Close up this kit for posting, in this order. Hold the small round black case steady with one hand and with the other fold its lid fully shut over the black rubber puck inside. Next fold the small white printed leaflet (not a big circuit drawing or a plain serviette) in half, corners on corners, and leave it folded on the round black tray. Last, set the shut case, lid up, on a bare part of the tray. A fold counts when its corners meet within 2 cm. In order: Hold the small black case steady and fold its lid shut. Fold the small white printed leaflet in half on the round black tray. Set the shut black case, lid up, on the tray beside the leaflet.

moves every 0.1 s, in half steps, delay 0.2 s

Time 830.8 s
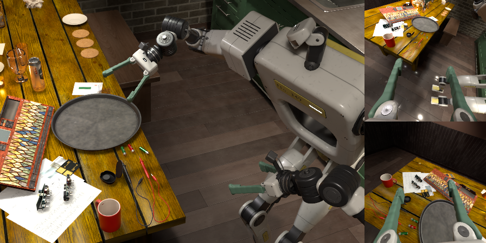C540 R447749594429542443430464561124e531753694 L559759495447557563574495567124e657744411

hold
R500506500 L500506500
R500520500e497522495 L500520500e495528503
R500536500e496542493 L500534500e490550503
R500548500e498554492 L500546500502500499500e490562503
R500552500500500500500e505558491 L500552500e495562503
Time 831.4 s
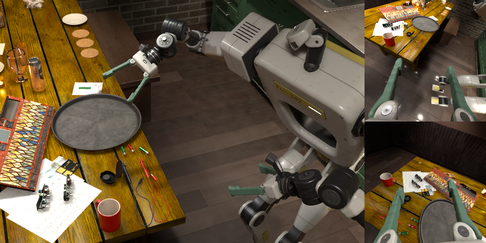C540 R447754594429543444429464561124e531758693 L559763495447557563574494567124e656750412

R500556500e506560490 L500556500e496562504
R500546500e503550492 L500546500e494552501
R500540500e500544496 L500542500e493548499
R500542500e502548495 L500542500e491550500
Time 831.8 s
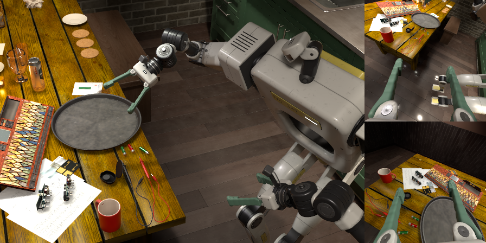C540 R447764594429543444429464561124e532768692 L559773495447557563574494567124e655760412

R500538500e500546496 L500538500e490548498
R500526500e492534497 L500526500498500501500e487538495
Le487520497
R500500500
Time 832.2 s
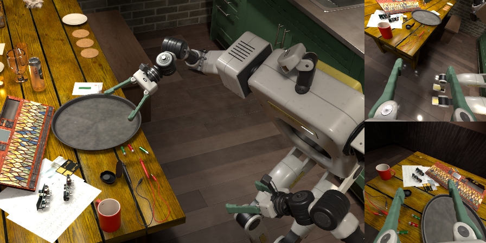C540 R447773594429543444429464561124e532779691 L559782495447557563574494567124e654771412

hold
hold
hold
R496510493502504495476
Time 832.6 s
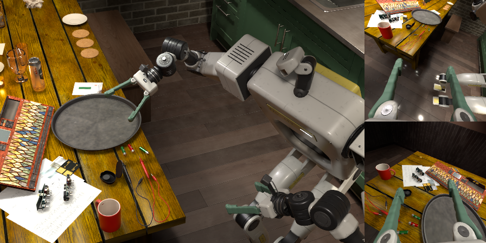C540 R447773594429543444429464561124e531780691 L559782495447557562574495567124e652774412

R495518485503508487500
R495526476505512479500
R493534472508514476500 L496502502500500500460
R492536470508514476500 L484506508501496502460
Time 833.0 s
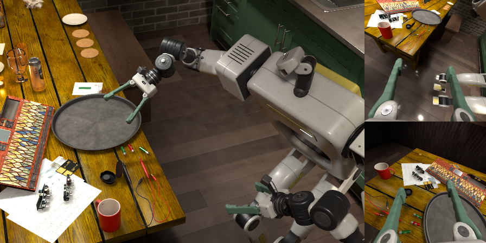C540 R446776592430548447430468564110e527776691 L559782495447557562574495567124e652774412

R492534470507516474500 L470512515501494502460
R493532472507516474500 L454516525501490502460
R494534474508516476500 L437520531502486504460
R494536474507516474500 L427524538501484506460
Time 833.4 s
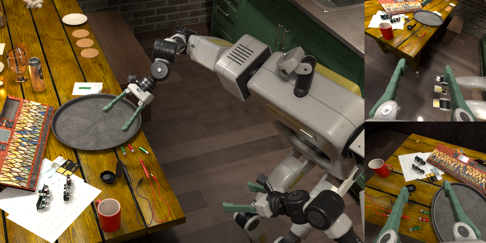C540 R445783585435563458432477570100e510750689 L555784497445557561572495570102e649776413

R492534470507516474500 L418528543501482506460
R493536468508516471500 L413528545502480508460
R495538467507516470500e454416411 L409530547502478508460
R494538465507516470500e458438411 L408532548502478508462
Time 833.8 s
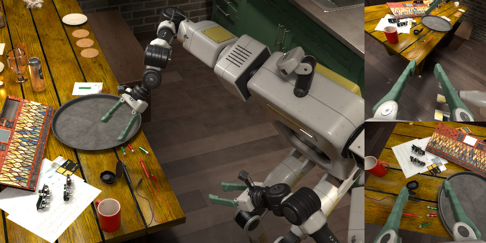C540 R443791579444577470438485577100e497723676 L538789506436554555563497577045e635783420

R494538465508518471500e460452406 L404530550502478508500
R493538468510518471500e465462406 L406530549502478508500
R494538465508518471500e470472408 L405530547502478508500
R494538465508518471500 L405530547502478508500
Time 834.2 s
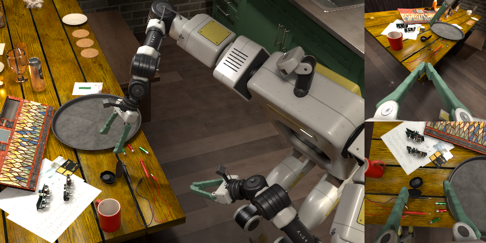C540 R442799572460590482447493584100e487707656 L518796517425549545551498586000e621794434

R495536467507518470500 L406530549502478508500
R495534467508516471500e474514417 L408530548502478508500
R494534470507516474500e478518419 L413530545502478508500
R495532471506514477500e483518426 L423528538502480508500
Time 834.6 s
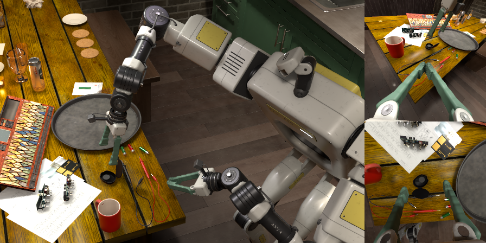C540 R440808563482598493459498591100e479704631 L495804529417545532535499593000e610806457

R496522478505510482500e490514443 L440520527501484506500
R499516485503508487500 L458512519501490506500
L479504508
L494502501499498503500
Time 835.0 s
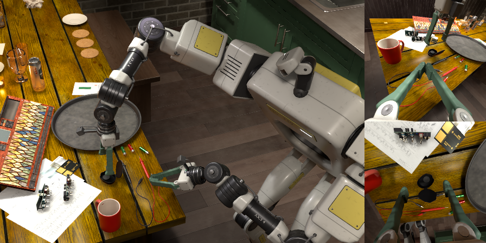C540 R439814558496600498467500594100e477707618 L481808536412542523525499597000e604807466

R500498500500500500500
hold
hold
R498520501500496500489
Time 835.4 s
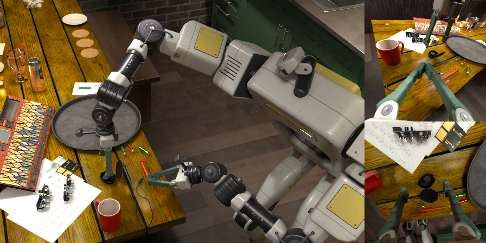C540 R439814558497600499468500595100e477707617 L481809536411541522524500597000e603806466

R496542500500494500500
R496560500500494500500 L500500500
R496564500
R500556500
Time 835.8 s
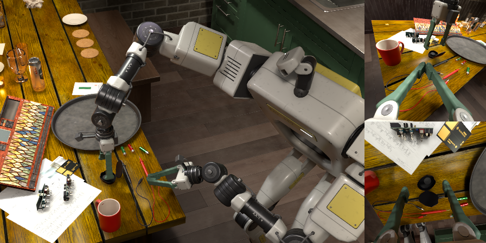C540 R439822558497600499465500594089e475711616 L481809536411541522524500597000e603806466

R500544500
R500534500
R500528500
R500516500
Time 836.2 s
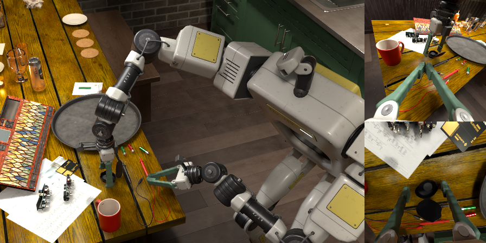C540 R439832558497600499464500593089e474717613 L481809536411541522524500597000e603806466

hold
hold
R500502500500500500476
hold
hold
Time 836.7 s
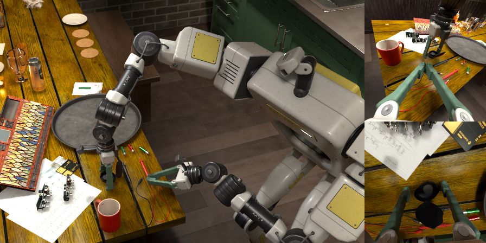C540 R438834558497600499464500593089e474718613 L481809536411541522524500597000e603806466

L500500500
hold
hold
hold
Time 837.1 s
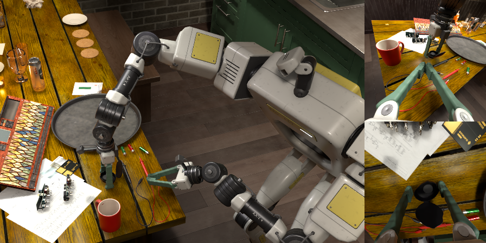C540 R438834558497600499464500593067e474717613 L481808536411541522524500597000e603806466

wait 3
R502504499
R506504490500506500500
R514504478500512500500
R521504465500518500500
R523504457500524500500e497512475 L497502499
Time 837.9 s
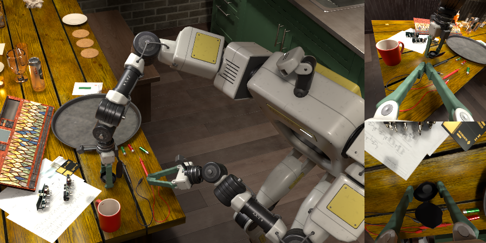C540 R439834557497600499467500594066e474718612 L481808536411541522524500597000e603806466

R525504452500526500500 L490512503500498500500
R524504454498526501500 L482522509501494497500
R525504456500526500500 L473532513501490497500
R524504459499524498500 L470536515499490498500
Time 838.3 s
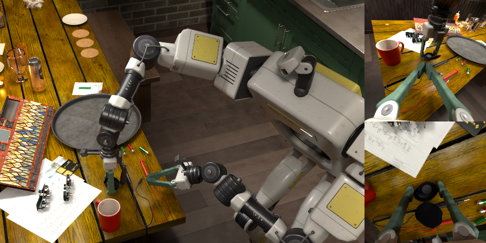C540 R444834549496600499484500599067e474719606 L479810536411541521523500597000e602806468

R520504463499518498500 L473532509499492498500
R514504473500514500500 L479524508500494500500
R508502485 L491514504500496500500
R504504494 L498504501
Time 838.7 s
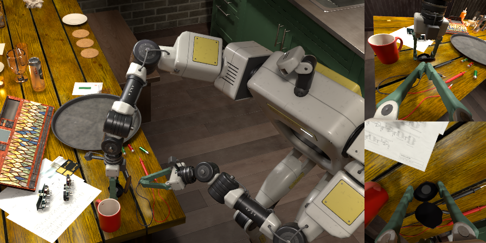C540 R448834542497600500498500600067e474720601 L474816539411542516517500598000e599805472

hold
hold
hold
Le491492491
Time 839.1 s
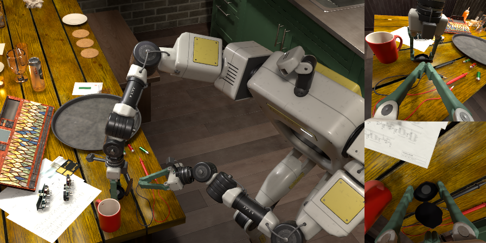C540 R449834540496600500502500600067e474720600 L473818539410542514516500599000e598804473

Le483478479
L498500501e480470472
Le479466475
Le479464475
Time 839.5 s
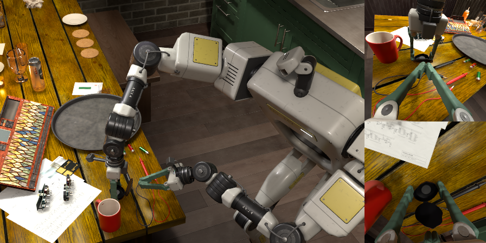C540 R449834540496600500502500600067e474720600 L473818540410542514516500599000e595800469

L490502498e479468486
L470508499e480480505
L456506502
L452496502
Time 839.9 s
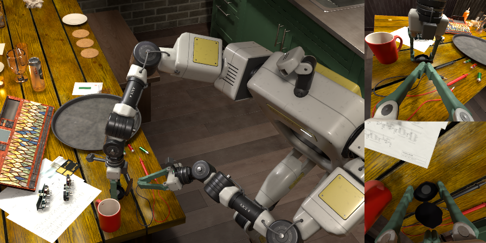C540 R449834540496600500502500600067e474720600 L471818539410542514516500599000e592795466

L451490500e471472519
L451492500
L453498499
L453506499
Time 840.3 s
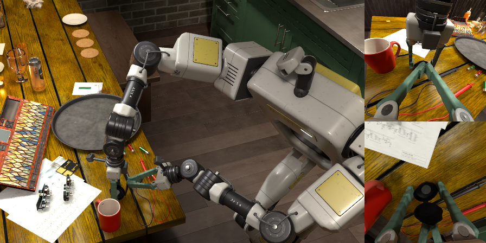C540 R449834540496600500502500600067e474720600 L459817540410542514516500599000e585789472

L455514500
L461520502
L467524501
R502504499500500500497 L471530501
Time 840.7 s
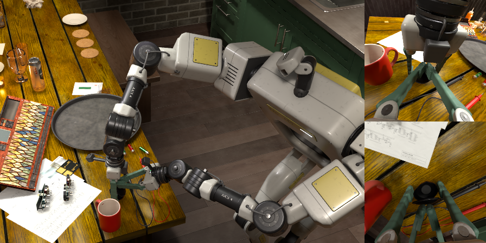C540 R449834540496600500502500600067e474720600 L450820540411542514516500599000e580786479

L473540500
L488534499
L499528498
L500536500
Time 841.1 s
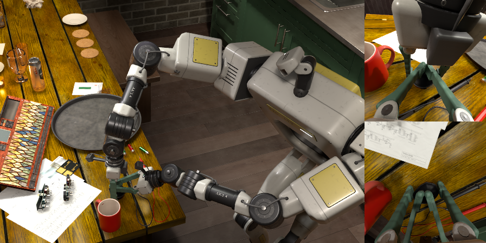C540 R449834540496600500502500600067e474720600 L445825540410542514516500599000e579785484

L500540500
L500542500
hold
hold
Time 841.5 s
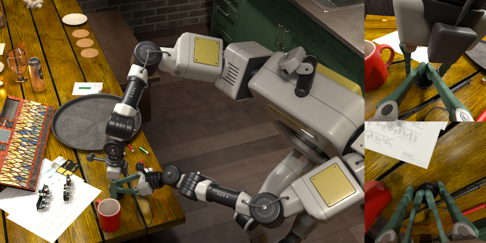C540 R449834540495600500502500600066e474721600 L445825540410540515516499599000e579786485

L502522499
R502502499499500498520 L508502498
R502500499 L530486498
R502498499 L557470498
R501494502 L577462498
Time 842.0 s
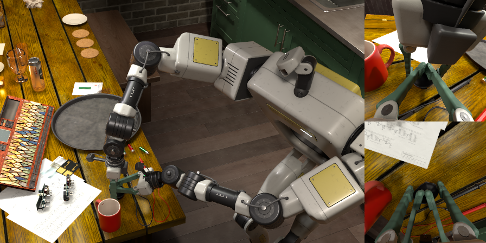C540 R449834540496600500502500600067e474720600 L445825540410542514516499599000e579785484

R499488503 L592468497
R501478502 L597470488
R504462500 L596470477499500498500e550524435
R506436499 L591468462
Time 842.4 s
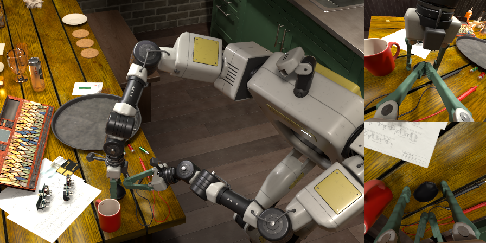C540 R449833540496600500502500600087e474719601 L461819539410542514516500599000e586789470

R507416505500500500517 L584466449500498496500
R501416529501500502500e507458541 L579466439
R491430558501500506500 L577468435500498496500
R481460583500498509500 L574468432500496496500
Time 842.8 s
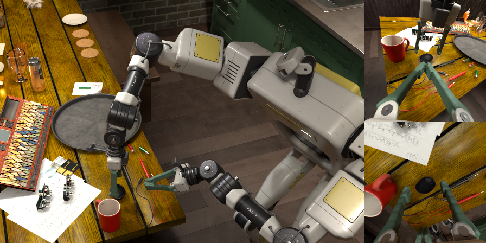C540 R450817541495600499502501600087e476709607 L483811530411544513515500599000e600794453

R475488597501498511500 L574466432500496496500
R471502604501500511500 L574466432497498495500e548510465
R469504604501500511500 L574468432497498495500e528472448
R469506605502500513500 L568470435499496494500e514448437
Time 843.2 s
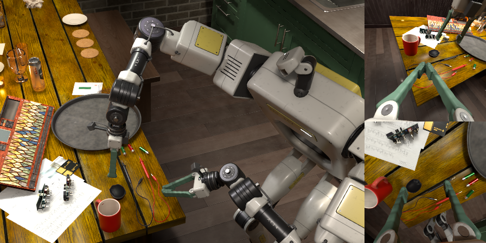C540 R446810560488599499501501600104e478707627 L499804516412547512513499599000e612798444

R469506605502500513500 L562474440e513450449
R470504602502500513500e526512590 L549480454498496496500
R471504604502500513500e532512587 L533488468498498496500
R470504602500498513500e536526591 L515492481
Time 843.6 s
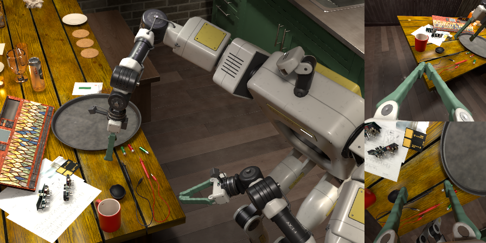C540 R440811579480598499501501600104e481710643 L512798504413549510512499599000e615790435

R469506605500498513500e540544594
R469506605502500513500e542558589 L500500500
R469504604502500513500
R468504603502500513500
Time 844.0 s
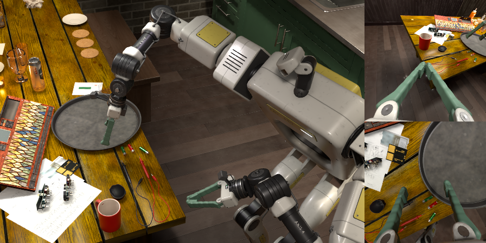C540 R434812602471596499500501600104e489716664 L516796500414550510511500599000e616786431

R470504602502500513500
R471504604502500513500
R469504605500500513500e559594551
R468504603500500513500e559580542
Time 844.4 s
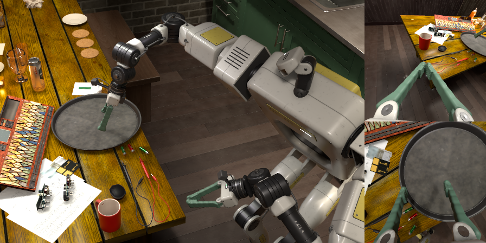C540 R426813627462592499499501600104e503738684 L516796500414550509511500599000e616786431

R471504604503500514500e559556538
R471504604503500514500e554536532
R470502606503502514500e552530528
R469502604503502514500e546532522
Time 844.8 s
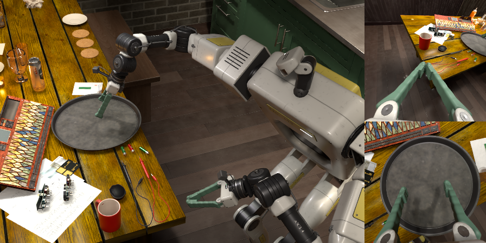C540 R420814647454589498498502600104e513750691 L516796500414550509511500599000e616786431

R468502603500500513500e542532517
R468502603500500513500
R469502605501500515500
R471502604503500514500
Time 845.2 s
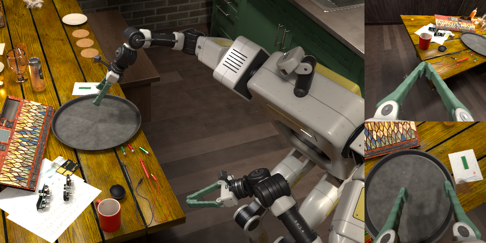C540 R414814670446584498498501600104e523756696 L516796500414550509511500599000e616786431

R470504602502500513500
R471502595500500513500
R474504587502500513500
R480502568503500510500
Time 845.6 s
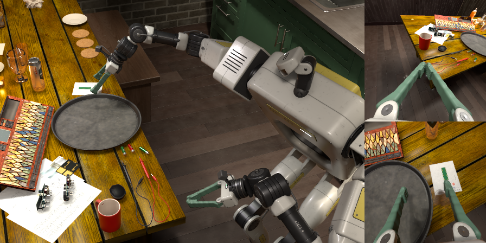C540 R407815693439579498497501600104e528760698 L516796500414550509511500599000e616786431

R485500546501500506500e494500496
R491498522e496504496
R496498506e501506497
hold
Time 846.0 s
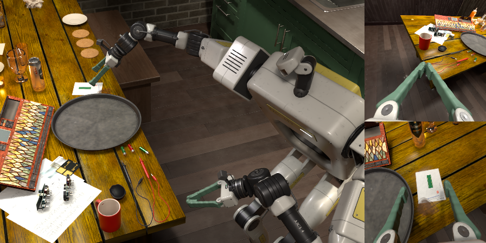C540 R403815709433575497497500600104e527760697 L516796500414550509511500599000e616786431

hold
hold
R500502500
R494510501
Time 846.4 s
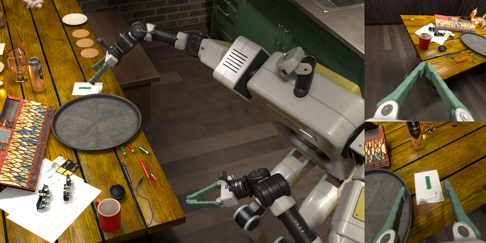C540 R403815709433574498497500600104e527760697 L516796500414550509511500599000e615786431

R480526501500500496500
R470536503499498494500
R469538504501498493500
R470538503501500493500e447462475
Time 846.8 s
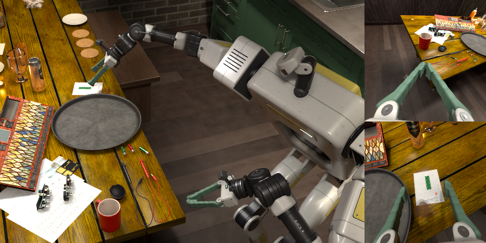C540 R401818709434575498497500600104e524759696 L516796500414550509511500599000e615786431

R479536503500500496500e457462481
R488538504501500497500e474484484
R496538502e486504489
R498530501e497506495
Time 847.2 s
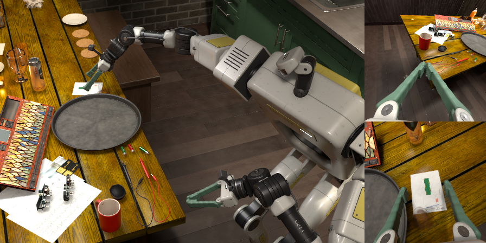C540 R395827710438579497496500600104e512751690 L516796500414550509511500599000e616786431

R503522501 L500500500
hold
hold
R500506500500500500497
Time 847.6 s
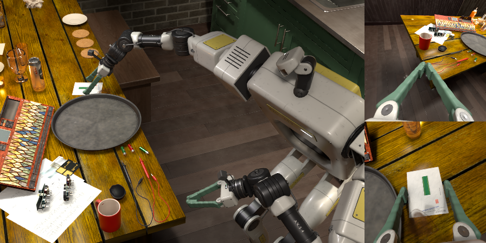C540 R394832710438579498496500600103e511752690 L516796500414550509511500599000e616786431

R500506500500500500490
hold
R500506500499500498496
hold
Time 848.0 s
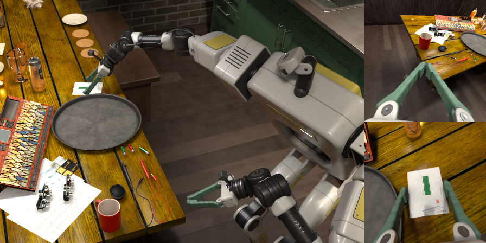C540 R394832710438578497496500600094e511752690 L516796500414550509511500599000e616786431

hold
hold
R502506499500500500490
R502506499500500500490
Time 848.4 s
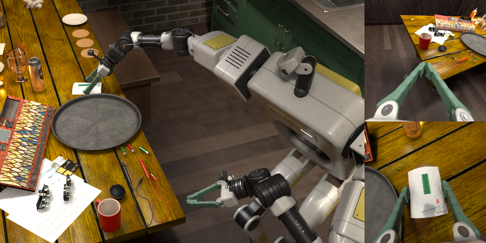C540 R394832710438579498496500600092e511751690 L516796500414550509511500599000e616786431

R503506501500500500491
hold
hold
hold
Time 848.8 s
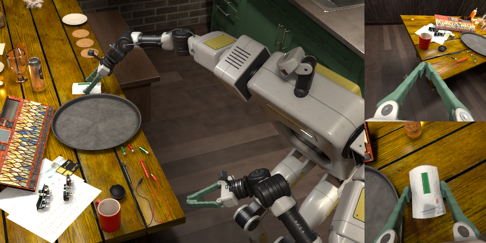C540 R394832710438578497496500600081e512752690 L516796500414550509511500599000e616786431

R501506502499500498490
R501506502499500498490
R501506497500500500490
R501506497500500500492
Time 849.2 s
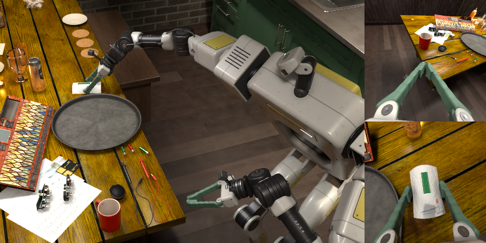C540 R395832711438579497496500600069e511751690 L516796500414550509511500599000e616786431

hold
hold
hold
hold
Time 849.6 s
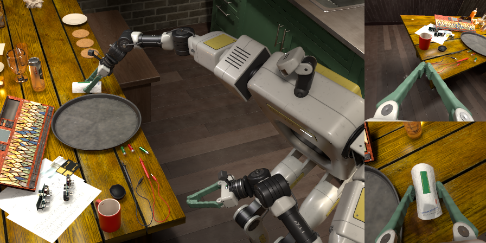C540 R395832710438579497496500600061e511752690 L516796500414550509511500599000e616786431

R501508502500500500490
R501508502500500500490
R501508502500500500490
R500508500500500500490
hold
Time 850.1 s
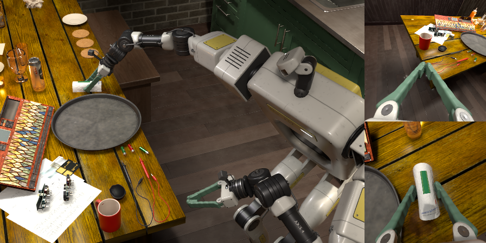C540 R395832710438578497496500600050e512752690 L516796500414550509511500599000e616786431

hold
R498508501499500498490
R498510501499500498490
R496510497500500500490
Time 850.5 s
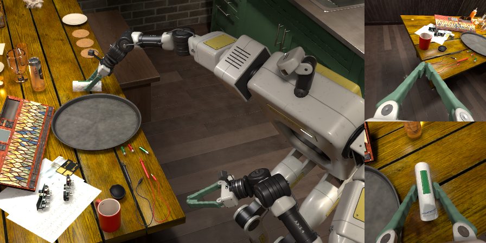C540 R395832710438578497496500600040e511751690 L516796500414550509511500599000e616786431

R496512496500500500490
R495512498500500500490
R496512500500500500490
R496512500500500500492
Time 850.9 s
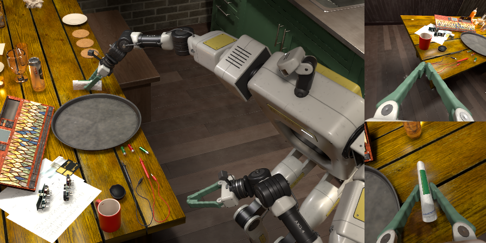C540 R394833710438579497496500600021e510751689 L517796500414550509511500599000e616786431

R498510501498500501495
R497502499
R498488496
R497468495500500500500
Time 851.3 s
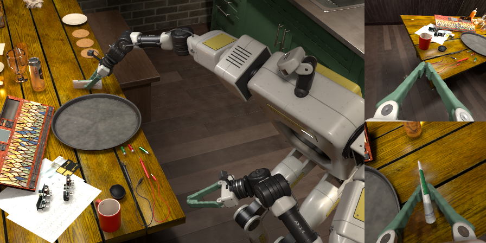C540 R394833711438579497496500600002e510751689 L516796500414550509511500599000e616786431

R499452498
R502452499
R501464502
R498478501
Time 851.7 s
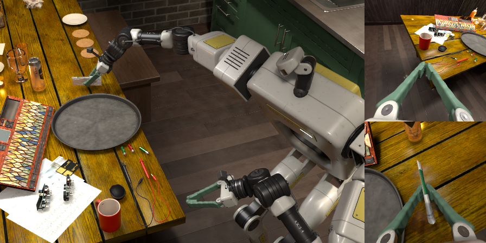C540 R394826710438579497496500600001e512750690 L516796500414550509511500599000e616786431

R500490500
hold
R500500500
hold
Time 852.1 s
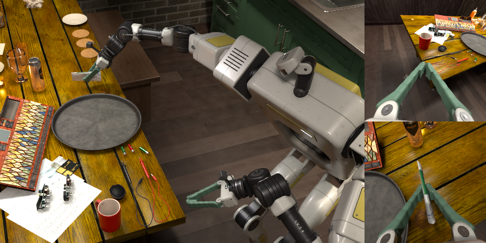C540 R394821710438579497496500600001e512749691 L516796500414550509511500599000e616786431

hold
hold
R508500480500502500500
R516500461500504500500
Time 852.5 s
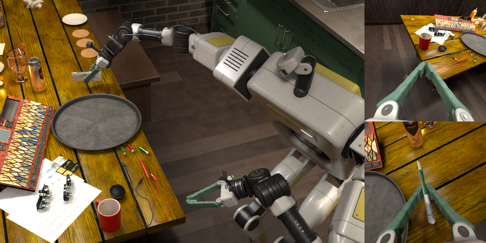C540 R394821710439579497496500600001e512749691 L516796500414550509511500599000e616786431

R524500441500506500500
R530498425500506500500
R535498413500508500500
R537498408498508501500
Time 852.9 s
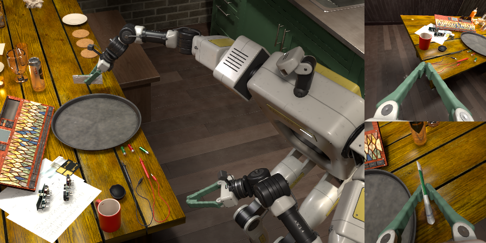C540 R398821700438579500499500600001e520756695 L516796500414550509511500599000e616786431

R538498405498508501500
R536498406499508498500
R536498406499508498500
R536500406499508498500
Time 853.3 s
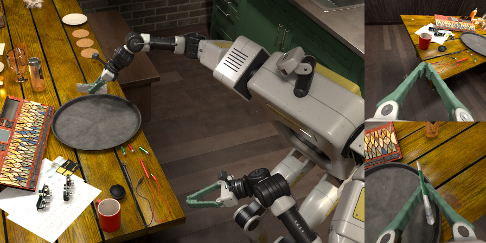C540 R406821680438578504506500600001e526762696 L516796500414550509511500599000e616786431

R538500405497508499500
R535500409497506499500
R530512425499506498500
R524528444
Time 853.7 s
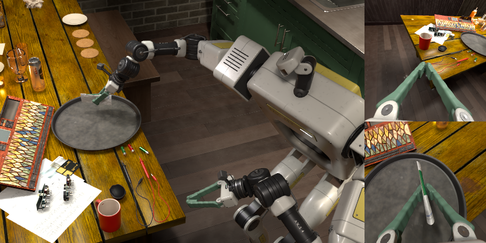C540 R413821663438578508512500599001e524762695 L516796500414550509511500599000e616786431

R514542469499502498500
R504548489
R500540500
R500528500500500500520
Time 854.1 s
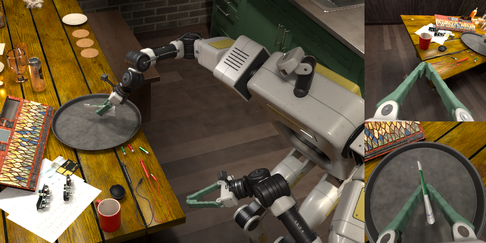C540 R418826650439579510516500599001e519759694 L516796500414550509511500599000e616786431

R502512499499500498500
R503500501499500494540
R503498501497500490540
R501498497497498486540
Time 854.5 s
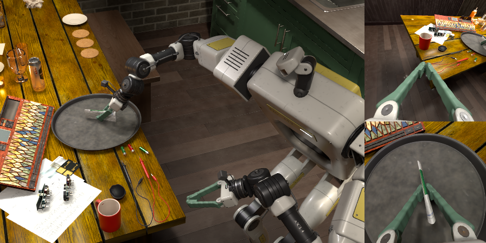C540 R419832650440579510516500599001e519759693 L516796500414550509511500599000e616786431

R499500498498498483540
R498500501497500481540
R499498503497502481536
R498496501496500482500 L500500500
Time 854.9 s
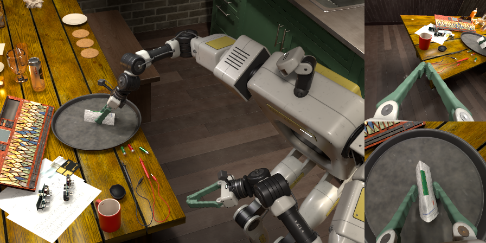C540 R419832650449586508515500599057e512752690 L516796500414550509511500599000e616786431

R498490501496500484500
R500486500497500486500
R500490500500500491500
R500496500
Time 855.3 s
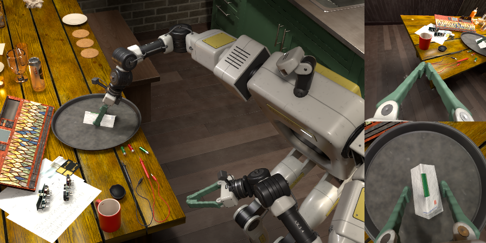C540 R418830650460592506516500599085e506744687 L516796500414550509511500599000e616786431

hold
R500500500500500500480
hold
hold
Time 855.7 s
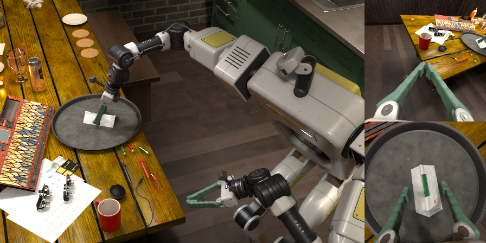C540 R419829650463593506516500599085e505742686 L516796500414550509511500599000e616786431

hold
hold
hold
R500500500500500500481
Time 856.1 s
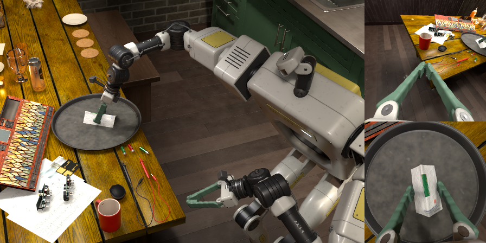C540 R419829650463593506516500599065e505742686 L516796500414550509511500599000e616786431

hold
hold
hold
hold
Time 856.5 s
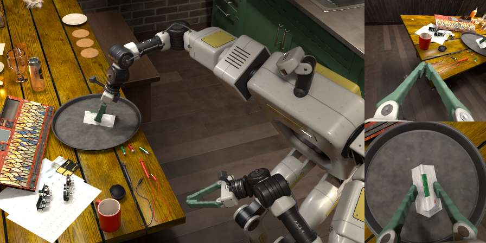C540 R419829650463593506516500599046e505742686 L516796500414550509511500599000e616786431

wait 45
R500500500500500500490
R498496501500500500490
R498492501500500500490
R497492499500500500490
R500492500500500500490
R498492501500500500490
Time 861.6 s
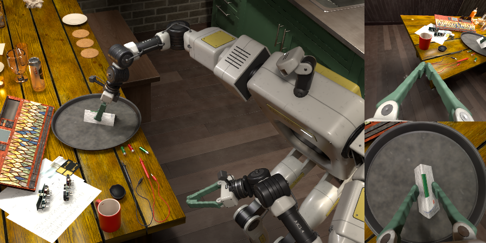C540 R418828650463593506516500599036e505742686 L516796500414550509511500599000e616786431

R498494501500500500490
R500496500500500500490
R500496500500500500490
R500498500500500500492
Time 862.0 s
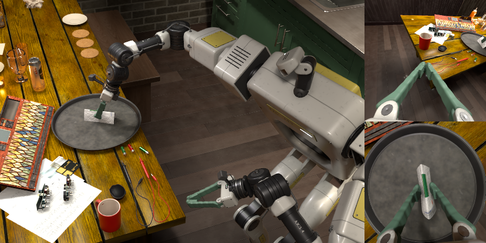C540 R418827650463593506516500599019e505742686 L516796500414550509511500599000e616786431

R500500500500500500495
hold
hold
hold
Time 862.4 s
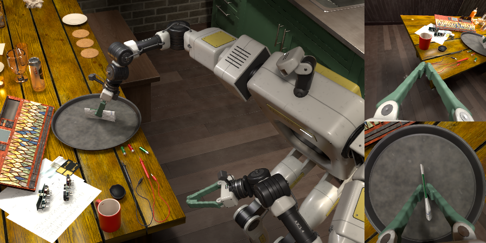C540 R418826650463593506516500599001e505742686 L516796500414550509511500599000e616786431

hold
hold
hold
R500498500492500502500
R500498500482502504500
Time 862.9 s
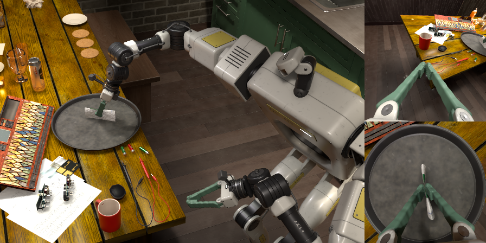C540 R418826650463593506516500599001e505742686 L516796500414550509511500599000e616786431

R500500500474504506500
R500500500470504506500
R500498500466504508500
R499498498464504509500
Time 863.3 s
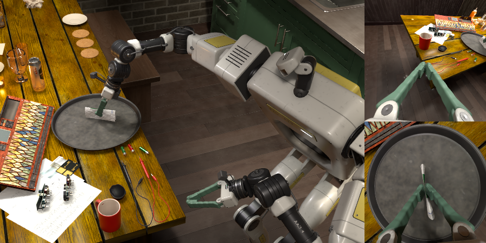C540 R418826650460591493517515597001e513755690 L516796500414550509511500599000e616786431

R500502500464504509500
R500504500462504510500
R499504498462504510500
R499506498462504508500
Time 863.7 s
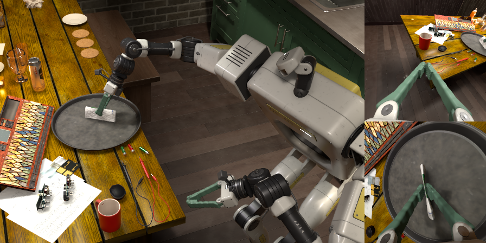C540 R418826650455585474518538591001e521766692 L516796500414550509511500599000e616786431

R500508500462504508500
R501512502464504509500
R498512501466506508500
R500510500470504506500
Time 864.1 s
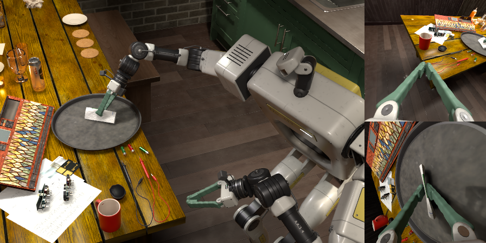C540 R418828650448569450518566573001e532780691 L516796500414550509511500599000e616786431

R500508500476504505500
R500504500482502504516
R500496500490500503500
R502488499496500502534
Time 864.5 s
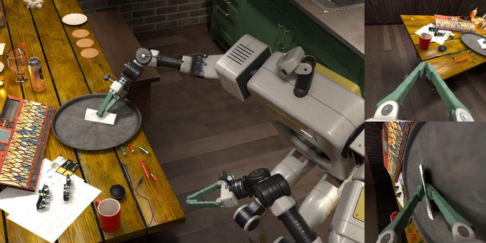C540 R418830650444555439517580557001e535786689 L516796500414550509511500599000e616786431

R501484502
R502484504500500500534
R502484508
R504488513500500500509
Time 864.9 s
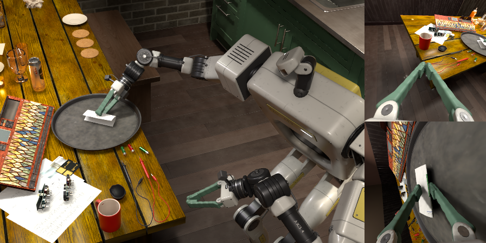C540 R418828650443553437515582555027e535786689 L516796500414550509511500599000e616786431

R506492521
R507494528
R511496535
R511496541
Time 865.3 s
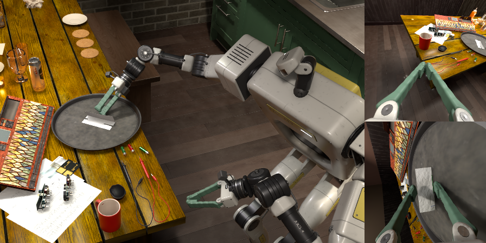C540 R419825654443553437515582555050e536784691 L516796500414550509511500599000e616786431

R512496543
R511496541503496501510
R508496530508488507500
R505496515512480512500
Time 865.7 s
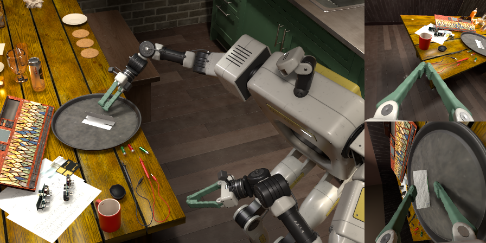C540 R422824663443553437515582555050e537779694 L516796500414550509511500599000e616786431

R503496505514476515500
R501494502516474514500
R500494500517472516500
R500494496517472516500
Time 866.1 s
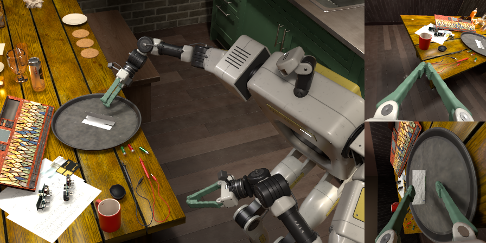C540 R423823666448553433498577563060e532771696 L516796500414550509511500599000e616786431

R500496496517474516500
R500496496517474516500
R500494496515472517500
R500494496515472517500
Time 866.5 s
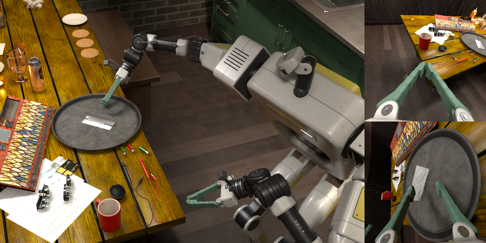C540 R423822665454556431478569569060e528765696 L516796500414550509511500599000e616786431

R498496496517472516500
R498494496517472516500
R500494496517472516500
R501496497517474516500
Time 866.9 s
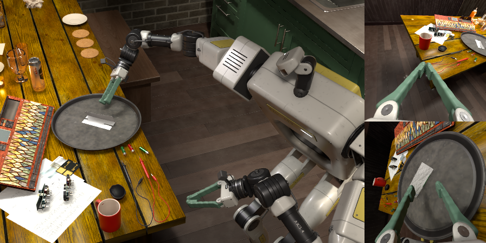C540 R423820664463559428452554569060e519754695 L516796500414550509511500599000e616786431

R501496497517474516500
R501494497517472516500
R498494496515472517500
R498496496515472517500
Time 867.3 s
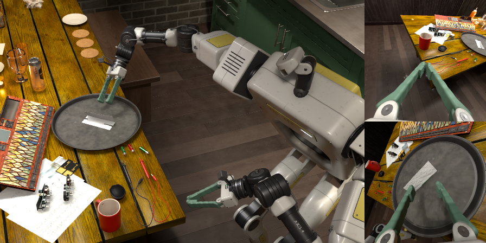C540 R423819664470564430433538563060e514747692 L516796500414550509511500599000e616786431

R499496498517472516500
R501494497517474516500
R500494496517474516500
R499496498516472514500
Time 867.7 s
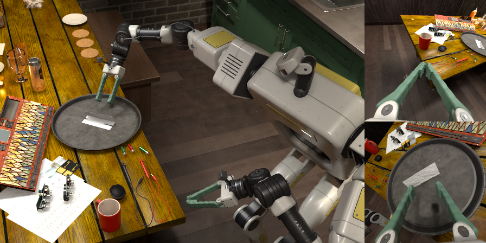C540 R423818663476569432416521551060e509743689 L516796500414550509511500599000e616786431

R499496498513474513500
R499496498512478512500
R499496498512484510500
R501498497509488509500
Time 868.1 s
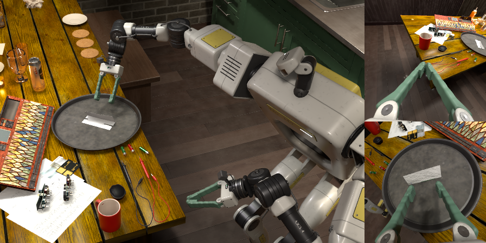C540 R423817663481574435407508537060e506740687 L516796500414550509511500599000e616786431

R502500499504492504500
R500500500
hold
hold
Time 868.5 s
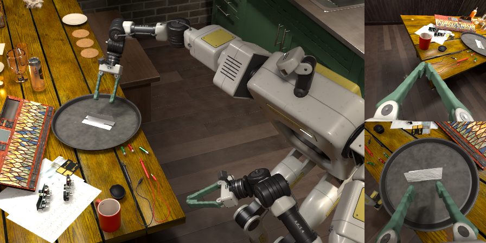C540 R423817662482576438404500528060e505739686 L516796500414550509511500599000e616786431

R497504479500502500500
R490508458500504500500
R488510444500506500500
R487516442500508500500
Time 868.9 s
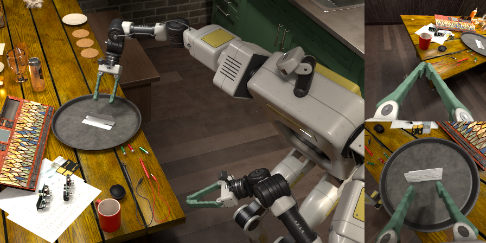C540 R422817659482577438404500528060e506740687 L516796500414550509511500599000e616786431

R489528454
R493540472
R496546487
R498542492
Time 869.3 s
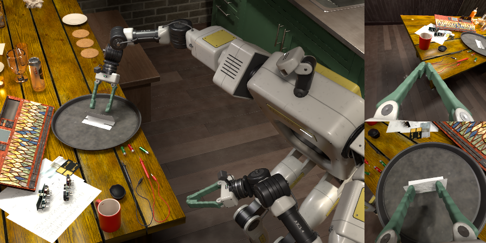C540 R419822648480577439405500532060e508742688 L516796500414550509511500599000e616786431

R498532496
R500524500
R501520502
R500516500
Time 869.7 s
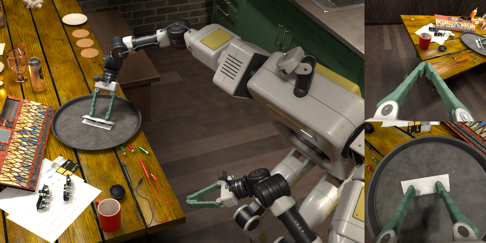C540 R419830647480577439405500532060e506742687 L516796500414550509511500599000e616786431

R501516502500502500500
R501514502
R502504504
R502490504
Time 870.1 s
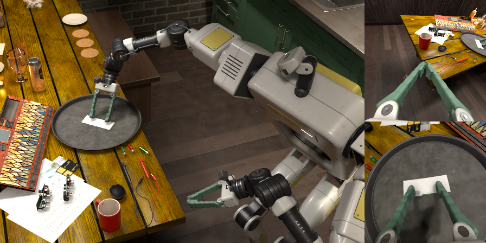C540 R419831647479576439405500532060e507742687 L517796500414550509511500599000e616786431

R503474505
R504464507500500500520
R503474505
R501488502500498500540
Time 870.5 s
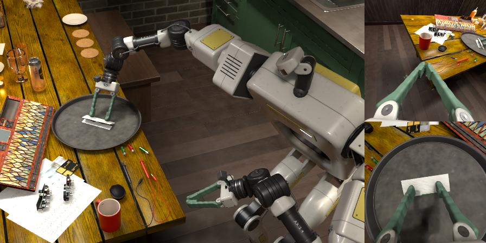C540 R419829647479576439405500533060e508743688 L516796500414550509511500599000e616786431

R497500499
R499506498500500500500
R501510497
R499514498
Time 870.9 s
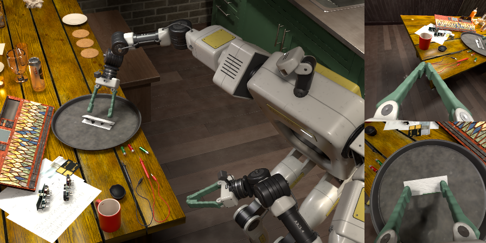C540 R419825648479576439405500532091e508742689 L516796500414550509511500599000e616786431

R499522498
R498530496
R498528496
R499522498
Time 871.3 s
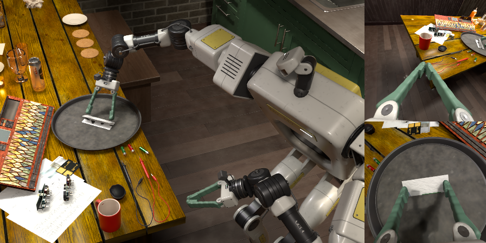C540 R419828648479577439405500532100e508743688 L516796500414550509511500599000e616786431

R501516502
R502514504
R502502504
R502488504
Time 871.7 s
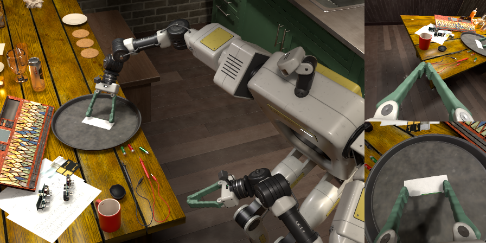C540 R419831647479576439405500532100e506742687 L517796500414550509511500599000e616786431

R503468505
R504452512
R508452521
R509462522
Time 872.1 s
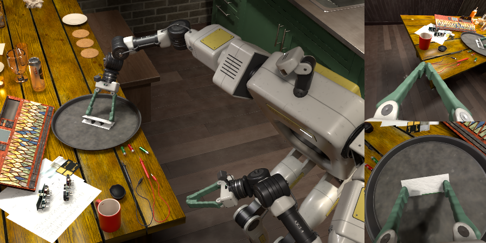C540 R419828648479576439405500532100e508743688 L516796500414550509511500599000e616786431

R505480515
R502494504
hold
hold
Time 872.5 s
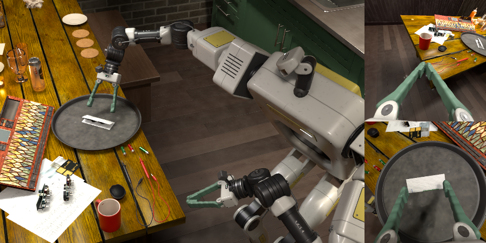C540 R421820652479576439405499533100e510743690 L516796500414550509511500599000e616786431

R502500499499508498460
R502500499501516497460
R504500498501524497460
R504498496501528497460
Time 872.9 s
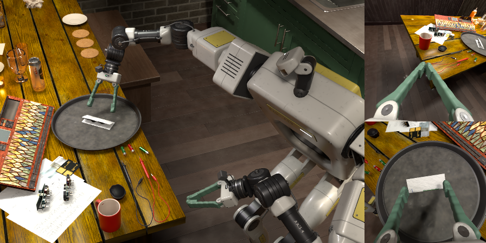C540 R421820651477577440407501536096e512745691 L516796500414550509511500599000e616786431

R506500495503532496460
R506500495503534496464
R506498495501536497500
R506500495501536497500
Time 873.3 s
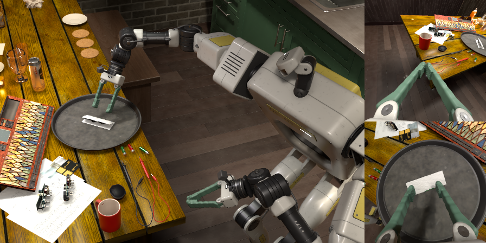C540 R422820650467578448417502556057e522753696 L516796500414550509511500599000e616786431

R506500495500536496500
R509500496502536495500
R509500496503536496500
R507500496501536497500
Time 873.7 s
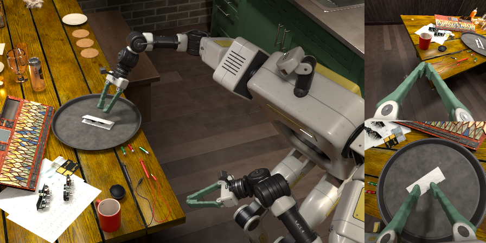C540 R423820649456580459436503576028e529759699 L516796500414550509511500599000e616786431

R506500495500534496500
R507500496502534495500
R507500496503536496500
R509500496503536496500
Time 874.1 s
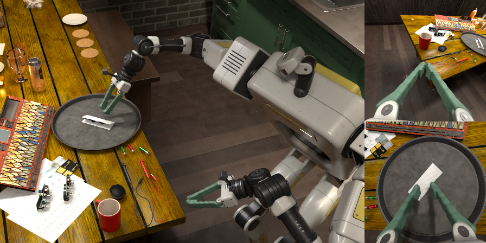C540 R425820648449582473458504591028e531761699 L516796500414550509511500599000e616786431

R509500496502536495500
R508500494502536495500
R508500494502536495500
R509500496502536495500
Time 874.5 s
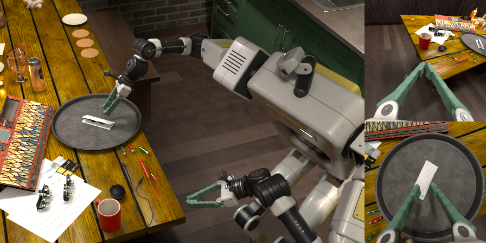C540 R427820648446584489485503599028e527759698 L516796500414550509511500599000e616786431

R509500496502536495500
R510500497502536495500
R509500496503532496500
R507500496501528497500
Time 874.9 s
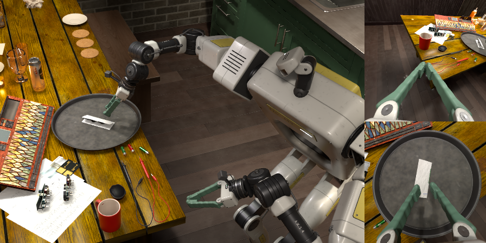C540 R429820647448585505512502599028e518752694 L516796500414550509511500599000e616786431

R505500497501522497500
R504500500501518497500
R504500498501510497500
R502500499
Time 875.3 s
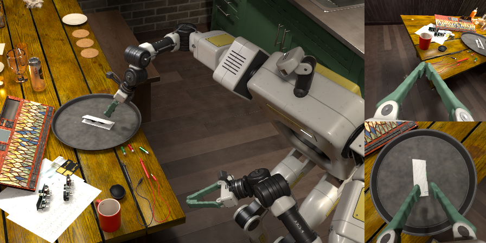C540 R430820646452586515531501595028e510745690 L516796500414550509511500599000e616786431

hold
R500500500500500500500
hold
R499504498
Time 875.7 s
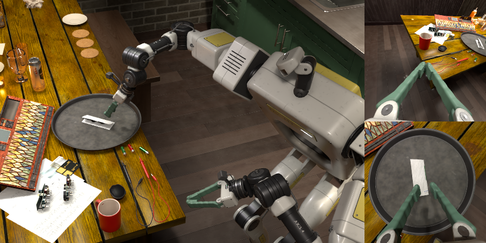C540 R431820646453587517534500594028e509744689 L516796500414550509511500599000e616786431

R494516496
R488526495
R488530495
R491530495
R496526496
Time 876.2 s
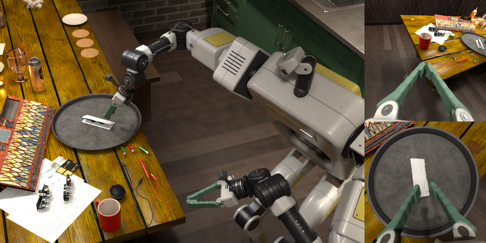C540 R429823645453587517534500594028e508743688 L516796500414550509511500599000e616786431

R498524496
R499524498
R499522498
R499516498
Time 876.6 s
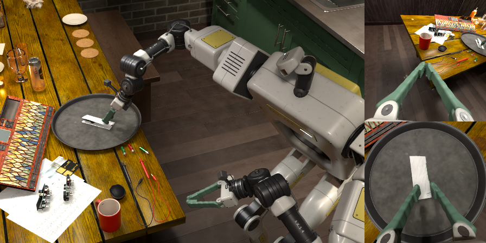C540 R428830644453587517534500594028e506741687 L516796500414550509511500599000e616786431

R499510498500502500495
R501510502
R503510505499500498490
R504510507
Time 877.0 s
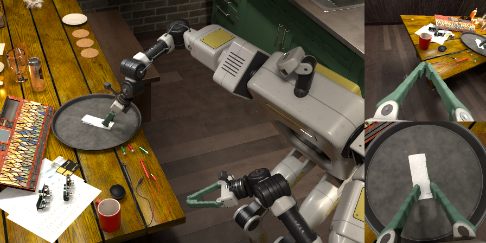C540 R428832644452586517535500594028e505741686 L516796500414550509511500599000e616786431

R502510508
hold
R503508505502500499500
R503500505
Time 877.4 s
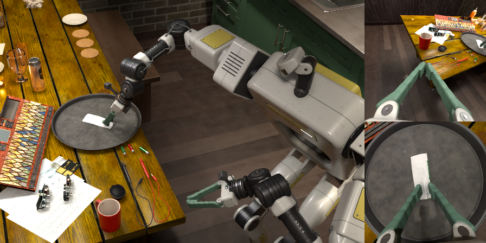C540 R428832644453587516534501594018e506742687 L516796500414550509511500599000e616786431

R503490505
R501480506
R502472508
R506466513
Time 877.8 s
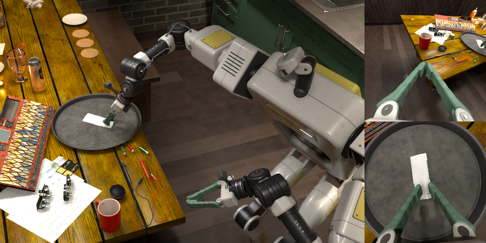C540 R428831645453587517534500594018e507742687 L516796500414550509511500599000e616786431

R507460519
R506464517
R504472513
R502484508
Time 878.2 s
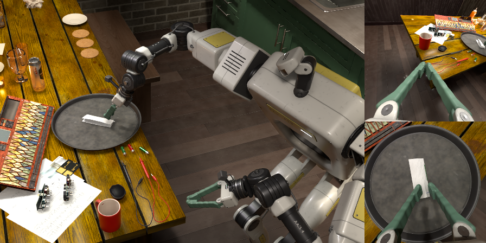C540 R429823648453587517534501594018e511746690 L516796500414550509511500599000e616786431

hold
hold
R482504504500500500510
R462508508500498500500
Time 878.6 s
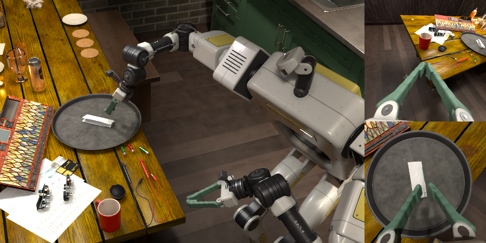C540 R430820650453587517534500594018e512747691 L516796500414550509511500599000e616786431

R445512511
R436514514500498500500
R432512516
R434512515501496502500
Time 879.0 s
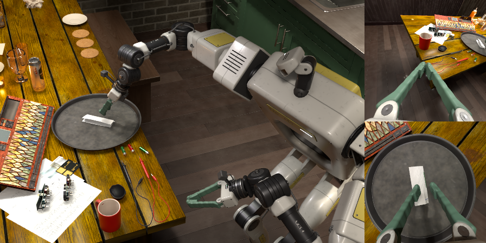C540 R421822652453587517533500594028e507742688 L516796500414550509511500599000e616786431

R445514511
R462518508
R479522503
R491526500
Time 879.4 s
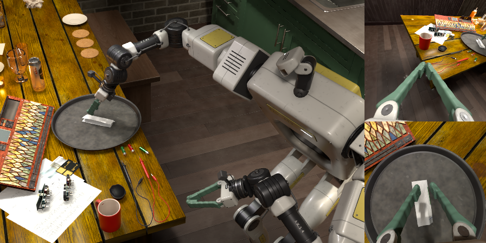C540 R409825654453587516532500595028e502738684 L516796500414550509511500599000e616786431

R496526497
R498526496
R499518498
R500512500498500501496
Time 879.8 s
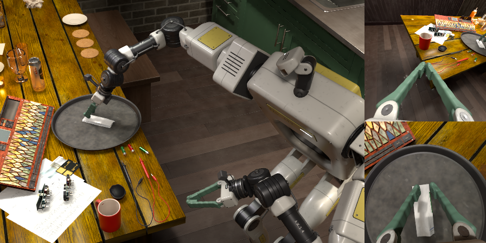C540 R406831655452586516532500595028e499735680 L516796500414550509511500599000e616786431

R502510504
R503510505499498498494
R504510507
R502508508502500499497
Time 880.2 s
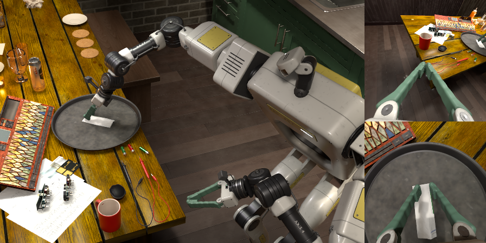C540 R405832654452586515532501595024e499736681 L516796500414550509511500599000e616786431

R504508507
hold
R502500504
R503490505
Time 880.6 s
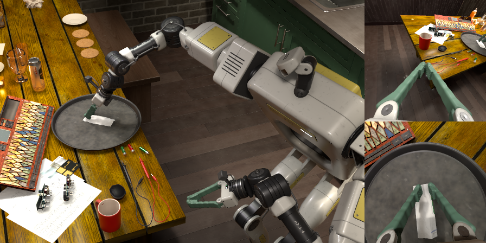C540 R406832655452586515531501595017e500736681 L516796500414550509511500599000e616786431

R501478506
R503470505500500500503
R504460507
R504456512
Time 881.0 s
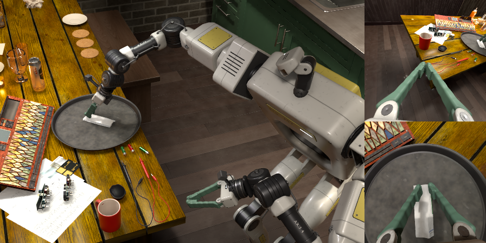C540 R406830656452586515531500595017e501737682 L516796500414550509511500599000e616786431

R504460512
R503468510
R501482506
hold
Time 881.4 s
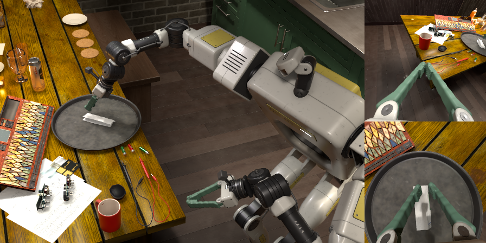C540 R407820658452586515531501595020e504740686 L516796500414550509511500599000e616786431

hold
hold
R507494479500498500540
R516488456501496502540
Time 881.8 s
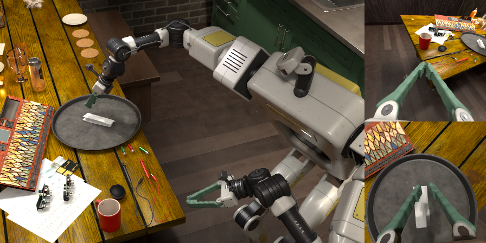C540 R407819659452586515531500595020e504740686 L516796500414550509511500599000e616786431

R526482431501492502540
R532482415499490503540
R537486404499490503540
R540494400500488504540
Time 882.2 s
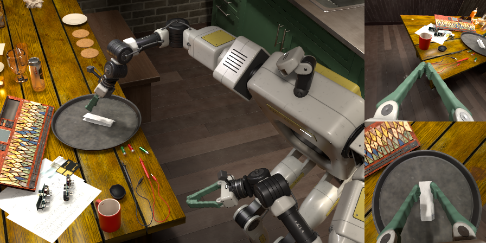C540 R411816647450586514527501596042e503738684 L516796500414550509511500599000e616786431

R542500399502486504534
R543502398499486503500e465470466
R543502398499488503500e463470456
R543504398499488503500
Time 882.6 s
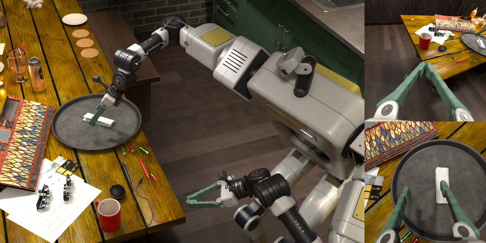C540 R420814626446584510518501598097e496731677 L516796500414550509511500599000e615786431

R543504396499486503500
R542504399499486503500
R542502399499486503500
R543502398500486504500e458472411
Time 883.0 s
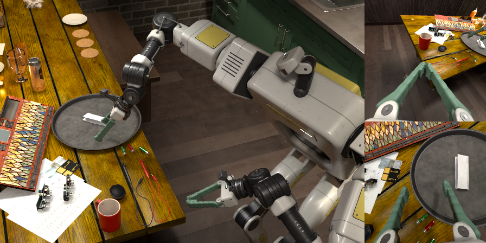C540 R428815606443582505510501599097e489724667 L516796500414550509511500599000e616786431

R543502398500486504500
R544504400499488503500
R542502399499488503500
R543502398500486504500
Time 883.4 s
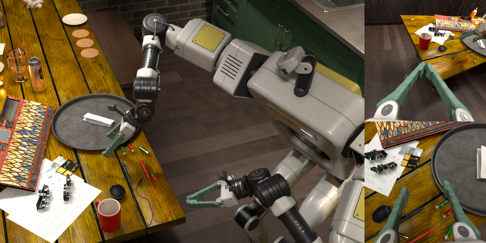C540 R439816581440580499499501600097e478716641 L516796500414550509511500599000e616786431

R543502398500486504500e485490385
R542502399500488504500
R541504406501488502500
R537502413501488502500
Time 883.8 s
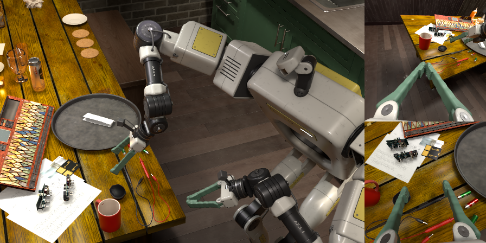C540 R447816562438578493490501600097e475713622 L516796500414550509511500599000e616786431

R529502432499490503500e504510431
R520500454499494503500e497528463
R509500478e496522488
hold
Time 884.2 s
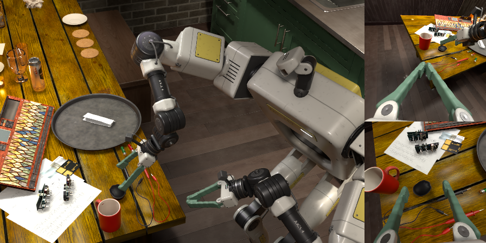C540 R455817543437577489482500598097e476712601 L516796500414550509511500599000e616786431

R500500500
hold
R498502501500498500493
R493514499
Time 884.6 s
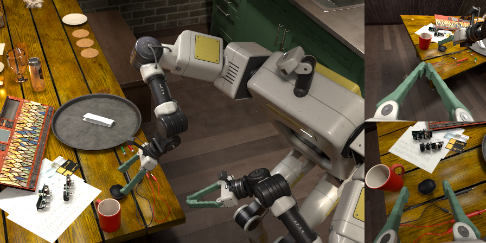C540 R456817540437576488481500598097e476715599 L516796500414550509511500599000e616786431

R487530497500500500500
R482542495
R479546495
R485542496
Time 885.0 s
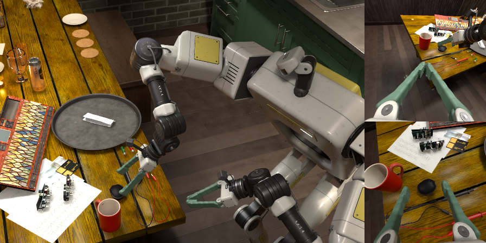C540 R454821540437576488481500598090e475719599 L516796500414550509511500599000e616786431

R490532498e496530504
R497526499e496522502
R498520501e498514501
R500512500
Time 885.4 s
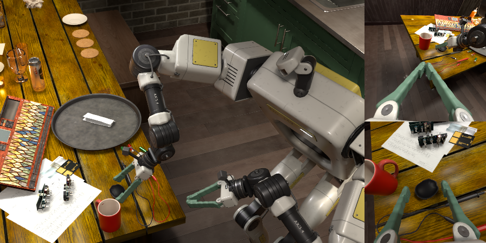C540 R451829539437576488481500598090e474724599 L516796500414550509511500599000e616786431

hold
hold
R500500500500500500475
hold
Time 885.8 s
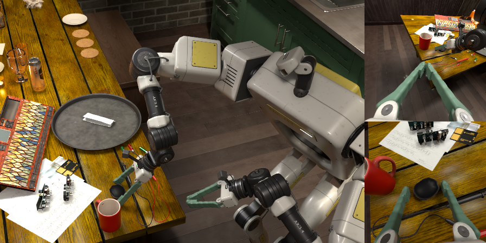C540 R451832539437576488481500598090e474726598 L516796500414550509511500599000e616786431

hold
hold
hold
hold
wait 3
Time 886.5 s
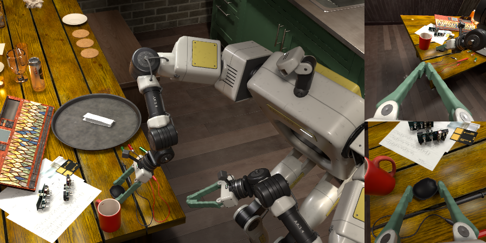C540 R451832539437576488481500598069e474726598 L516796500414550509511500599000e616786431

R500500500500500500496
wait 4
R500498500
R498484501
R497468504
R496454506
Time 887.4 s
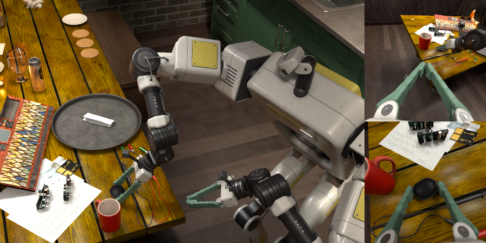C540 R451831539437576488481500598069e474725599 L516796500414550509511500599000e616786431

R496448506
R496454506
R497466504
R496482502e500496509
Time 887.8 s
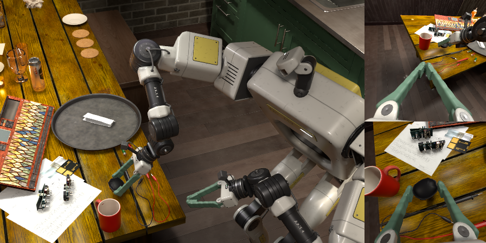C540 R450821540437576487481500598069e474719602 L516796500414550509511500599000e616786431

R498494501e498504505
Re501500502
hold
hold
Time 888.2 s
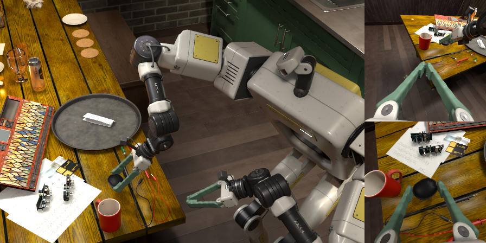C540 R450818541437576488481500598069e475717604 L516796500414550509511500599000e616786431

R492500520500504500500
R479500544500508500500
R466500566500510500500
R458500583500512500500e497506580
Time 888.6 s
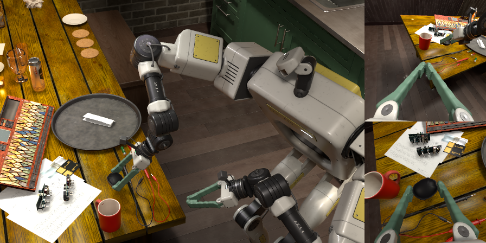C540 R449818544436576489483500599069e475716605 L516796500414550509511500599000e616786431

R455500594500516500500e500514591
R452500597500516500500
R450500598500516500500
R452500597501516502500
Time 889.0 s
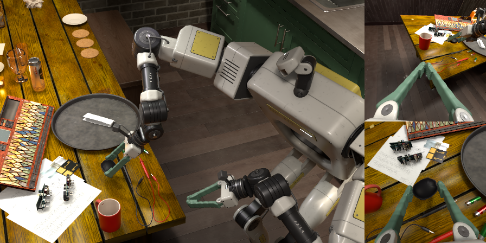C540 R438818565436577496494500600069e475718626 L516796500414550509511500599000e616786431

R452500597501516502500
R453500599500518500500e525518586
R452500597500518500500e527524582
R453500599501516502500 Le496498502
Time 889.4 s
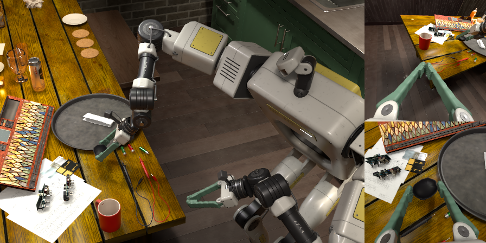C540 R429818583436576503505500600069e477720640 L516796500414550509511500599000e616786431

R452500597501516502500
R452500597500516500500
R451498595500516500500
R458504590501516502500
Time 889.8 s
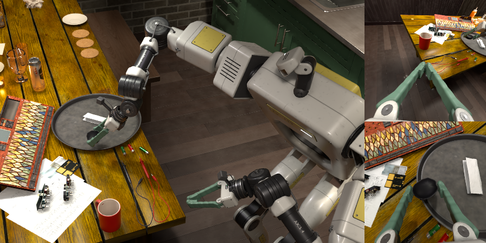C540 R417818607437577512519500598069e485726661 L516796500414550509511500599000e616786431

R468522567501512502500
R480540541501506502500
R489546519
R498542505
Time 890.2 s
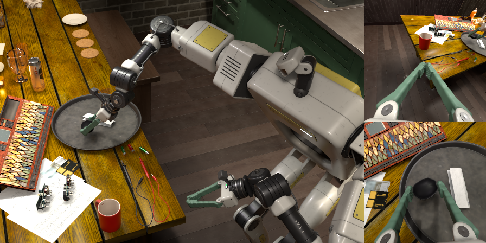C540 R410823622438576518527500596069e489729667 L516796500414550509511500599000e616786431

R502532499
R502524499
R499512498
R500504500
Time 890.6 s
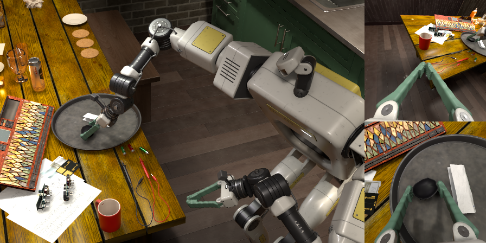C540 R409830623438576518527500596069e488731666 L516796500414550509511500599000e616786431

hold
hold
R500500500499500498519
hold
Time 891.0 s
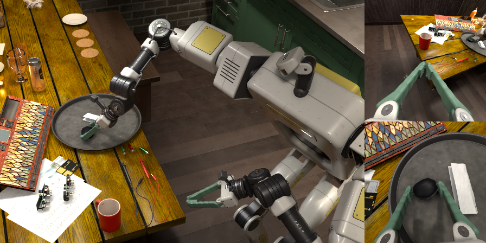C540 R409831623438576518527500596069e487731665 L516796500414550509511500599000e616786431

hold
hold
hold
hold
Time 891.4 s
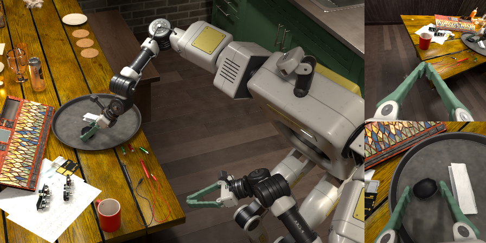C540 R409831623438577517527500596084e487731665 L516796500414550509511500599000e616786431

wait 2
R502498499
R505484497
R510468497500500500514
R515452495
R521442494
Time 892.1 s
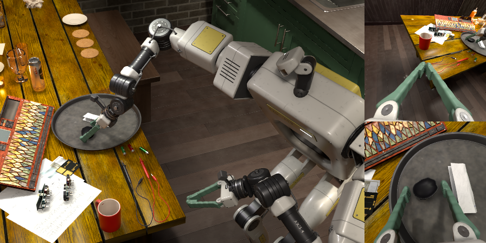C540 R410829623438577517527500596088e488730667 L516796500414550509511500599000e616786431

R531434491
R539432489
R539438489
R535444489
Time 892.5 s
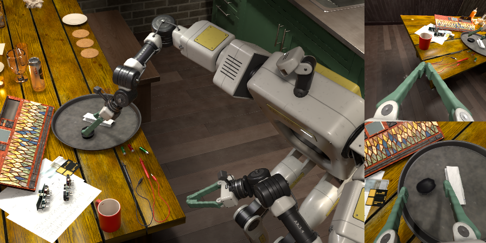C540 R415817621438577517527500596102e490728670 L516796500414550509511500599000e616786431

R529456490e499474494
R520470495e498472492
R510484497e499478494
R504496500500502500500e498494496
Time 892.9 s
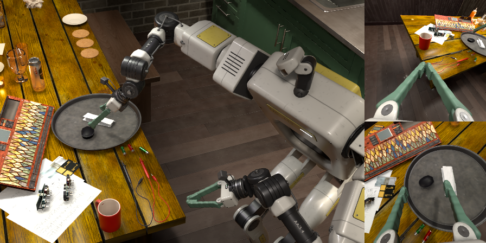C540 R423804619438576517527501596102e492723671 L516796500414550509511500599000e616786431

Re499498498
hold
hold
hold
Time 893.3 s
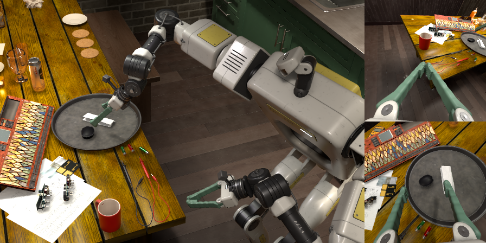C540 R424803619438577517528501596102e492722670 L516796500414550509511500599000e616786431

hold
hold
hold
hold
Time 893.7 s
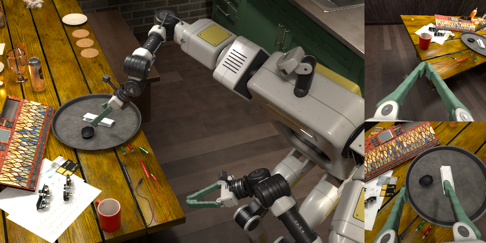C540 R424803619438577518528501596102e492722670 L516796500414550509511500599000e616786431

hold
hold
hold
hold
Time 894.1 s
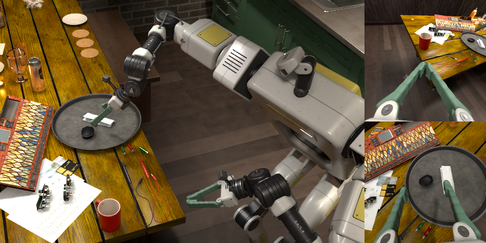C540 R424803619438577518528501596102e492722670 L516796500414550509511500599000e616786431

done
